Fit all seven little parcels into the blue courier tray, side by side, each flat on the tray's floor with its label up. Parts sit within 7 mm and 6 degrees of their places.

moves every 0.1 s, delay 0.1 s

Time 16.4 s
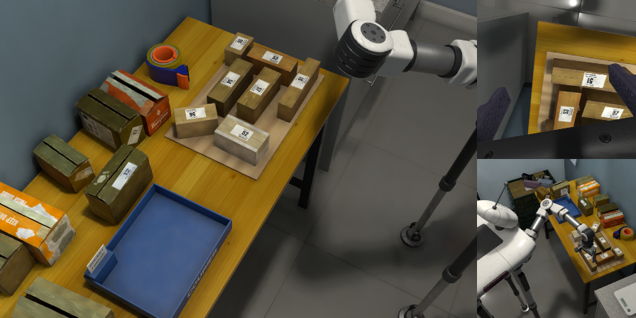C555 R574735529500600500487500401110e560676439

hold
B502502499
B507507497
B513513494
B520520492
B526526489
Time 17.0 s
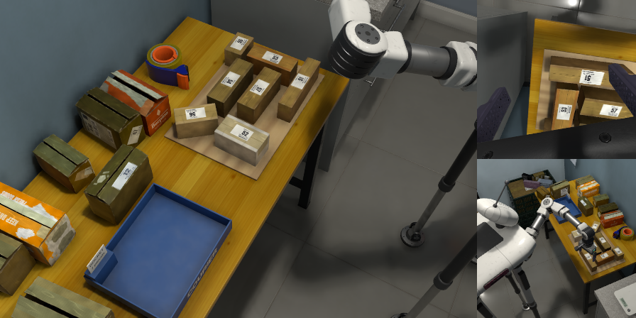C555 R571735527500600500486500401110e557676438

B531531487
B536534485
B539537484
B541540483
B541541483
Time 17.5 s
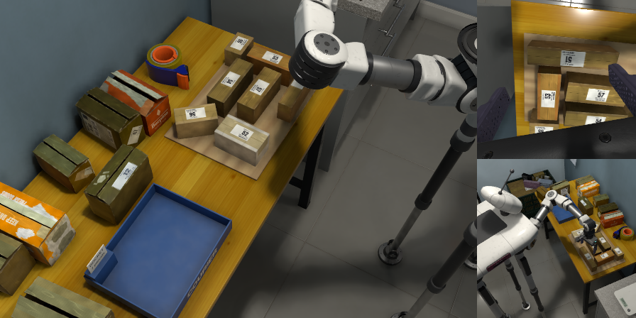C555 R555735519500600500481500402110e538676432

B541540483
B540539483
B538536484
B534533486
B529528488
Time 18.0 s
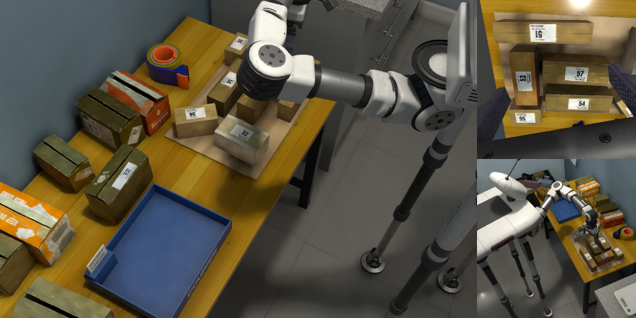C555 R535735510500600500475500403110e513676424

B523523490
B517517492
B511511495
hold
hold
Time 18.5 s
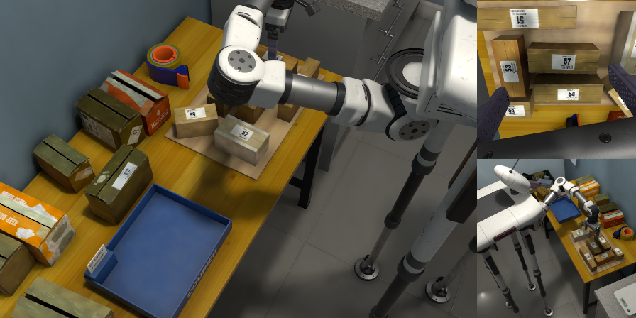C555 R526735507500600500472500404110e499676421

hold
R498507500500495500464 B501501500
R494515500500489500500
R493519501500482500500
R494518502500477500500
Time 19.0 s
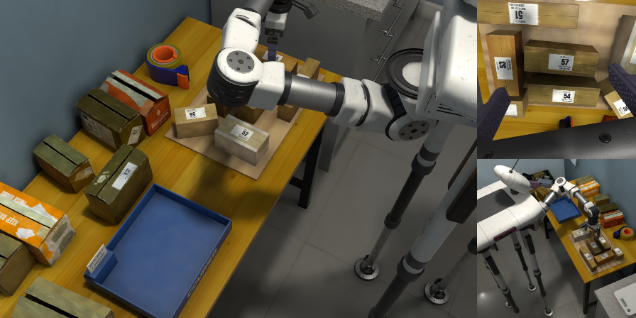C555 R525739507500600500483500402104e498677421

R495518502500475500500
R494518501500474500500
R493519500500474500500
R494518501500474501500
R494518501500474501500
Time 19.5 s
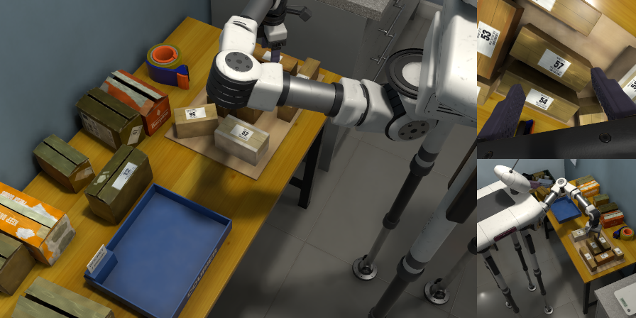C555 R522749507500600499530499405074e498679421

R494518501501475500500
R494519501501475500500
R494519501500474500500
R494518501500474500500
R494518501500476500500
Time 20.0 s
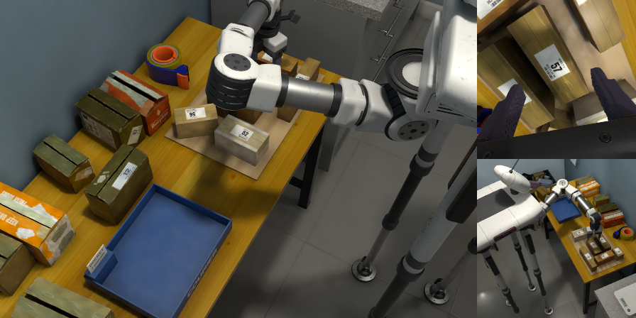C555 R519759508500600500571500429074e497681422

R494517501500481500500
R495514501500488500500
R497508500500494500500
R499503500
hold
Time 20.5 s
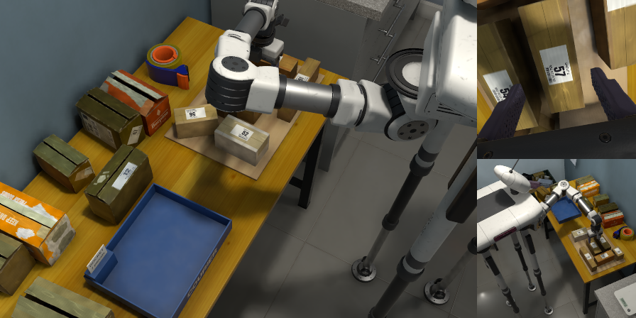C555 R516766508500600500586499449074e497684423

hold
hold
hold
R501500500
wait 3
R500508500
R500516499
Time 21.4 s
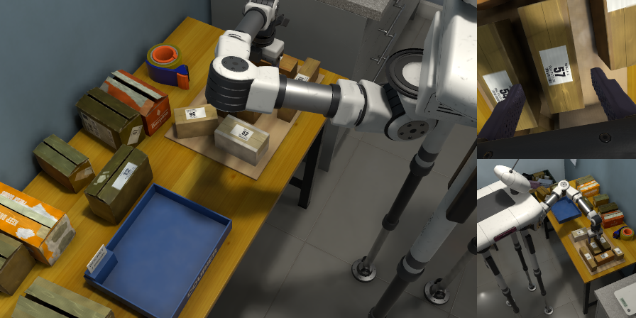C555 R516766508500600500586499449074e497684424

R499523499
R499525499
R500524500
R500521500
R500518500
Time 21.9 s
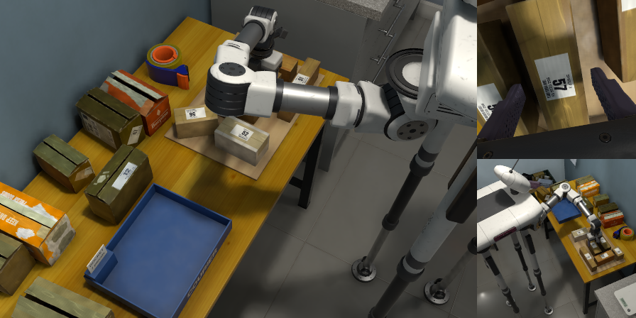C555 R516777508501600500586499449074e496690425

R500515500
R500508500
hold
R500500500500500501500
R500500500500500501460
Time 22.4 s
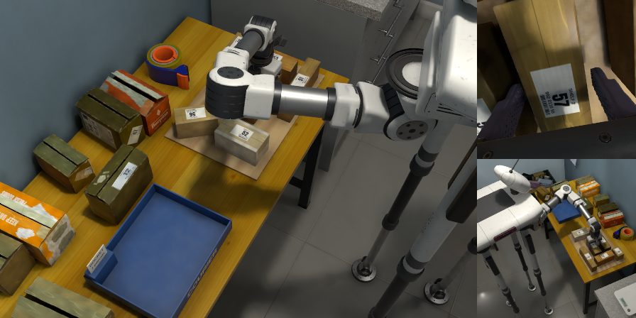C555 R516783508501600500586499449074e495694426

R500500500500500500460
R500500500500500500460
hold
R500500500500500500460
R500500500500500500490
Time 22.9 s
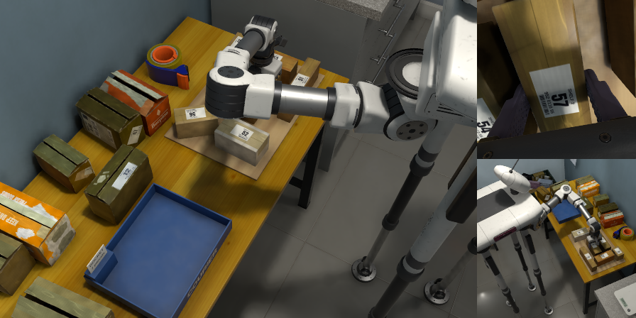C555 R516783508500600500586500449058e495693426

R500500500500500500490
R500500500500500500490
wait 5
R500491500
R500480500
R500466500
R500455499
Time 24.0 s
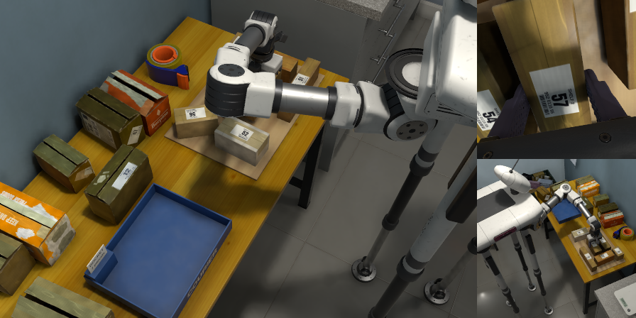C555 R516778508500600500586500449058e496691426

R499449495
R496448489
R491456474500500499500
R485468459
R481481448
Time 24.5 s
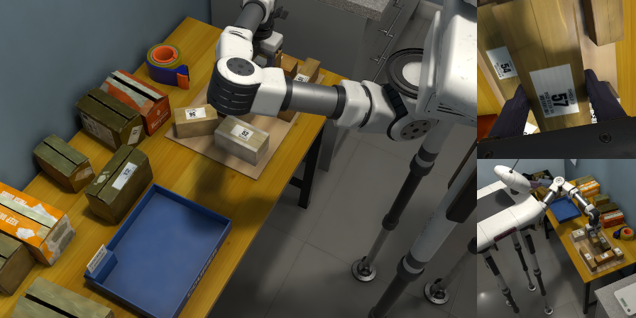C555 R514753500500600500586500449058e498677416

R479490443500499500500
R478497440
R478499439
R478500439
R478500439499499500500
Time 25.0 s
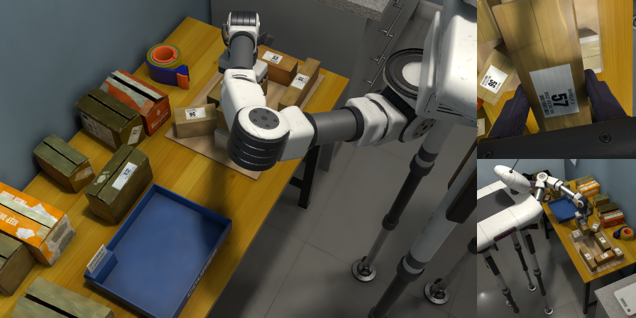C555 R503750469500600500587500450058e508675383

R479500439
R479500439
R478500439500499500500
R478500439
R479499439
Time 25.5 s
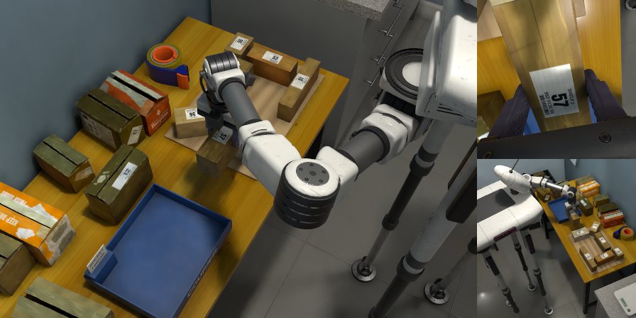C555 R492750436500600501587500451058e527677357

R479499439499499500500
R479500439
R479500440
R479500440500499500500
R479499441
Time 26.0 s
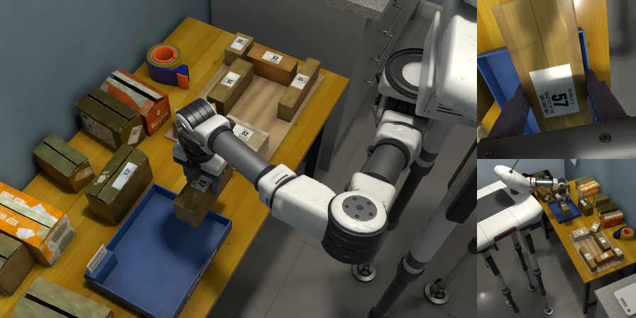C555 R480750404500600500588500452058e545680344

R481500445499499500500
R483501450
R483503453
R484507454
R486513458
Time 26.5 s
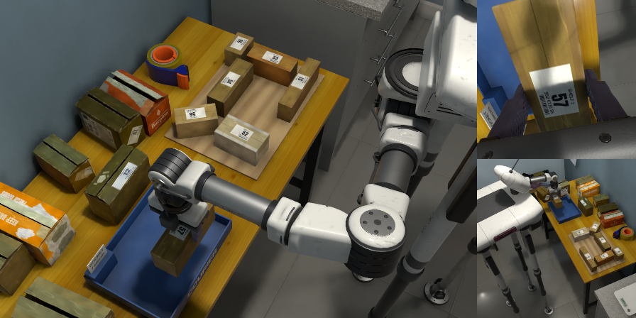C555 R471751376501600500588500453058e553684340

R488517465500499500500
R492518479
R496516491
R499509498
R500502500
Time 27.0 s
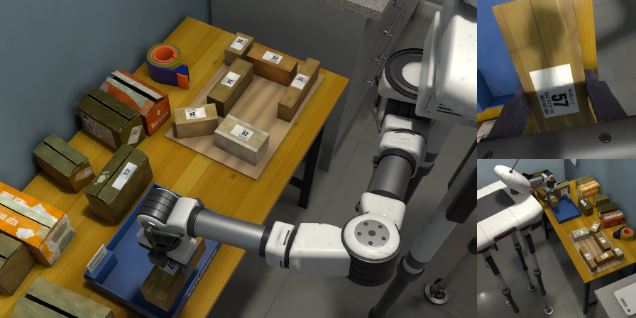C555 R467760363501600500589499454058e553689339

hold
hold
R496507503
R493515505500500501500
R494523505
R497527502
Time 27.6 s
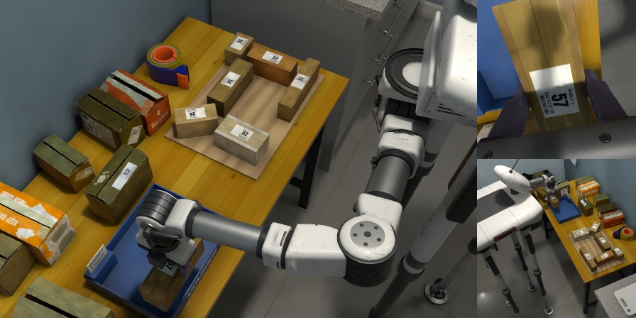C555 R465763364500600500589500454058e551692339

R499528500
R500529499
R501527498
R502524497
R502518496499501500500
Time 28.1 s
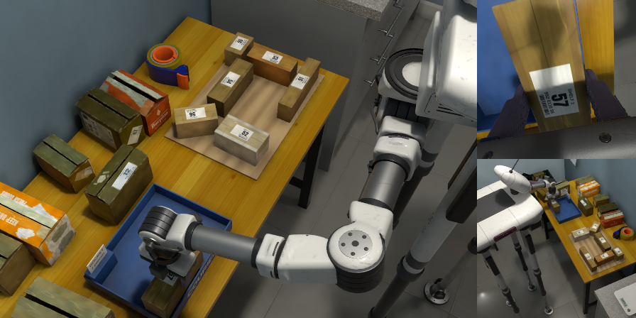C555 R464778364500600500589500454058e549699339

R501514497
R500508499
hold
hold
R500500500500500500510
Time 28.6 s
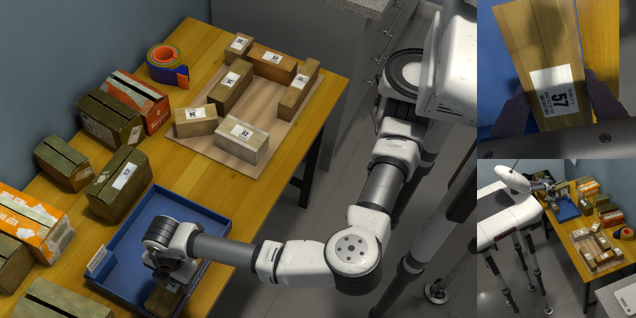C555 R465784363500600500588500453058e549702339

R500500500500500500509
hold
hold
hold
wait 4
R500490500
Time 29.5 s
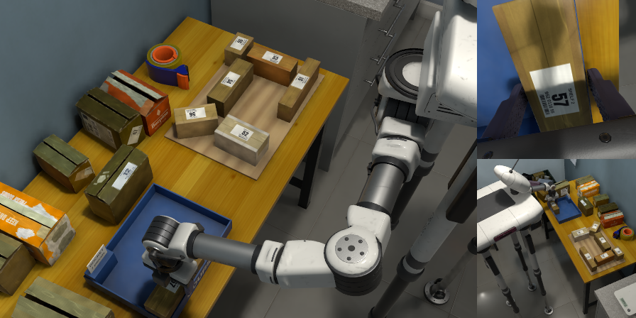C555 R465784363500600500588500453067e549702339

R500479501
R501466504500499500500
R502458511
R505460527500497500500
R508469543500493500537e497484503
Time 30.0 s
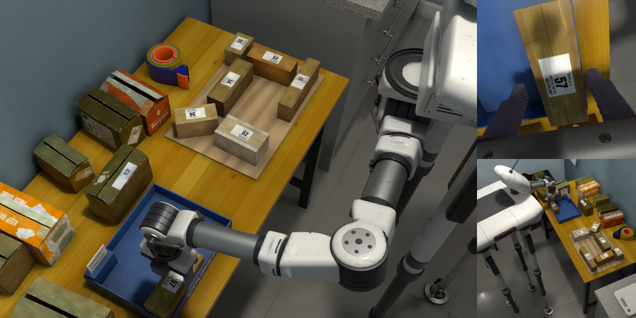C555 R465771365500600500589500454067e550695339

R510481554500489500500
R511491559501487500500
R512497562501485500500
R512499564500483500500
R512500566500483500500
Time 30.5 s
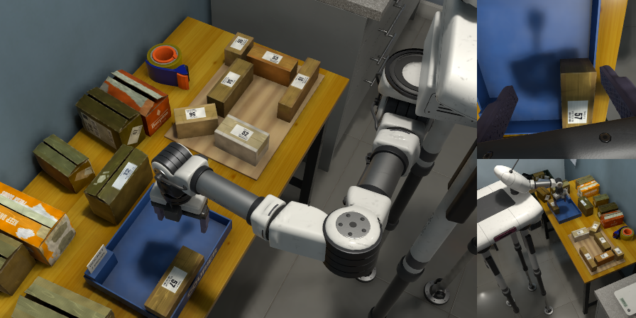C555 R470762393499600500596501473100e544689343

R512501566501483500500
R513500565501483500500
R513500565500483500500
R513500565500483500500
R513500565501483500500
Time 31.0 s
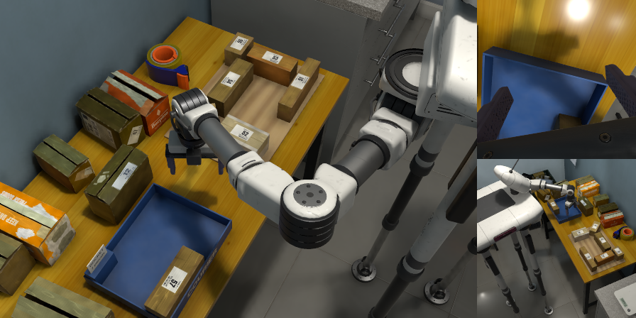C555 R477762428499600499600501504104e527686355

R513500565501483500500
R513500565501483500500e466504546
R513500565501483500500
R513500565501483500500
R513500565500484500500
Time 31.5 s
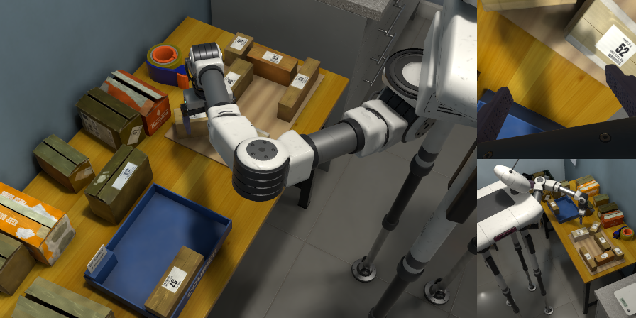C555 R484762463500600499594500535104e508686378

R514500565500484500500
R514500565501483500500
R513500565501483500500
R513500565501483500500
R513500565501483500500
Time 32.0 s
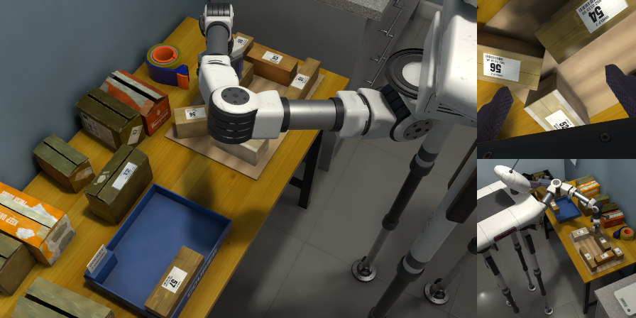C555 R490762498500600499578500562104e497687410

R513499562501484501500
R512499558501485501500
R510500550500487500500
R509501543500489500500
R508503540501491500500
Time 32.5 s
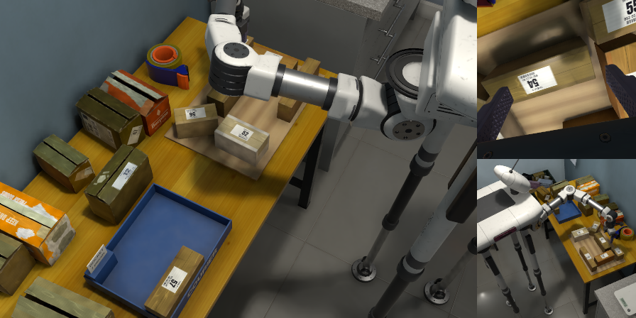C555 R496762530501600499558500582104e498689441

R508504540501493501500
R508506539500494501500
R508509536500496500500
R505513526501498500500
R502513515
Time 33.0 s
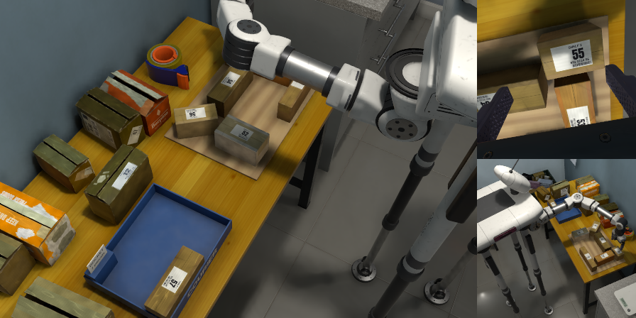C555 R500765551501600499546500589104e504693462

R500508506
R500503502
hold
hold
R501507499
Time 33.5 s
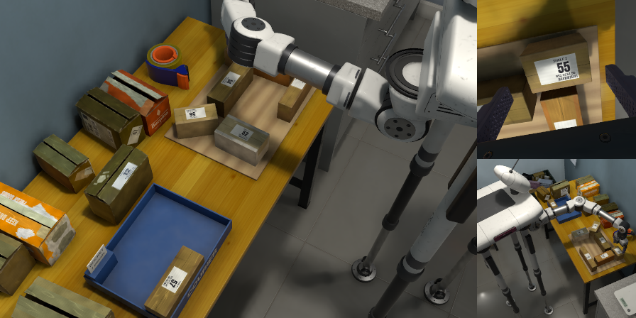C555 R501768555500600500546500589104e506696466

R502514499
R501519500
R501521500
R500521500
R500519500
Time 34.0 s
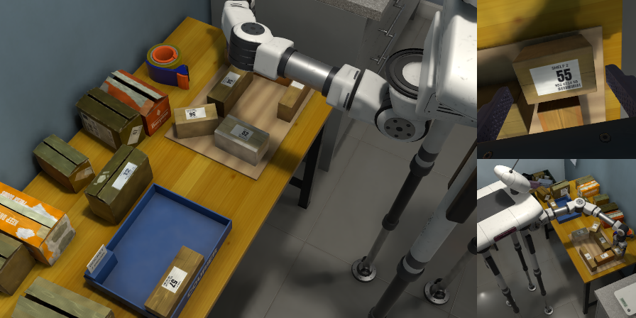C555 R502777555500600500546500589104e506700466

R500516500
R500513500
R500507500
hold
hold
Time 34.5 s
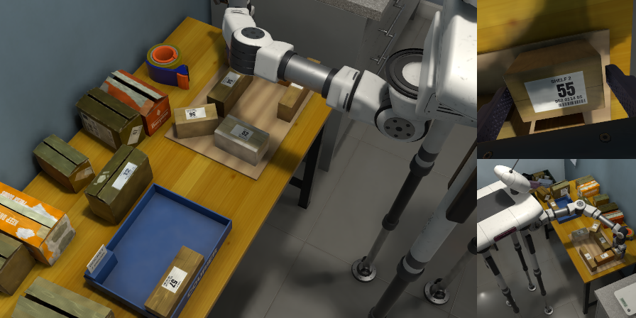C555 R501783555500600500546500589104e507704467

R500500500500500500460
R500500500500500500460
R500500500500500500460
hold
hold
R500500500500500500460
R500500500500500500490
R500500500500500500490
R500500500500500500490
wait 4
R500491500
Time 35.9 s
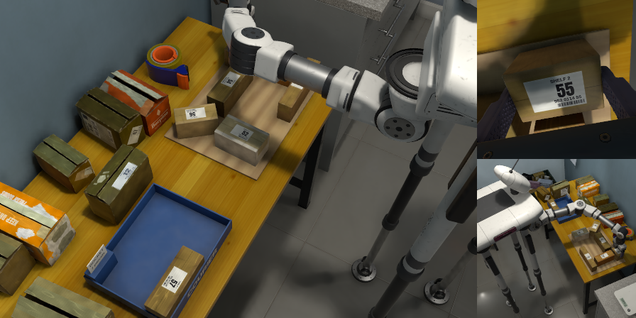C555 R501783555500600500546500589087e507704467

R500480500
R500466500
R500456499
R499449495
R497448488
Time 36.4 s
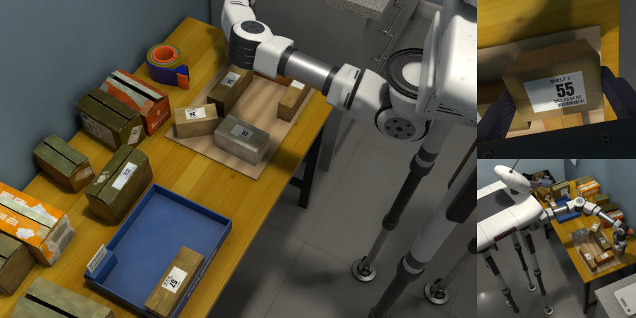C555 R502773555500600500546500589087e506697465

R493456473
R489468457
R485482446
R484491441e484493442
R484497439
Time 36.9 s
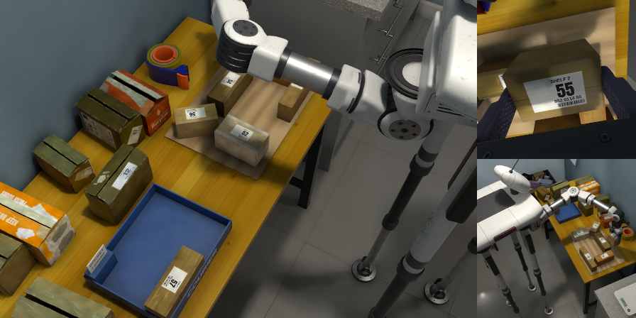C555 R497750537500600501546500589087e500684447

R484500438
R483501437
R483501437
R483500437
R484500437
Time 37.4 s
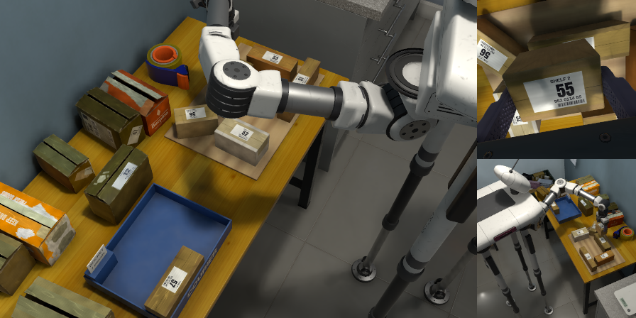C555 R489750504500600500546500589087e497682415

R484500437
R483500437
R483500437
R484500437
R484500438
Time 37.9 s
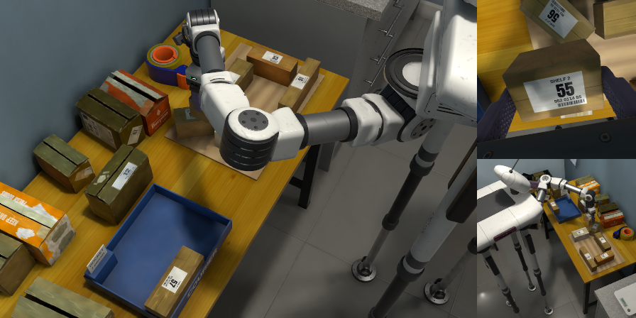C555 R481750470500600500546500589087e506680384

R484500438
R484500437e528506460
R484500437
R484500437
R484500438
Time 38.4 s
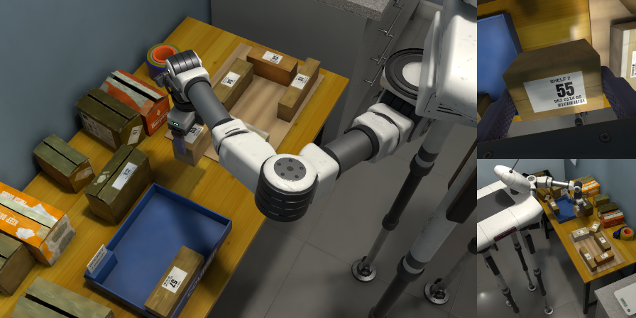C555 R473750437500600500546499589087e521682361

R484500438
R485500439
R486500443
R487501448
R488504451
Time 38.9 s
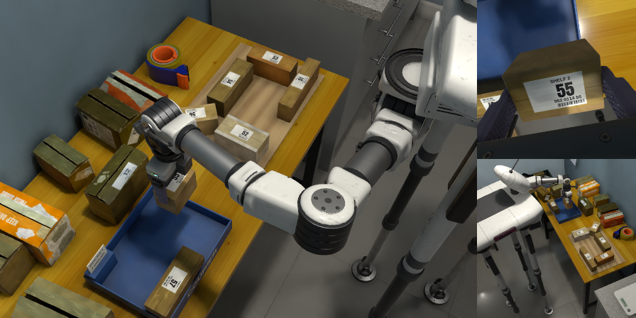C555 R465750405500600501546499589087e535684349

R488507453
R489512457500501500500
R491517464
R494519477
R497516489
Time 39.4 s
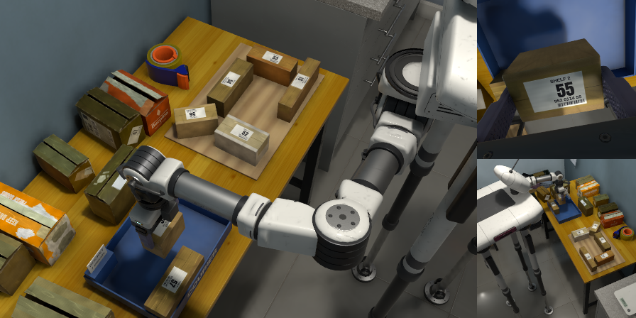C555 R459755381501600501547499588087e541688344

R499509497
hold
hold
hold
R497507502
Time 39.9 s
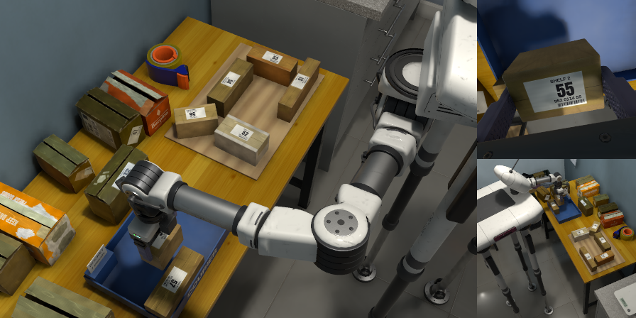C555 R458759378500600500547500588087e541691344

R495515504
R496523503500499500500
R498527501
R500529500
R501529500
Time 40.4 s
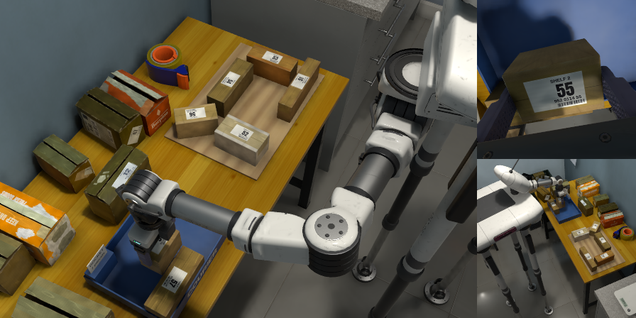C555 R457770379500600501546499589087e539695345

R501527499
R503523499499500500500
R502519499
R502515499
R501509499
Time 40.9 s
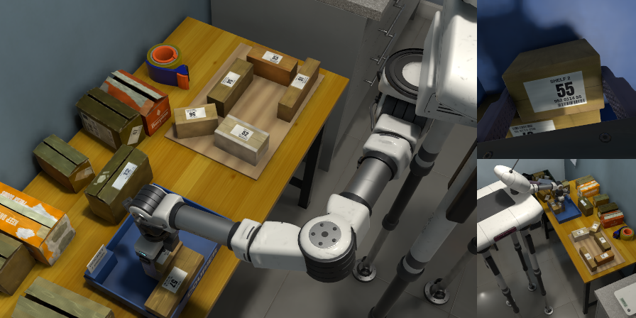C555 R457783379500600500546500589087e538702345

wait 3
R502499498
R502500498500500499510
R502500498500500499508
hold
hold
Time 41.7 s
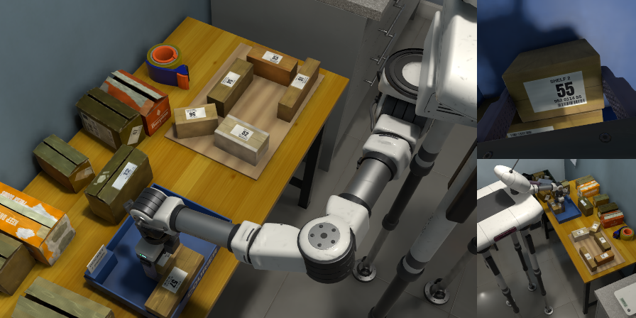C555 R457784379500600500547500588087e538703345

hold
R500499499
hold
hold
hold
R500490500
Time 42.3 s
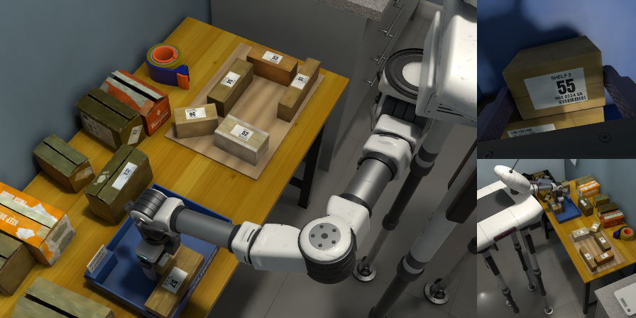C555 R458784378500600500547500588095e538703345

R500479501
R501466503e504485498
R504458507e505480498
R510456520e504478499
R517462536500500500493
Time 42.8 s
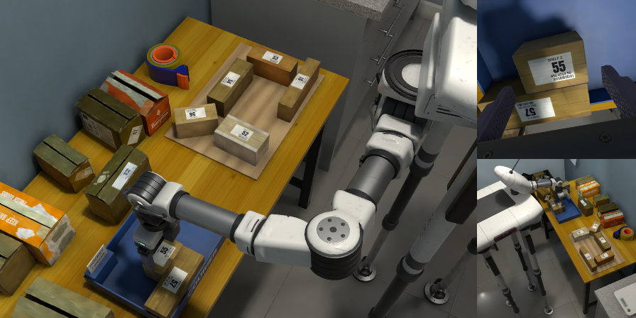C555 R459768380500600500547500588095e540697344

R523476548500501500500
R525487554
R527495558501501500500
R528499559501502500500
R529500560
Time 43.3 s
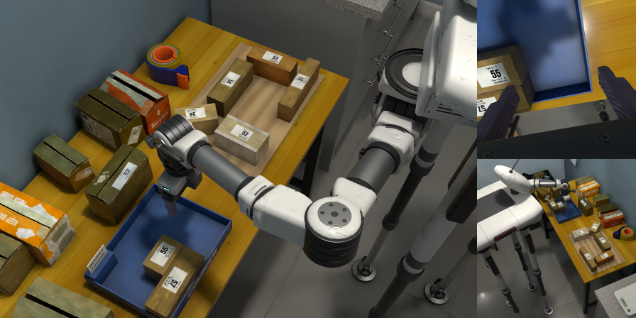C555 R472759408500600500548500588088e538688346

R529500560500501499500
R529500559500501499500
R528500559
R528500559501501500500e469503530
R528501557501502500500
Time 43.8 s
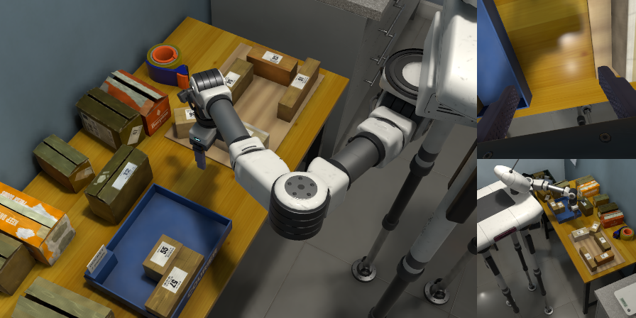C555 R487759439500600499550500587088e525686357

R526502552
R523504547500501500500
R519511540
R516518533
R510520521
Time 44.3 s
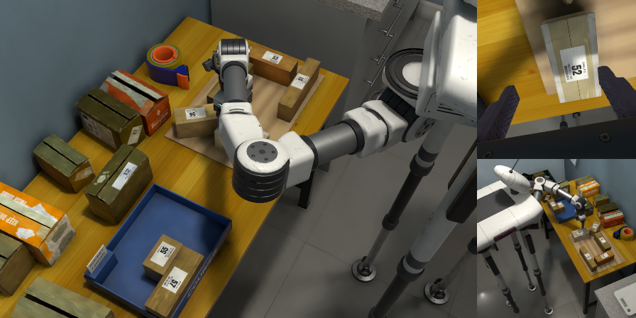C555 R499762465500600499551501586088e510687375

R505517510501501500500
R501510502
R500503500
hold
hold
R502507499
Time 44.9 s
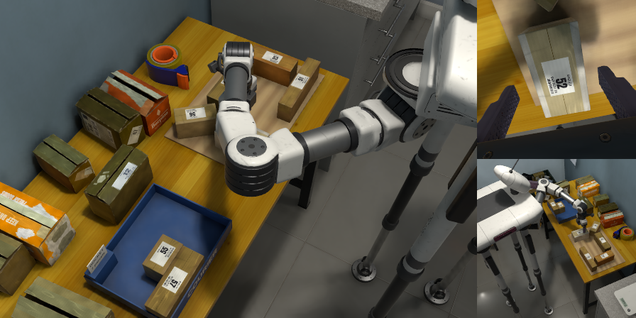C555 R501768469500600500552500585088e506691380

R504514498
R504519498
R503521498
R501521499499500500500
R500519500
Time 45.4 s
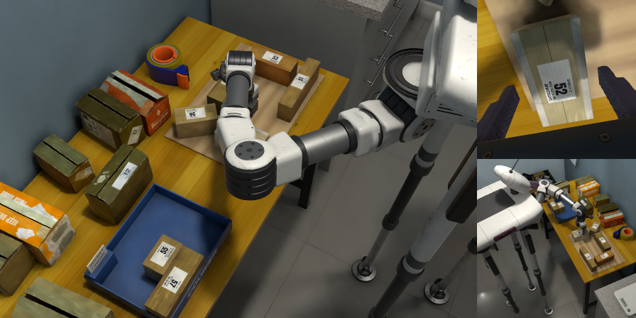C555 R502776468500600500552500585088e506695380

R500516500
R500513499
R500507500
hold
hold
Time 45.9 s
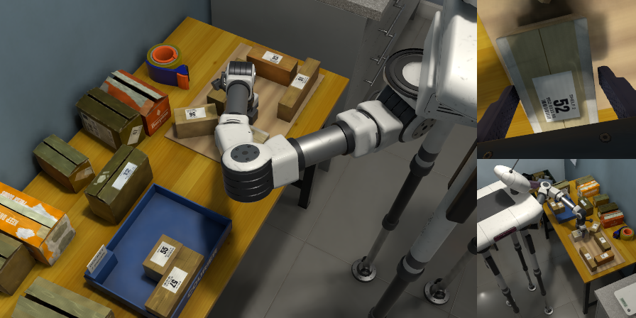C555 R503783468500600500552500585088e505699382

R500500500500500500460
R500500500500500500460
R500500500500500500460
R500500500500500500460
R500500500500500500490
R500500500500500500490
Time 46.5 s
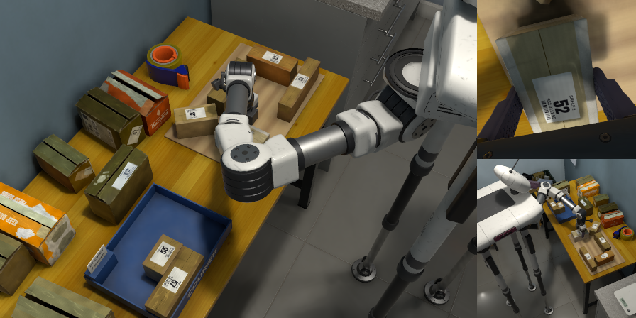C555 R503783468500600500552500585073e504699382

R500500500500500500490
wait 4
R500491500
R500480500
R500465500
R499454500
R500448500e506476494
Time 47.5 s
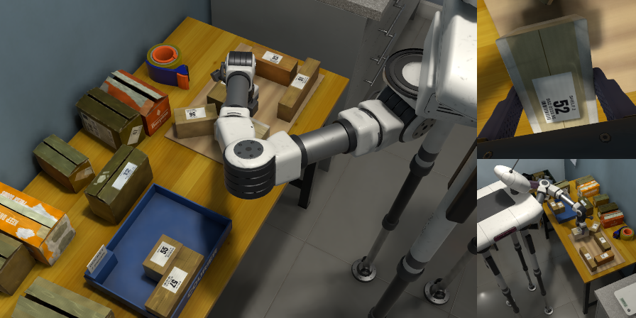C555 R502773468500600500552500585073e505694381

R499447497
R493451489
R487458480
R479474468501499499500
R473489457
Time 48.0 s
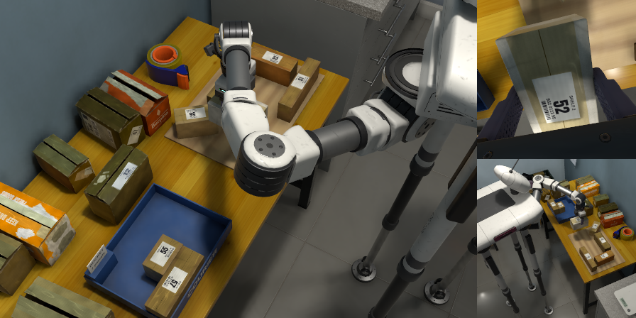C555 R499748462500600500552500585073e511681374

R468497449500499500500
R466499445
R465500444499499500500
R465500444500498500500
R465500444
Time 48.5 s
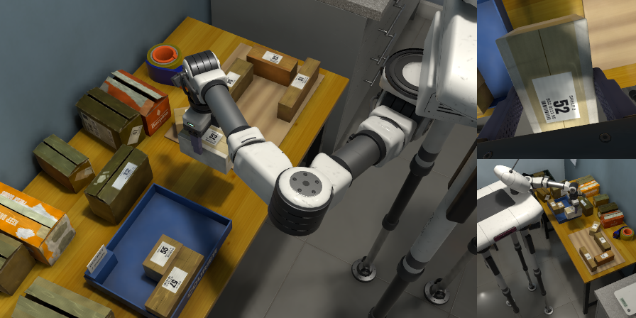C555 R481747434501600500550499586073e525683357

R465500444e517509484
R465500445499499500500
R465500445
R465500444499499500500
R466500445
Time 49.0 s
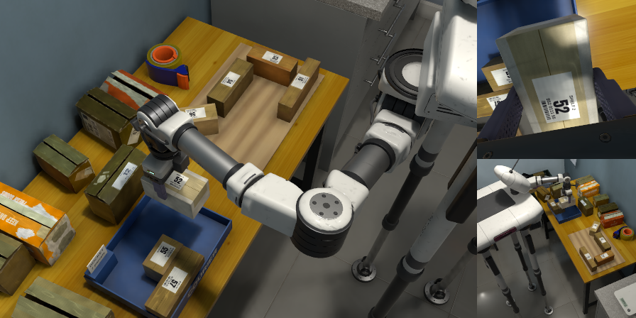C555 R463747404501600500549499587073e534687349

R467500447500499501500
R468501449500498501500
R468505451
R470511454499499500500
R474519462
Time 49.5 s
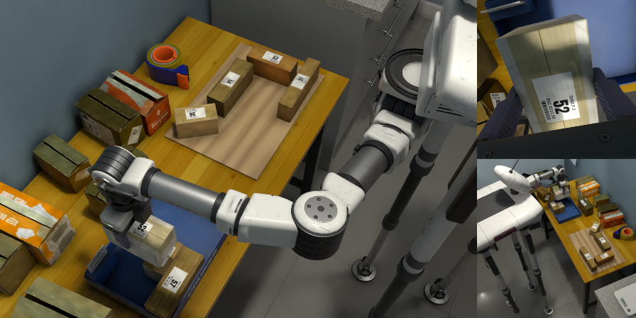C555 R445748376501600501547499588073e533690350

R480525471
R488524483
R495518494
R498509500
hold
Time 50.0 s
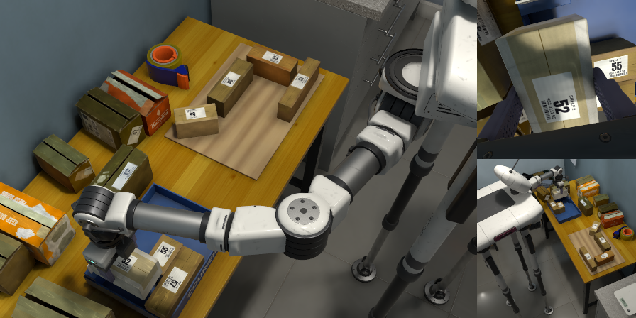C555 R438759364501600500547499588073e528696353

hold
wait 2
R498503501500499500500
R496507502499499501500
R496511502
R497513502
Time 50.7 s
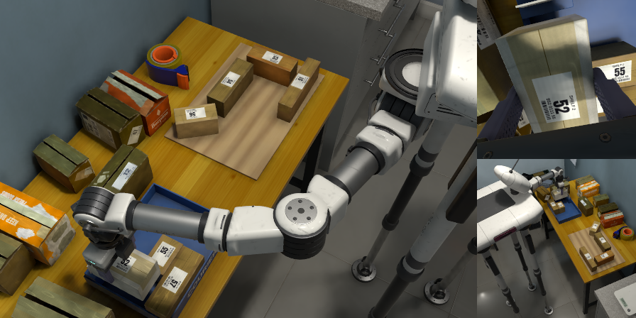C555 R437762365500600499546501589073e527697353

R499515501
R500515500
R501512500
R502509500
R502509501
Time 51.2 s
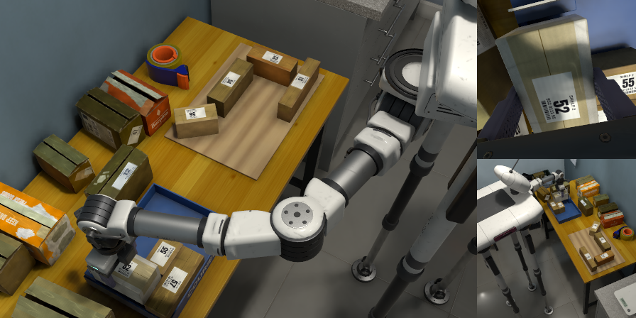C555 R437769365500600499546501589073e526701354

R502512501
R501514501
R500516500
R500520499
R499524497
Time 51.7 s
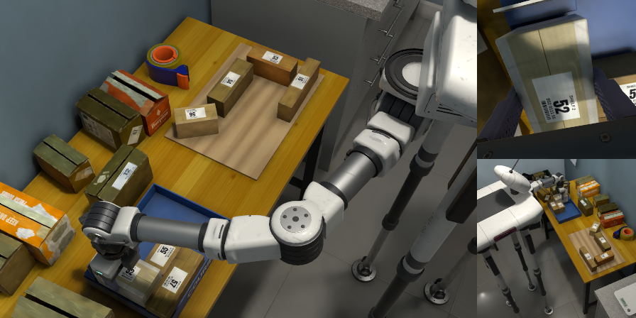C555 R437777366500600499546501589073e526704354

R499520498
R500513499
R500505499
hold
R500500499
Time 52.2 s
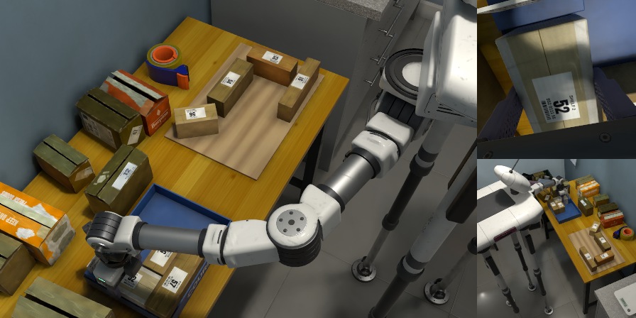C555 R437784365500600500546501589073e525709355

hold
R500500499500499500510
R500500499500499500508
hold
hold
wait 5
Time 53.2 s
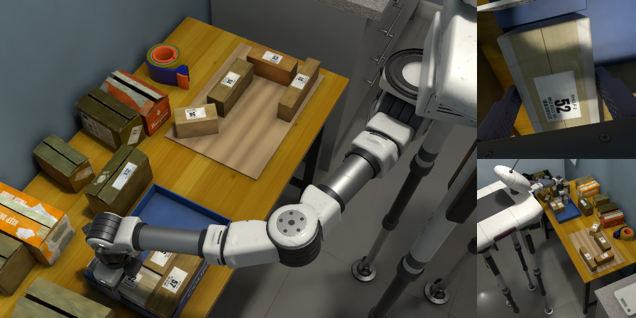C555 R437784365500600500546501589081e525709355

R500490500
R500479501
R502465504
R507457509500501500500
R516459523500505500500
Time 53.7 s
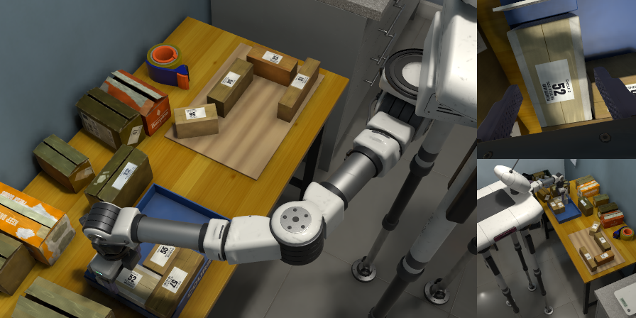C555 R438774366499600499546501589081e526705354

R527469537500508499478
R533482546500512499500e514492489
R535492550500515499500e513495491
R537498553501517500500e510497493
R539500555501517499500
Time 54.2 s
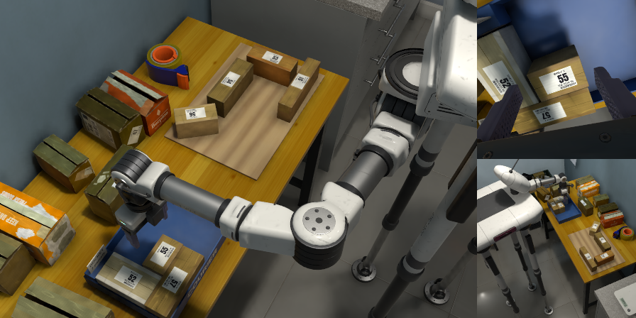C555 R453762388499600499563501578073e533696348

R539500555501518499500
R539502555501518499500
R539501556501518499500
R540500556500518500500
R540500556500519500500
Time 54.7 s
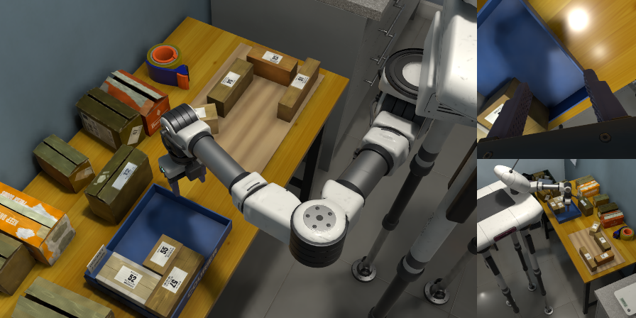C555 R474762417500600499584501554059e533694349

R539501556501518499500e479503517
R539501556501518499500e475504522
R539501555500518499500e472502526
R540500555500518500500e469502533
R540500555500518500500
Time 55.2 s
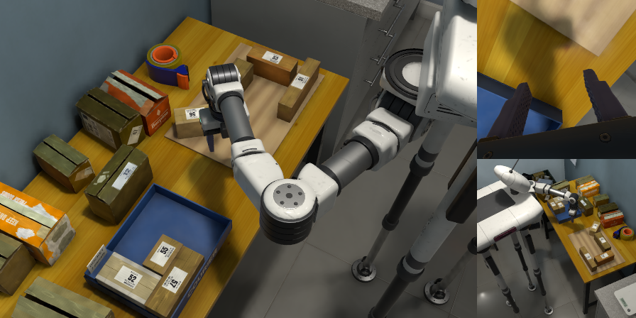C555 R495762447500600499597501522059e521694359

R540500555501518499500
R540500555501518499500
R540500556501518499500
R539500555500518500500
R538500553500517500500
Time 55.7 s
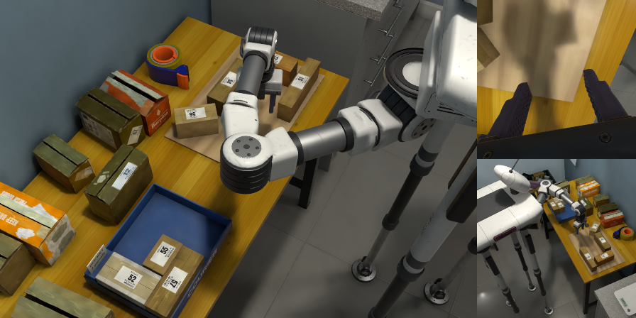C555 R516762476500600500599500489059e504695384

R537500550500516500500
R533500544501514499500
R528500538501512499500e495506549
R525502535501511500500e498508546
R525504534500509500500e500505545
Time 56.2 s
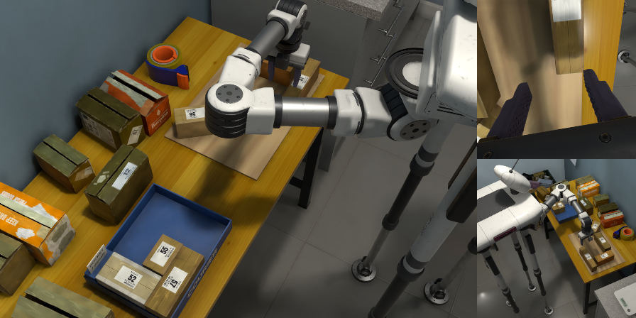C555 R532762498500600499594500465059e495695416

R525507533500507500500
R523509531501505500500
R516512522
R509514513
R504509505500500500500
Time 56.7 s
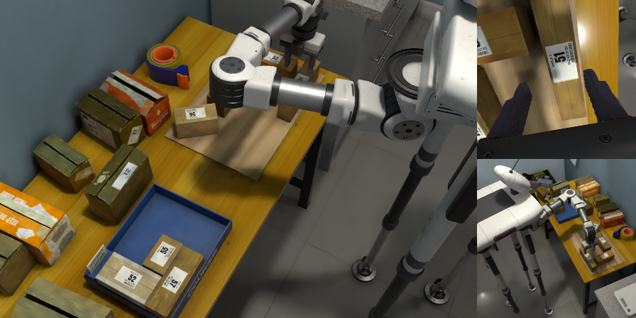C555 R544767515500600500589500454059e496698438

hold
hold
R501506497
R503513495500501500500
R503518495
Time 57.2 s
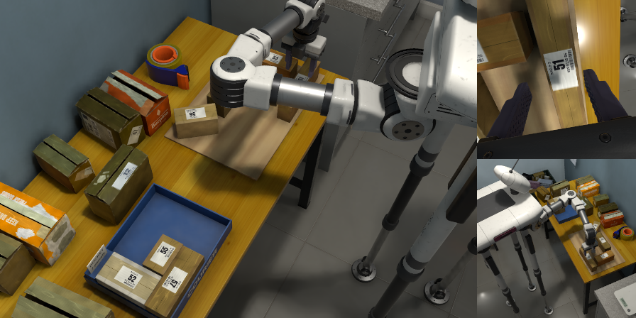C555 R545770515500600500589500454059e497700440

R502521497
R500521498
R500519499
R500516500
R500513500
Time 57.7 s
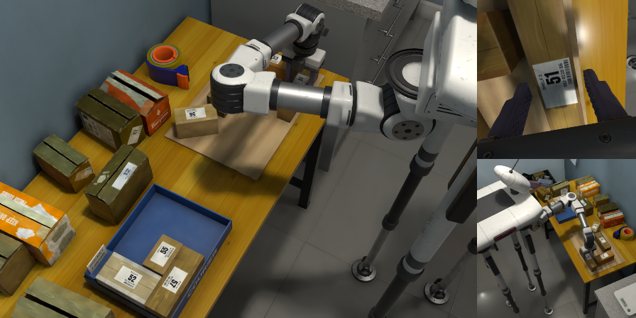C555 R546780514500600500588500453059e497705440

R500508500
hold
hold
R500499500500501500460
R500499500500501500460
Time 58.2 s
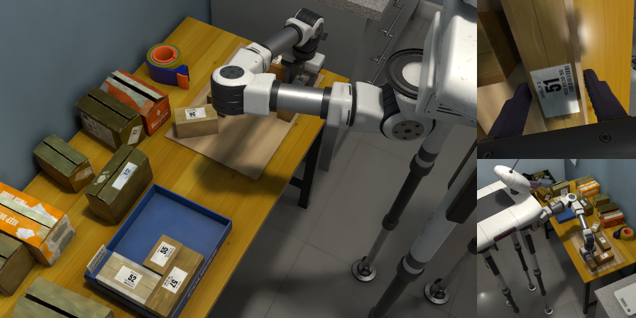C555 R546783514500600500588500453059e497707440

R500500500500500500460
R500500500500500500460
R500500500500500500460
R500500500500500500490
R500500500500500500490
R500500500500500500490
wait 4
R500491500
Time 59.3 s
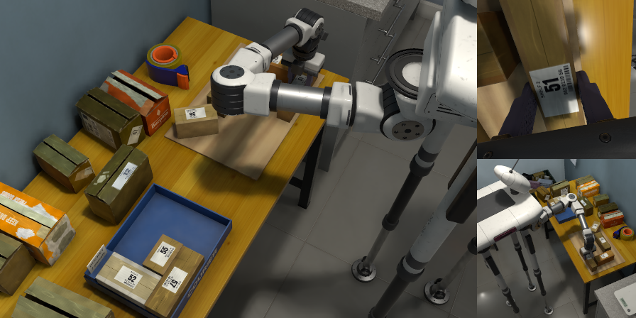C555 R546783514500600500588500453043e497707440

R500480500
R500467500
R500456500
R498448498e499477493
R494447494
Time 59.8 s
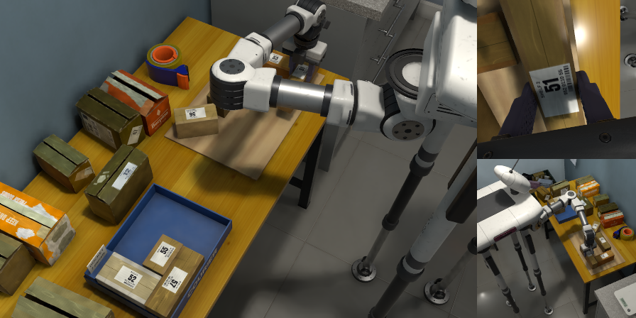C555 R546770514500600500588500453043e497700439

R484452484500500499500
R473461473
R464474463
R459486457
R456494454
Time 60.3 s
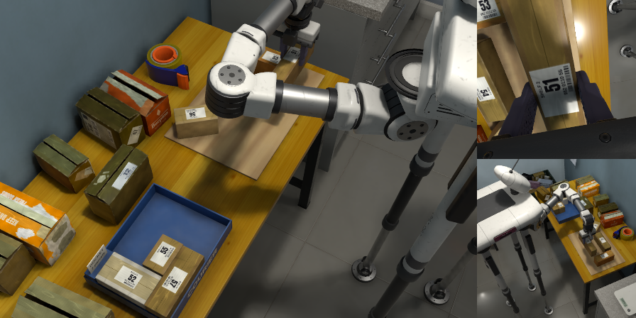C555 R535748503500600500588500453043e496690421

R455498454
R455500454e513508440
R455500454e516510445
R455500454
R455500454
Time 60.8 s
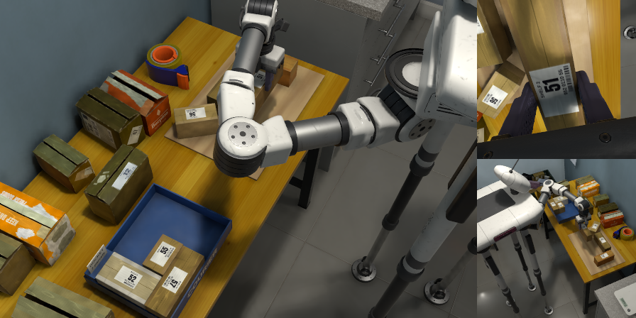C555 R512747478501600500588500453043e502693388

R455500453
R456500453
R456500454
R455500454
R455500454
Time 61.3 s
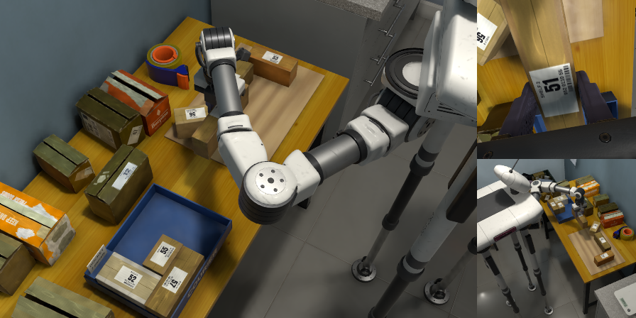C555 R488747453501600500588500453043e514695367

R456499454
R456499454
R456500454
R456500454e505503495
R457500455e502503498
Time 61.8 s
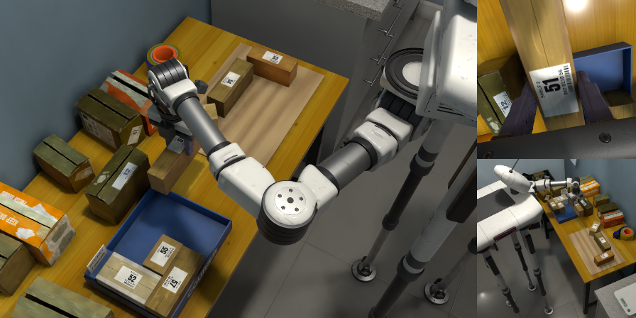C555 R464747428501600500588499453043e521696359

R458503457500499500500e499502501
R461508461e496503504
R470519470e496509504
R479528479499500501500e496514503
R488526489
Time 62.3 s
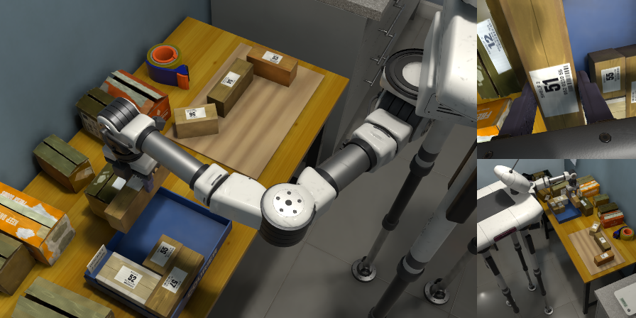C555 R444751406501600500588499453043e520699359

R495518497
R499509501
hold
R500500501
hold
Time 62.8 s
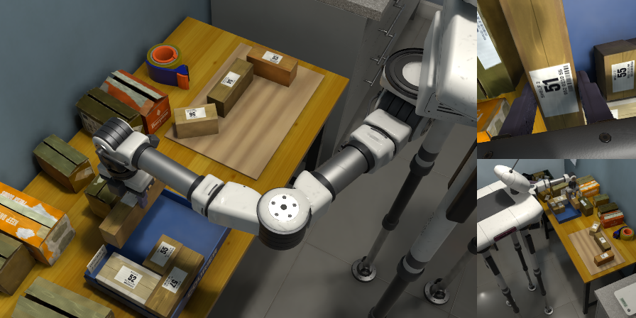C555 R441760403500600500588500453043e520703360

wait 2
R498502503500500501500
R496506505
R496510505
R497513503
R499515501500500501500
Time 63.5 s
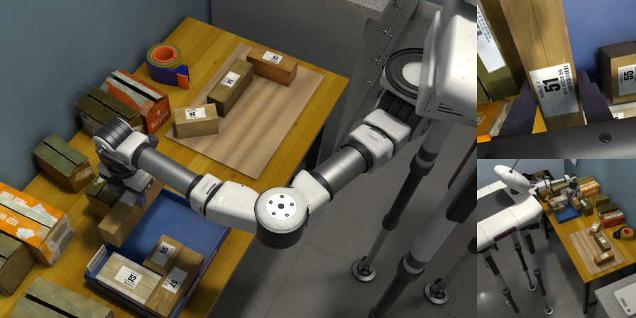C555 R439762405499600500588500453043e519704361

R500515500
R500515500
R500515500
R500512499
R499506498
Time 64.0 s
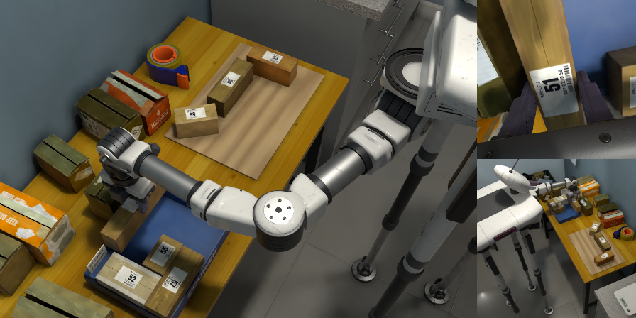C555 R439771405499600500588501453043e519708361

R499503497
R499504498
R499507499
R500511500
R499518501
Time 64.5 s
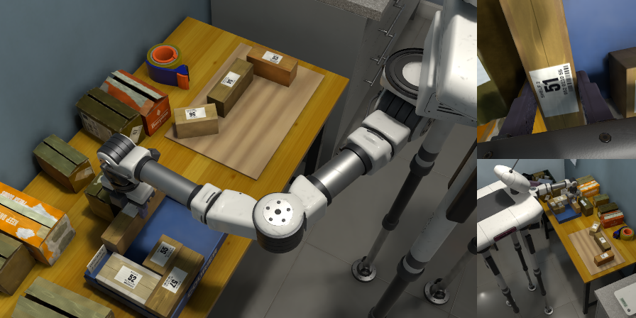C555 R438774404499600500588501453043e519710362

R498524502
R498520502
R499513502
R500505500
hold
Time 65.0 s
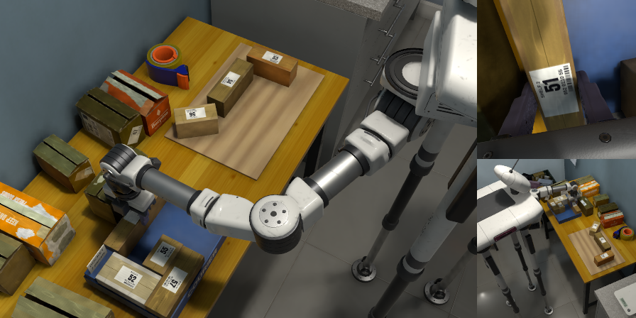C555 R438784405499600500588501453043e518715363

hold
hold
R500500500500500500510
R500500500500500500508
hold
hold
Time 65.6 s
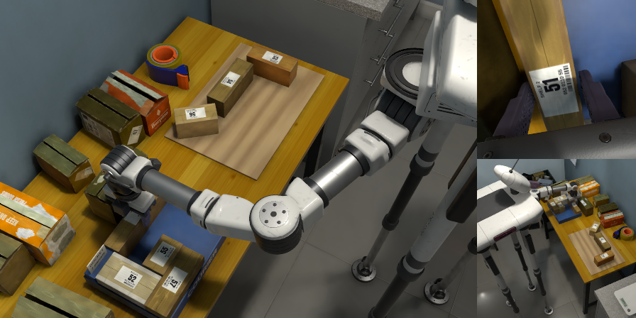C555 R438784405499600500588501453052e518715363

hold
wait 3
R500491500
R500480501
R501466502
R504457507
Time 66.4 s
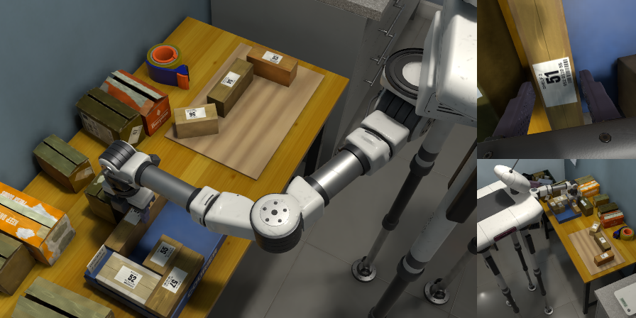C555 R438778405499600500588501453051e518713363

R510456520
R516462534500501499523e497486503
R522474546
R526486553
R529495557
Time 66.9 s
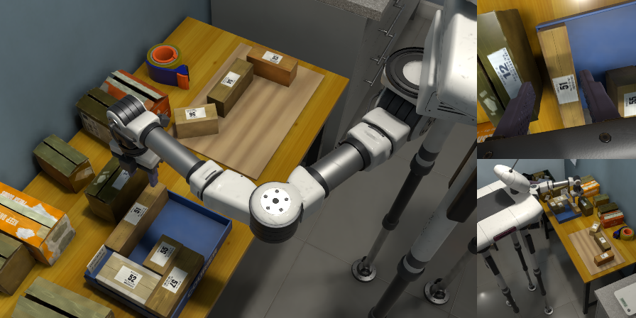C555 R446760421499600499588501452051e517704364

R529498558
R529500559
R529500559
R529500558
R530500558
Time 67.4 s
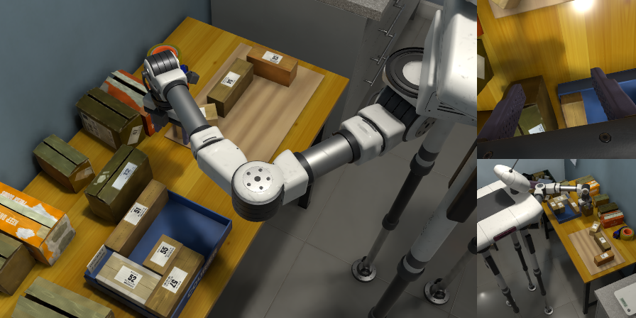C555 R461759453499600499588500452074e509703374

R530500558e483504535
R529500558
R529500559
R529500558
R527501553
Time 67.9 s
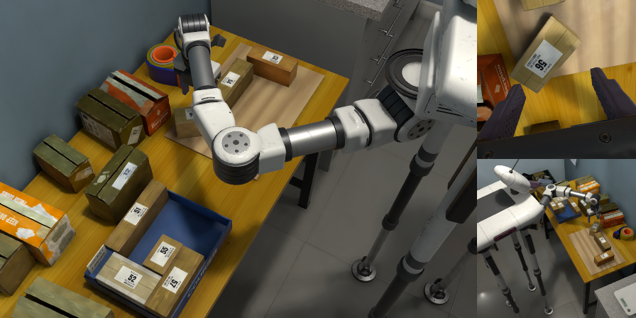C555 R477759484499600499588500453074e499703394

R525501548
R523503545500501499500
R522506543
R520512540e499509537
R518517534
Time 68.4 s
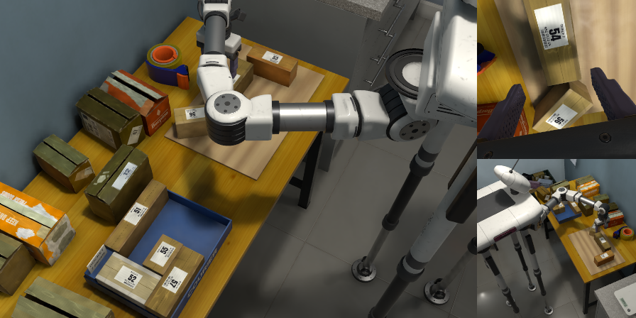C555 R489761509500600499588499452074e495703417

R512519522
R505516510
R501510503
hold
hold
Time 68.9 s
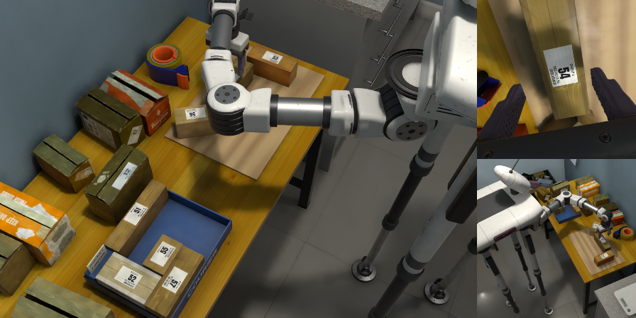C555 R493768517500600499588499452074e495708427

hold
R502506498
R505513497501501501500
R504519498
R502521499
R501521499
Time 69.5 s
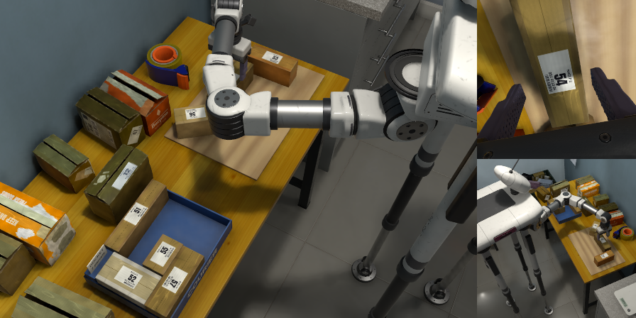C555 R495773517500600500587501451074e495710426

R501519499
R500516499
R499513500
R500508500
hold
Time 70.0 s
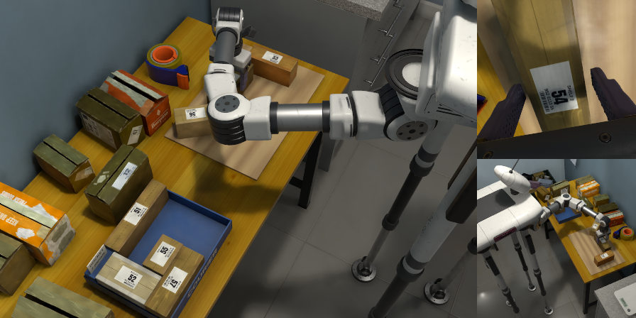C555 R495782516500600500587500451074e496715426

hold
R499499500500500500460
R499500500500500500460
R500500500500500500460
R501500500500500500460
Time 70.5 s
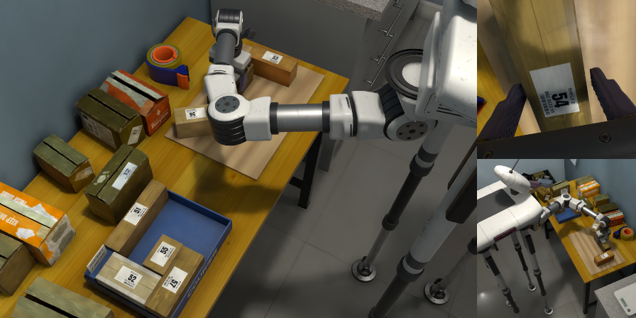C555 R495783516500600500587500451065e496715426

R500500500500500500460
R500500500500500500490
R500500500500500500490
R500500500500500500490
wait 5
R500491500
R500480500
R500466501
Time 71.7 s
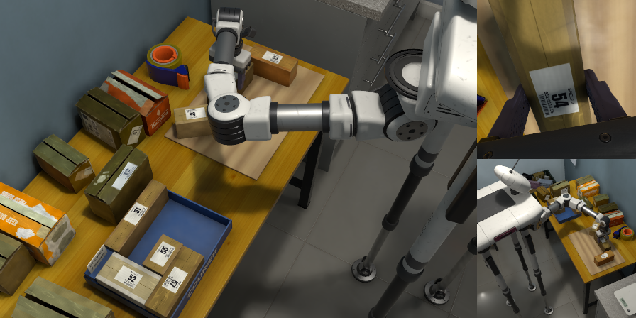C555 R495781516500600500587501451058e496714426

R500455500e498480499
R499448497500499500500e498477495
R498447491500496500500e499476491
R495452477500490499500
R492460463500484499500
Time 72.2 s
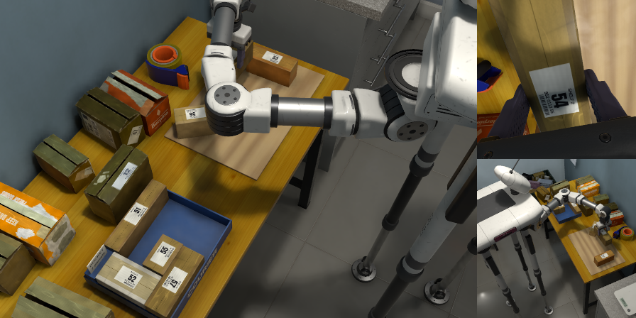C555 R494756514499600501589501455058e495704424

R489475450500478500500
R488485443500475500500
R487494438499474500500
R487498437499474499500
R487500437500474499500e520504442
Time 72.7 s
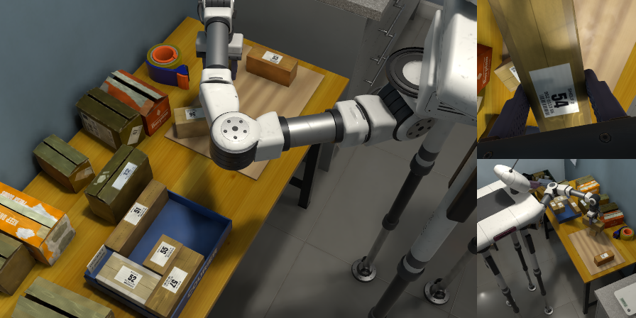C555 R489746485499600500600501496058e498697398

R486500437500474500500e524504444
R486500436499474500500e527505447
R487499436499474500500e530501451
R487500437500474499500e533501453
R487500437500474499500e534503458
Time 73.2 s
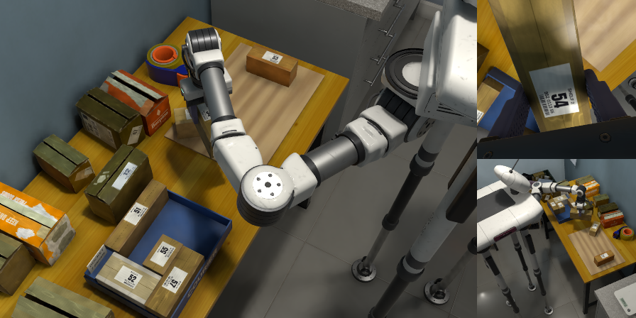C555 R482747451500600500590500543058e512699369

R487499437500474500500
R488501438499474500500
R488504441499475500500
R488509446500477500500
R491519457500483500500
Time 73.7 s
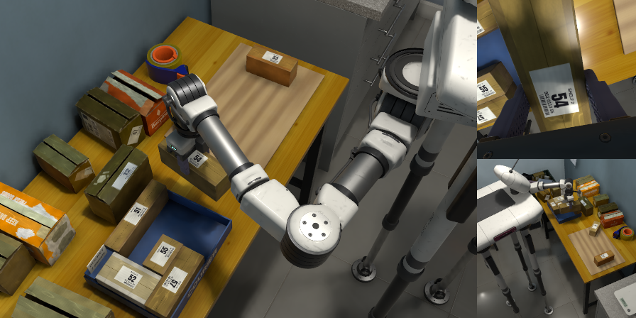C555 R476748418500600500560500580058e531700350

R494527470499488500500
R497526484499494500500
R499518494500498500500
R499509499
hold
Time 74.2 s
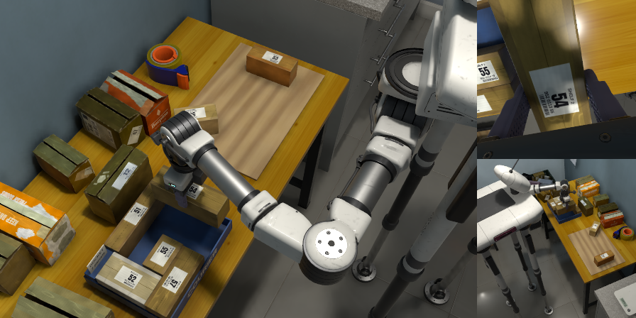C555 R473759407500600500547499588058e539706345

hold
hold
R500502500499500500500
R499506501
R498510502
R499513501
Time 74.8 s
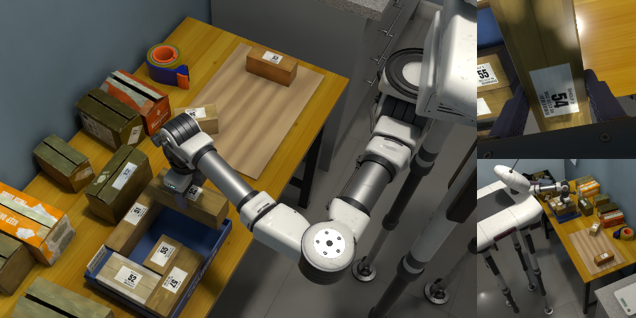C555 R473761407500600500547500588058e538706345

R500515500
R500516500
R499514501
R499511501e499510502
R498510501e499509502
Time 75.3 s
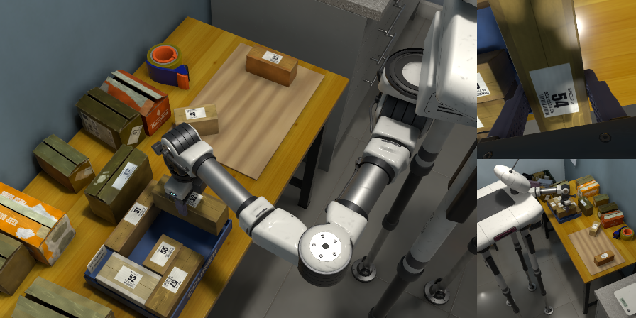C555 R472769408500600500547500588058e538710346

R499510501
R499512500
R500515500
R502520502
R503523503499500500500
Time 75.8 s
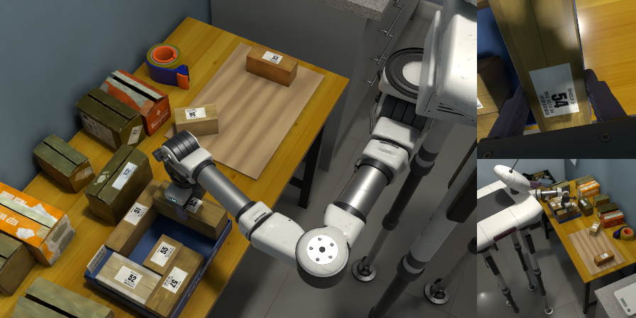C555 R472777408500600500547500588058e538714346

R502520502
R501513500
R500505500
R500501500
hold
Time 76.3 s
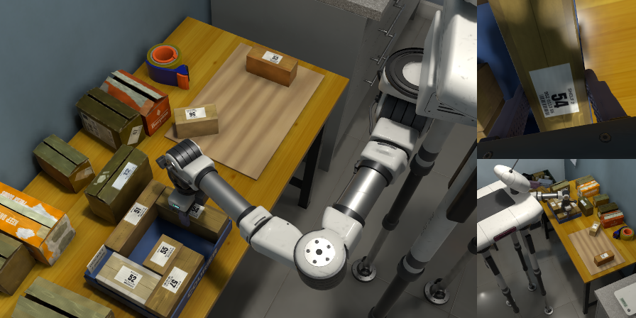C555 R473784409500600499547501588058e538718347

hold
R500500500500500500510
R500500500500500500508
hold
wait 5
R500491500
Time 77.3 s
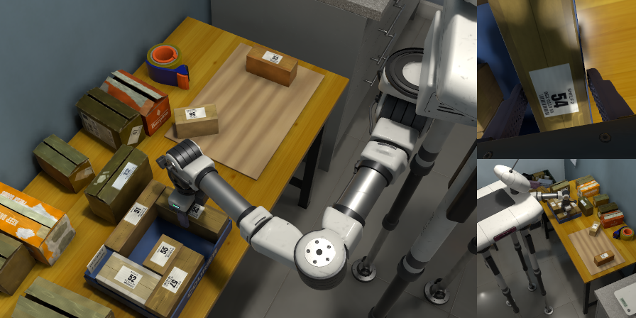C555 R473784409500600499547501588066e538718347

R500480500
R500466500
R500456502500499500500
R500449509500495500500e492478502
R499448518500491499508e485479508
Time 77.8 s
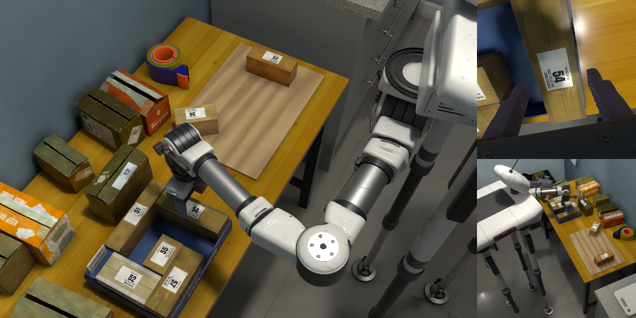C555 R473771409500600499547501588066e537711346

R499458534501488499500
R499470549501486500500
R499485559500485500500
R498495563500485500500
R499500565500486500500
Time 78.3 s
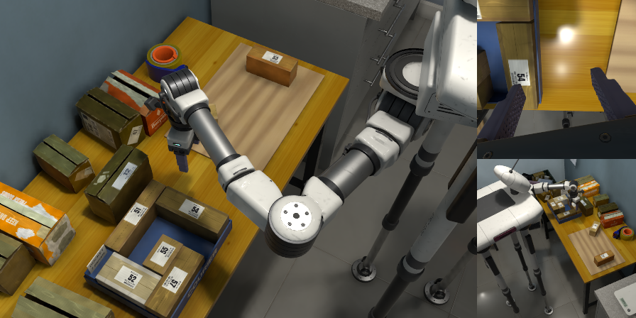C555 R472751432500600500523500597074e524702356

R499501565500486500500
R499502565500485500500e467501548
R499504565501485500500e471503550
R499511563501486501500e475505550
R499519558500486501500
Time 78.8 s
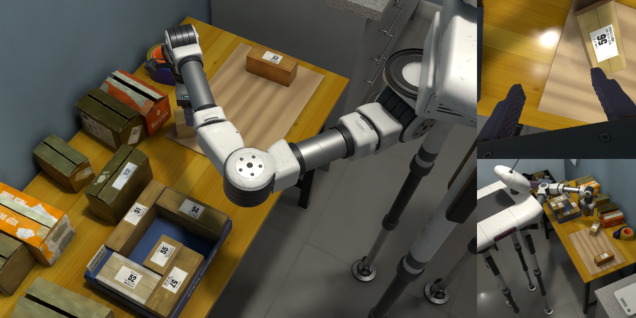C555 R471753467501600500496500600074e505701381

R500528544500489501500
R500532528501492501500
R499528513501496500500
R499520505
R500510501
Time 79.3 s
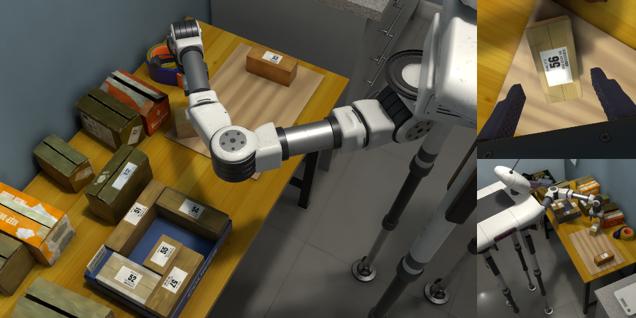C555 R471766484500600500481500598074e498707398

hold
hold
hold
R501507499
R503515499
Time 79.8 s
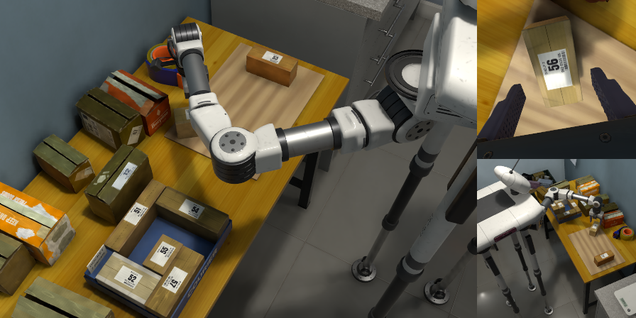C555 R471768484500600500481500598074e498709398

R502520499
R501521500500501501500
R500519500
R500515500
R500508499
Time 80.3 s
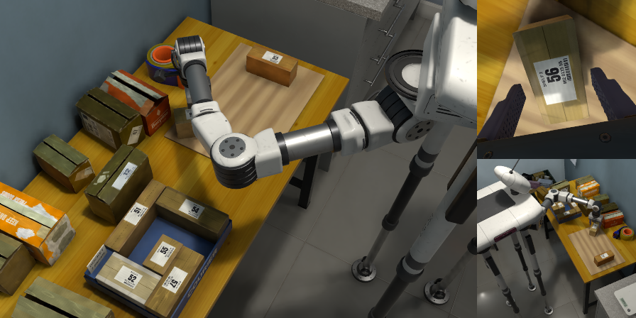C555 R471779484500600500482500598074e499713398

hold
R500500500
R500500500500500500460
R500500500500500500460
R500500500500500500460
hold
R500500500500500500460
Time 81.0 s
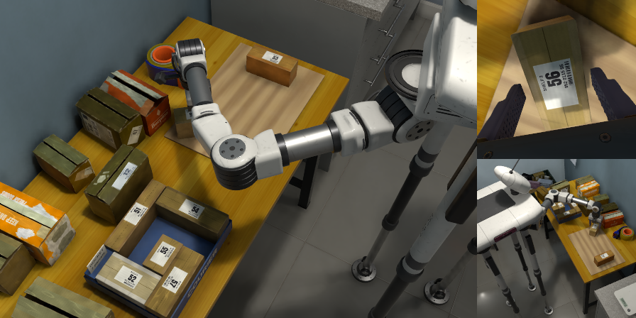C555 R471780484500600500482500598071e499714398

R500500500500500500460
R500500500500500500490
R500500500500500500490
R500500500500500500490
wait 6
R500491500
R500480500
R500467500
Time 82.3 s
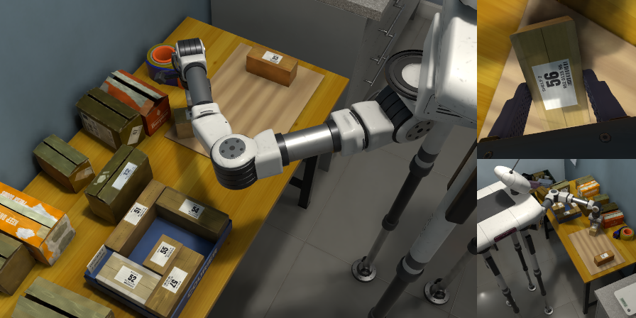C555 R471779484500600500482500598057e499713398

R500457500e499482499
R500450499
R500450496500501499500
R500454487499504499500
R500460476498507500500
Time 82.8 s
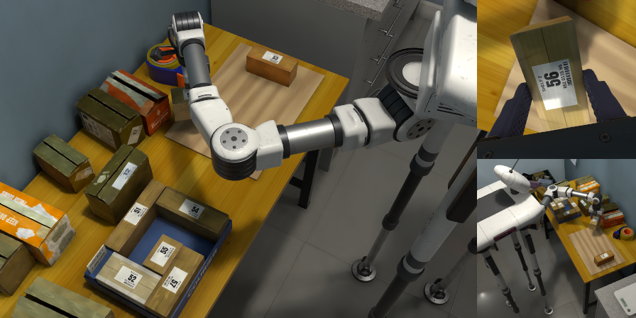C555 R471756483500600500483500598057e499703397

R501475461498510500500
R501490449498512499500
R500498441497512499500e520502455
R500499437497513500500e525492454
R500500436497513500500e531485451
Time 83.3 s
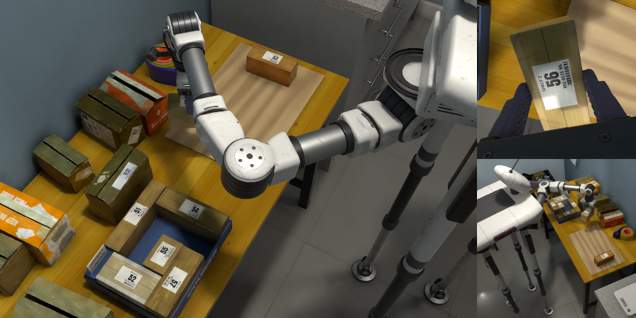C555 R472745461500600496501504600057e505697380

R501499435497513500500e533487455
R501500436497513500500e535496457
R500500437497513500500
R500500441497512500500
R500500445497511501500
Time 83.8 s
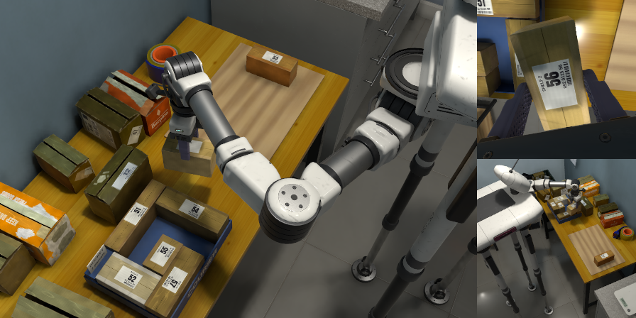C555 R473745427498600492525508596057e524693356

R501503449498511501500
R501507451498511501500
R500514456498509501500
R500519463498506500500
R500519477499503500500
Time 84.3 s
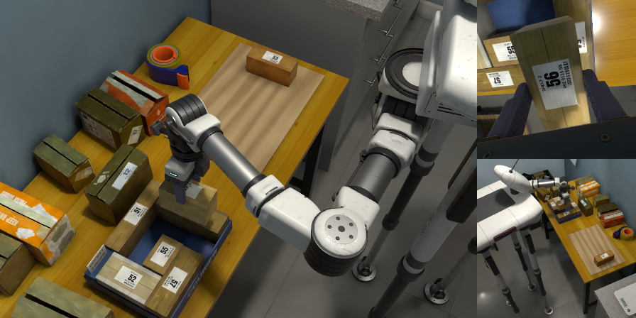C555 R473749400494599489544513589057e541694343

R500516490
R500509497
Re501505499
R500500500500501500500
hold
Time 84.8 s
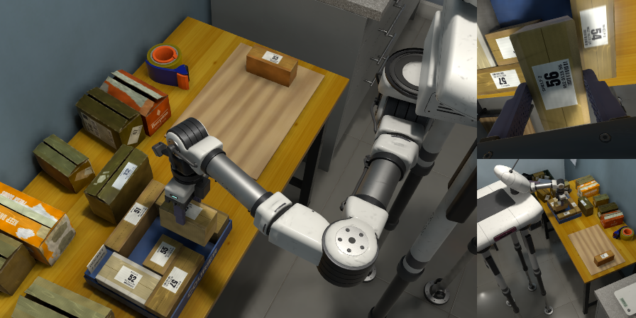C555 R473755394494599488546513588057e545698341

hold
R498502501
R497506501499500501500
R497511501
R498513500
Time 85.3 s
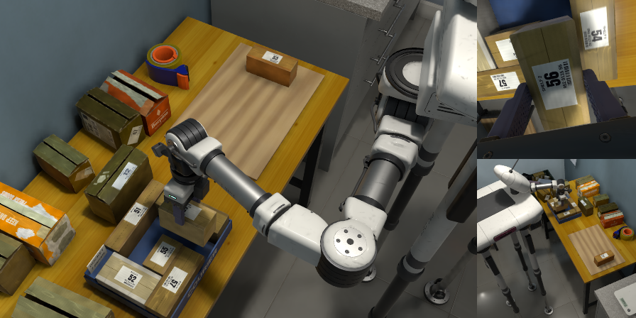C555 R473757394493599488547514587057e545699341

R499515500
R500515500
R501510501
R501503502
R501500502
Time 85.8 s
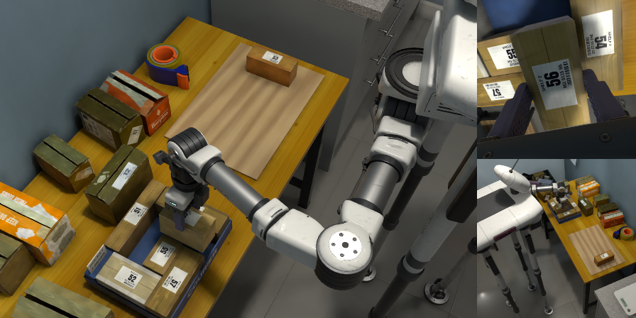C555 R472764394493599488547514587057e544702342

R501500502
R500502499503500498500
R499504497507500496500
R498505496509500495500
R498507496508500496500
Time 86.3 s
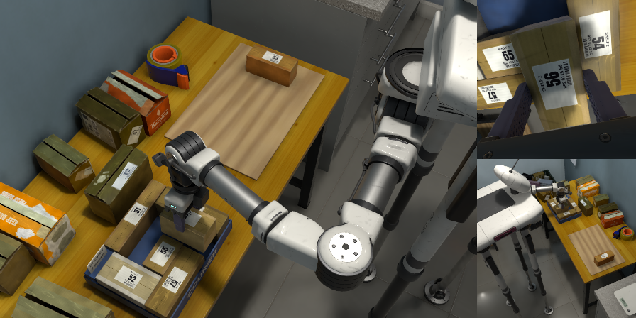C555 R472765394496600492547509588057e545704341

R499515497
R500523499501500499500
R502525498
R502521497
R502515497
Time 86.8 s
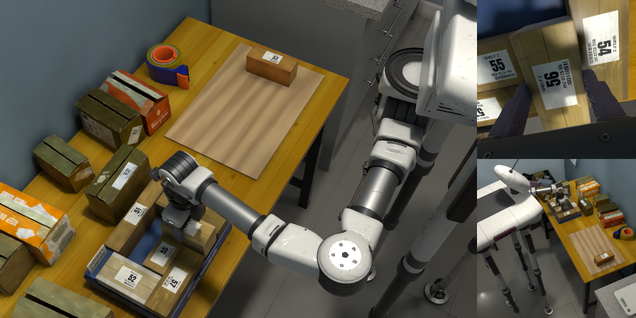C555 R472774393500600500547501588057e546710341

R501511499
hold
hold
R500500500
hold
R500500500500500500510
R500500500500500500508
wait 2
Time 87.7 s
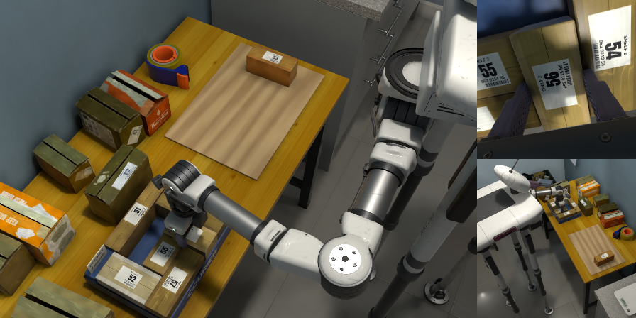C555 R472779392499600500547500588057e547713341

hold
R500501500
hold
hold
R500491500
R500481501
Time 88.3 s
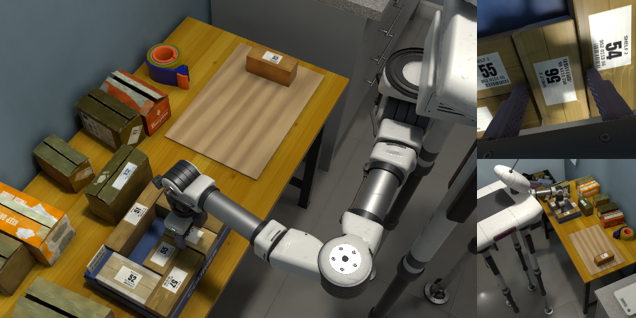C555 R472779392500600500547500588065e547713341

R502470505e499488499
R504465512e497487500
R509470525
R513480536500500500508
R515489543
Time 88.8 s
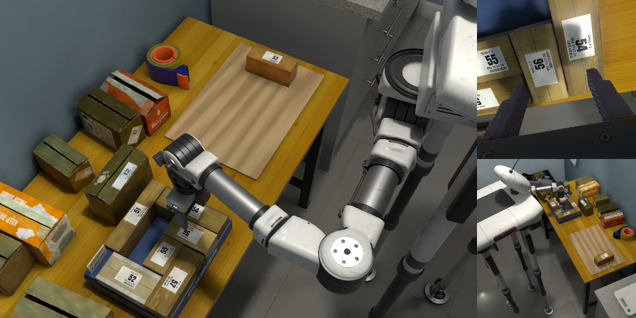C555 R475764400499600500547501588065e545706341

R516495545
R517498548
R518500552
R520500556e469504523
R522500559
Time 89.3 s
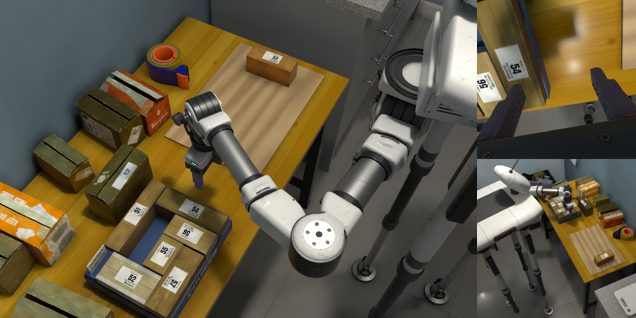C555 R484762425499600499547501588073e534704348

R522500561
R522500561
R522500561
R523500561500499499500e464504550
R523500561
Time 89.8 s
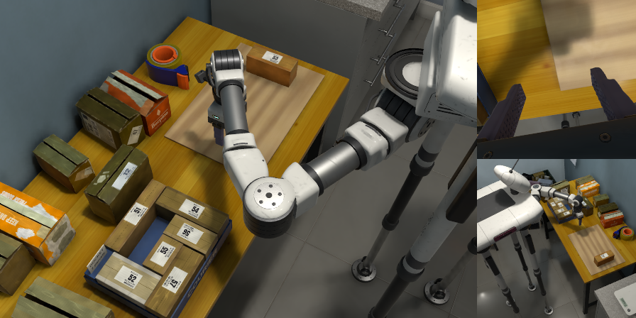C555 R495762455499600499547501588073e514705367

R522500561501500500500
R522500561
R523500561
R523500561
R522500560e489502562
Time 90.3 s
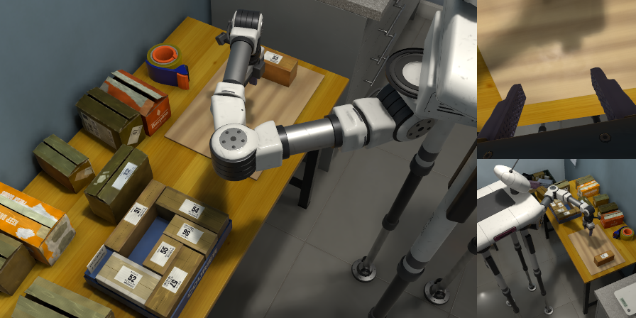C555 R507762490500600499546501589073e498705398

R521500557e494503559
R520500553e499503557
R517500547
R515501541501499500500
R514503538
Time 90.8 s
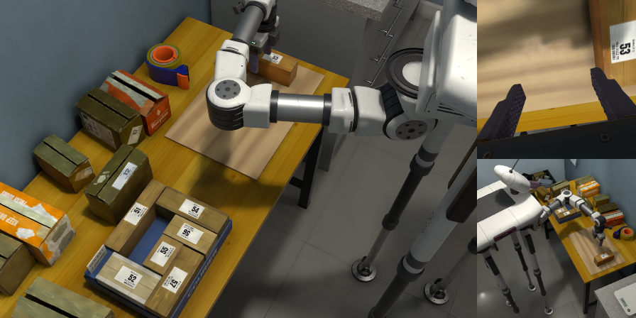C555 R517762519500600499546501589073e495706429

R514504538
R514507537
R513510534
R509513524
R505513513
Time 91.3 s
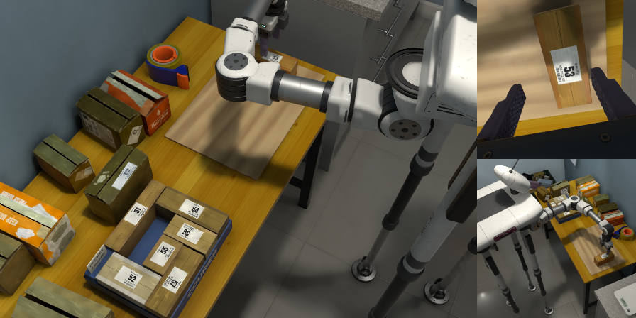C555 R524765538500600500546500589073e499707450

R502508505
R500503501
hold
hold
R503507498
R505514496500501500500
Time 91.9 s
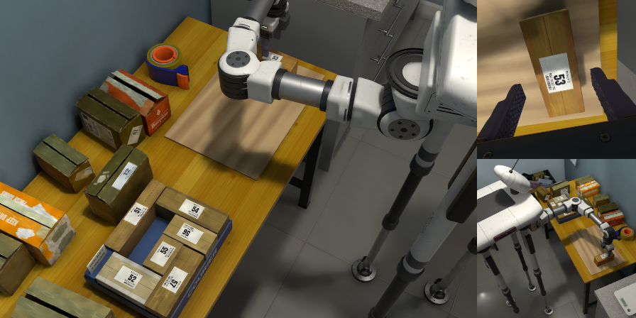C555 R525768540500600500546500589073e501708453

R504520497
R502522499
R501520499
R500515499
R500508500
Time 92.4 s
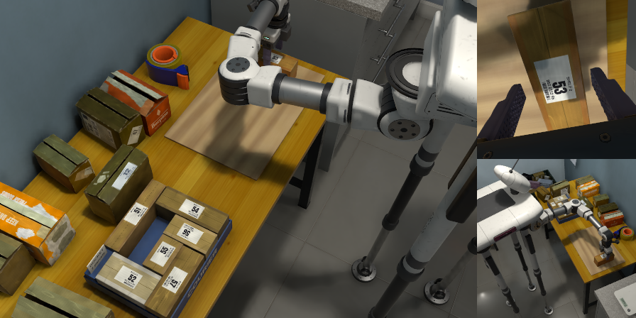C555 R527778539500600500546500589073e501713453

R500503500
hold
R500500500500500500460
R500500500500500500460
R500500500500500500460
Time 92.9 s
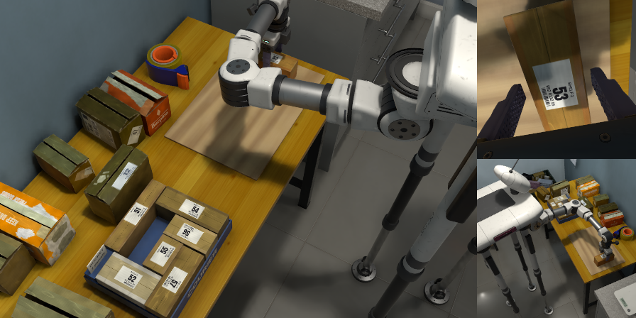C555 R527780539500600500546500589073e501714453

R500500500500500500460
R500500500500500500460
R500500500500500500490
R500499500500500500490
R500499500500500500490
hold
hold
R500500500
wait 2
R500490500
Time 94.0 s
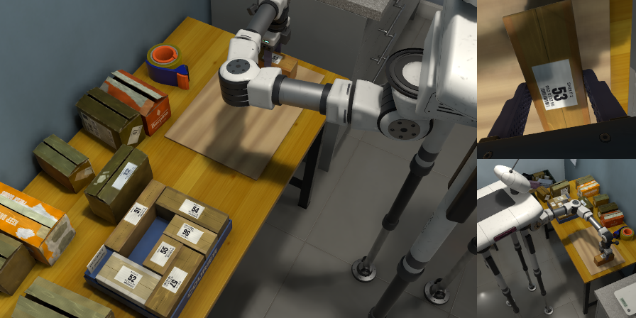C555 R527780539500600500546500589058e501714453

R500479500
R500466500
R500456500
R498448496500501500500e497478496
R495447490500502500500
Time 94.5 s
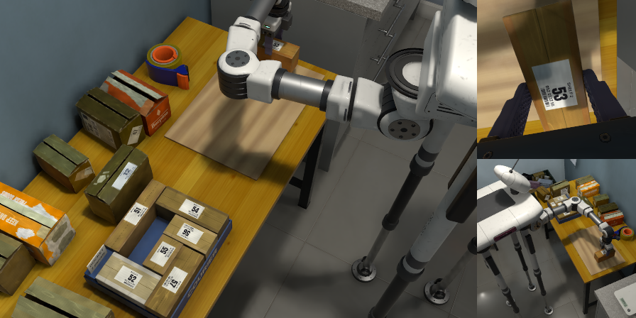C555 R527764539500600500547500589058e500707452

R487455477500506500500
R479465463501510499500
R472479452501513499500
R469489447501516499500
R469496445501518499500
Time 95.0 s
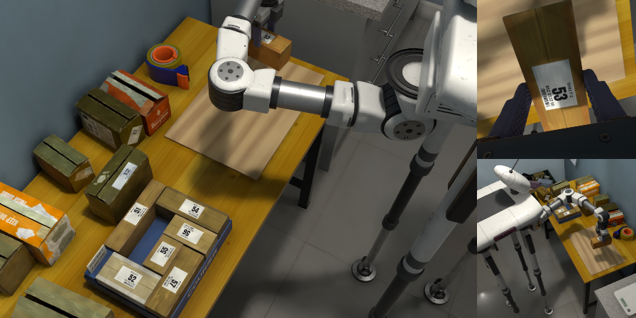C555 R517746521500600502561498580058e496698436

R468499444501519499500e499510438
R468500444501519499500e504511439
R468500444501518499500e508510441
R468500443501518499500
R468500443501519499500e516498444
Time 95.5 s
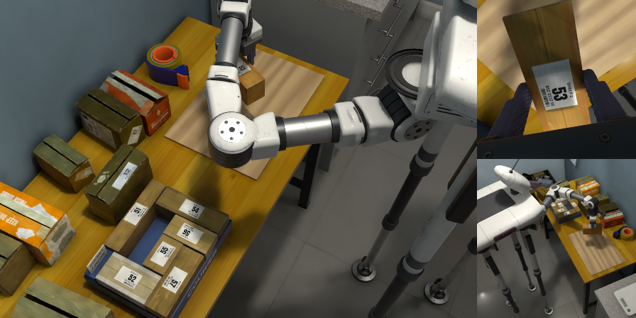C555 R502745494503600504582496557058e497702403

R469499444501519499500e518491446
R469499444501518499500e520494452
R469500443501518498500
R468500443501519498500
R468500444501519499500
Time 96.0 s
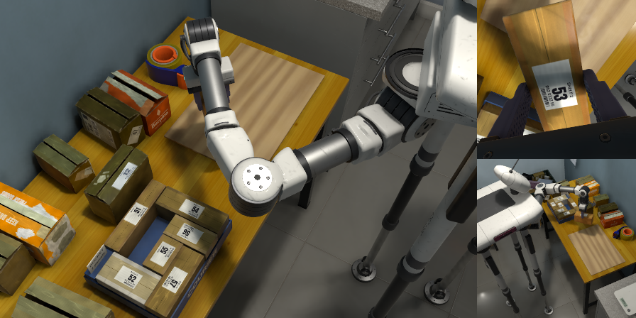C555 R484745460507600505597492522058e508702376

R469500444500519499500
R469500443500519499500
R469499443500518499500
R469499444501518499500
R470499445500518498500
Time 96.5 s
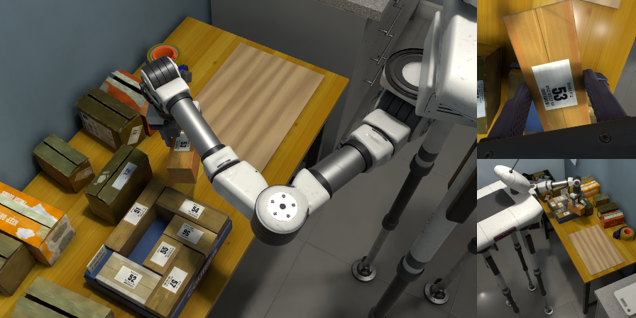C555 R467745430511599503599490488058e518703362

R472500449500517498500
R475501454500516499500e507460495
R476503456500514500500e505460497
R477503456499512500500
R479512462500509500500
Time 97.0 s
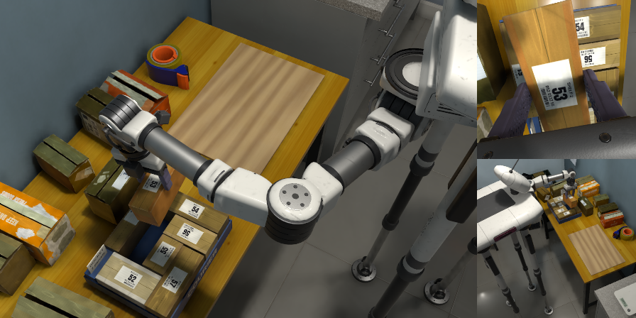C555 R453746404514599500591487460058e523692358

R481517468500506500500
R488518479
R494515491499501500500
R498510498
hold
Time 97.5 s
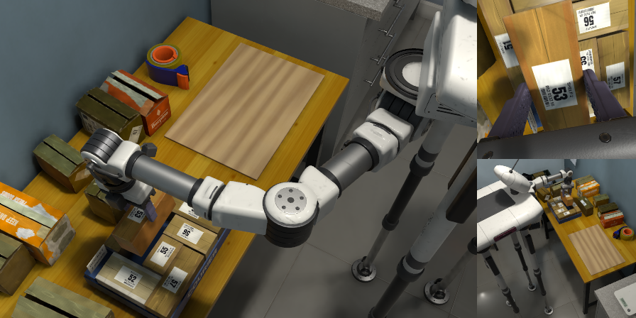C555 R447753391515599499587486453058e522696358

hold
hold
R497502502
R495506504500500501500
R495511504
R497513502
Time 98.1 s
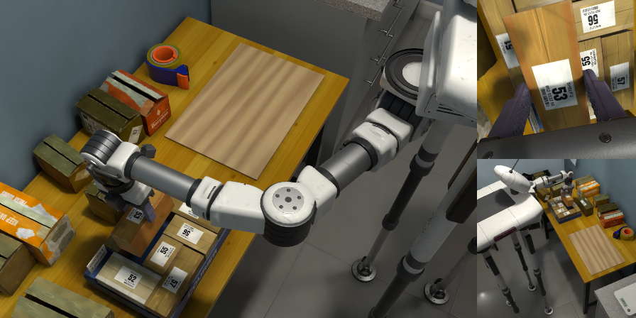C555 R445756392514599498587487453058e521697359

R498515500
R499515500
R499510500
R498504499
R500503499501500504500
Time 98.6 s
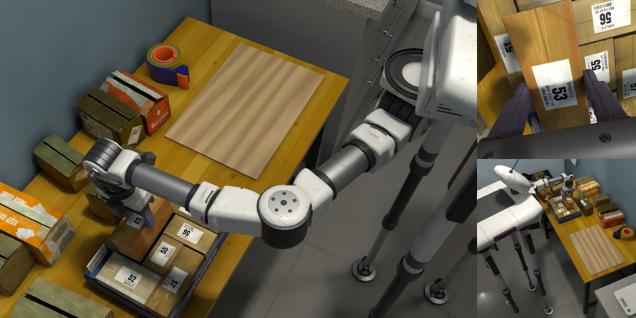C555 R444763393514599498587487453058e520701360

R504505499501500508500
R506506499501500510500
R505508499501500509500
R503516499501500505500
R501524500
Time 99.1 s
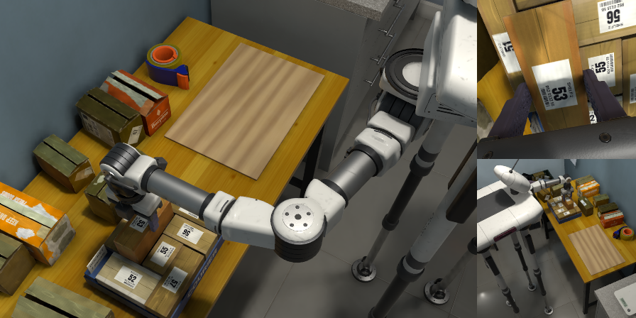C555 R446766392501600500588499453058e527702353

R501525500
R501521500
R501514500
R500510500
R500506500
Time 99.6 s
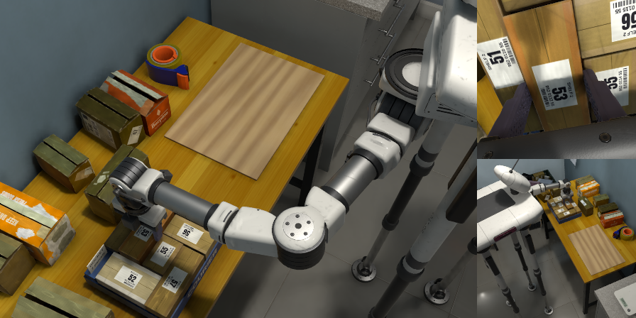C555 R446777392500600500588500453058e527708353

hold
hold
R500500500500500500510
R500500500500500500508
hold
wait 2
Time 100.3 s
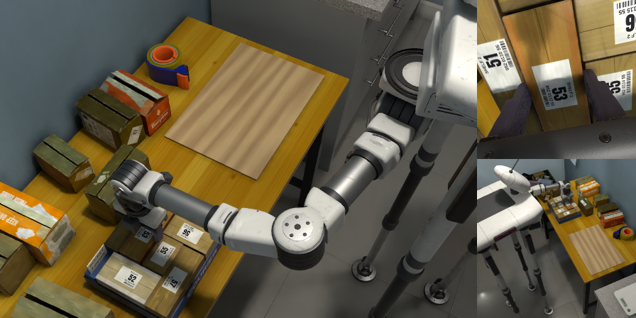C555 R446779392500600500588500453060e527709353

hold
hold
hold
R500490500
R500478500
R501464500
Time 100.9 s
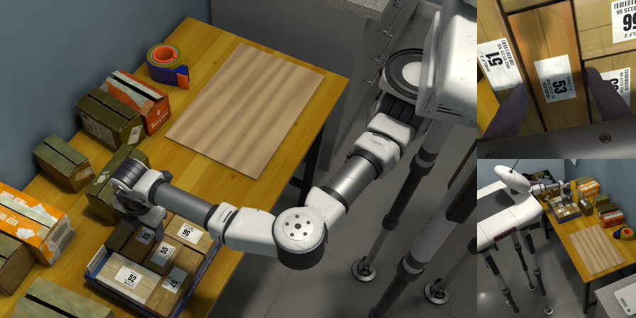C555 R446776392500600500588501453066e527708353

R504455501500500500540
R510450502500500500540
R517450502500500500540e512479491
R525455503500500500540e516481489
R529463504500500500536
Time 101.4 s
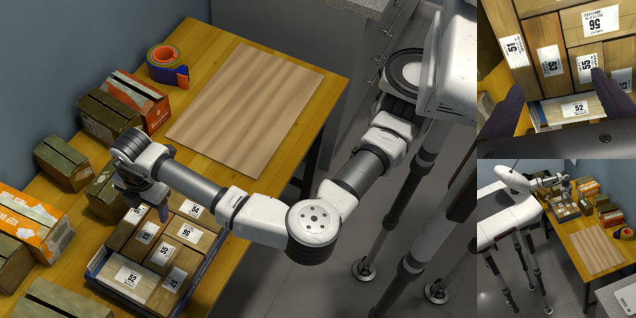C555 R452752393499600500588501453081e531697350

R524474503
R516483502
R508492501
hold
hold
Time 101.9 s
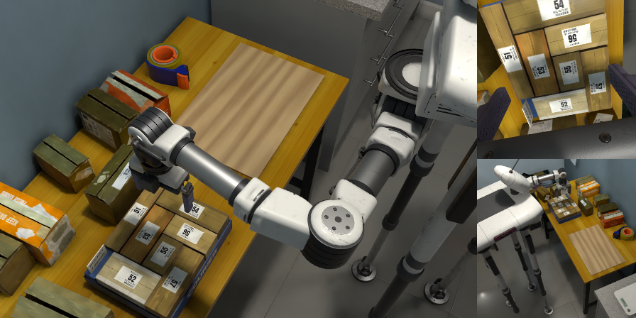C555 R461741394499600500588501453110e538690346

hold
hold
hold
hold
hold
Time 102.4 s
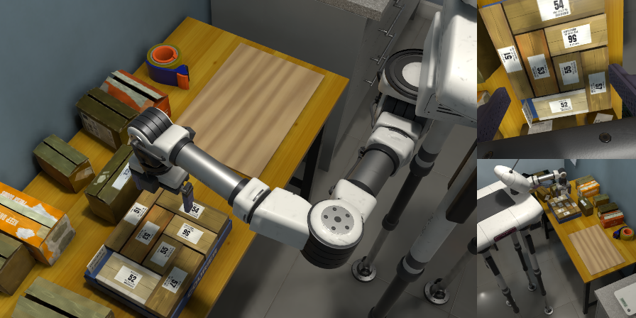C555 R461742394499600500588501453110e538690346

hold
hold
hold
hold
hold
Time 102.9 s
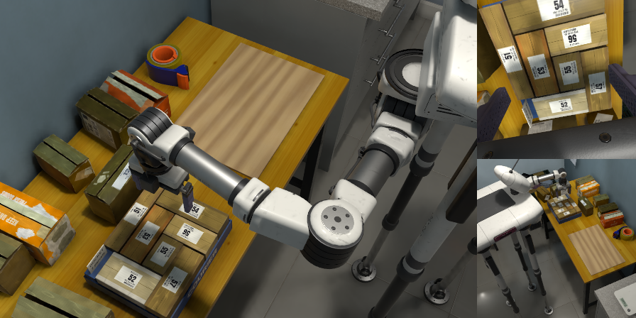C555 R461742394499600500588501453110e538690346

done
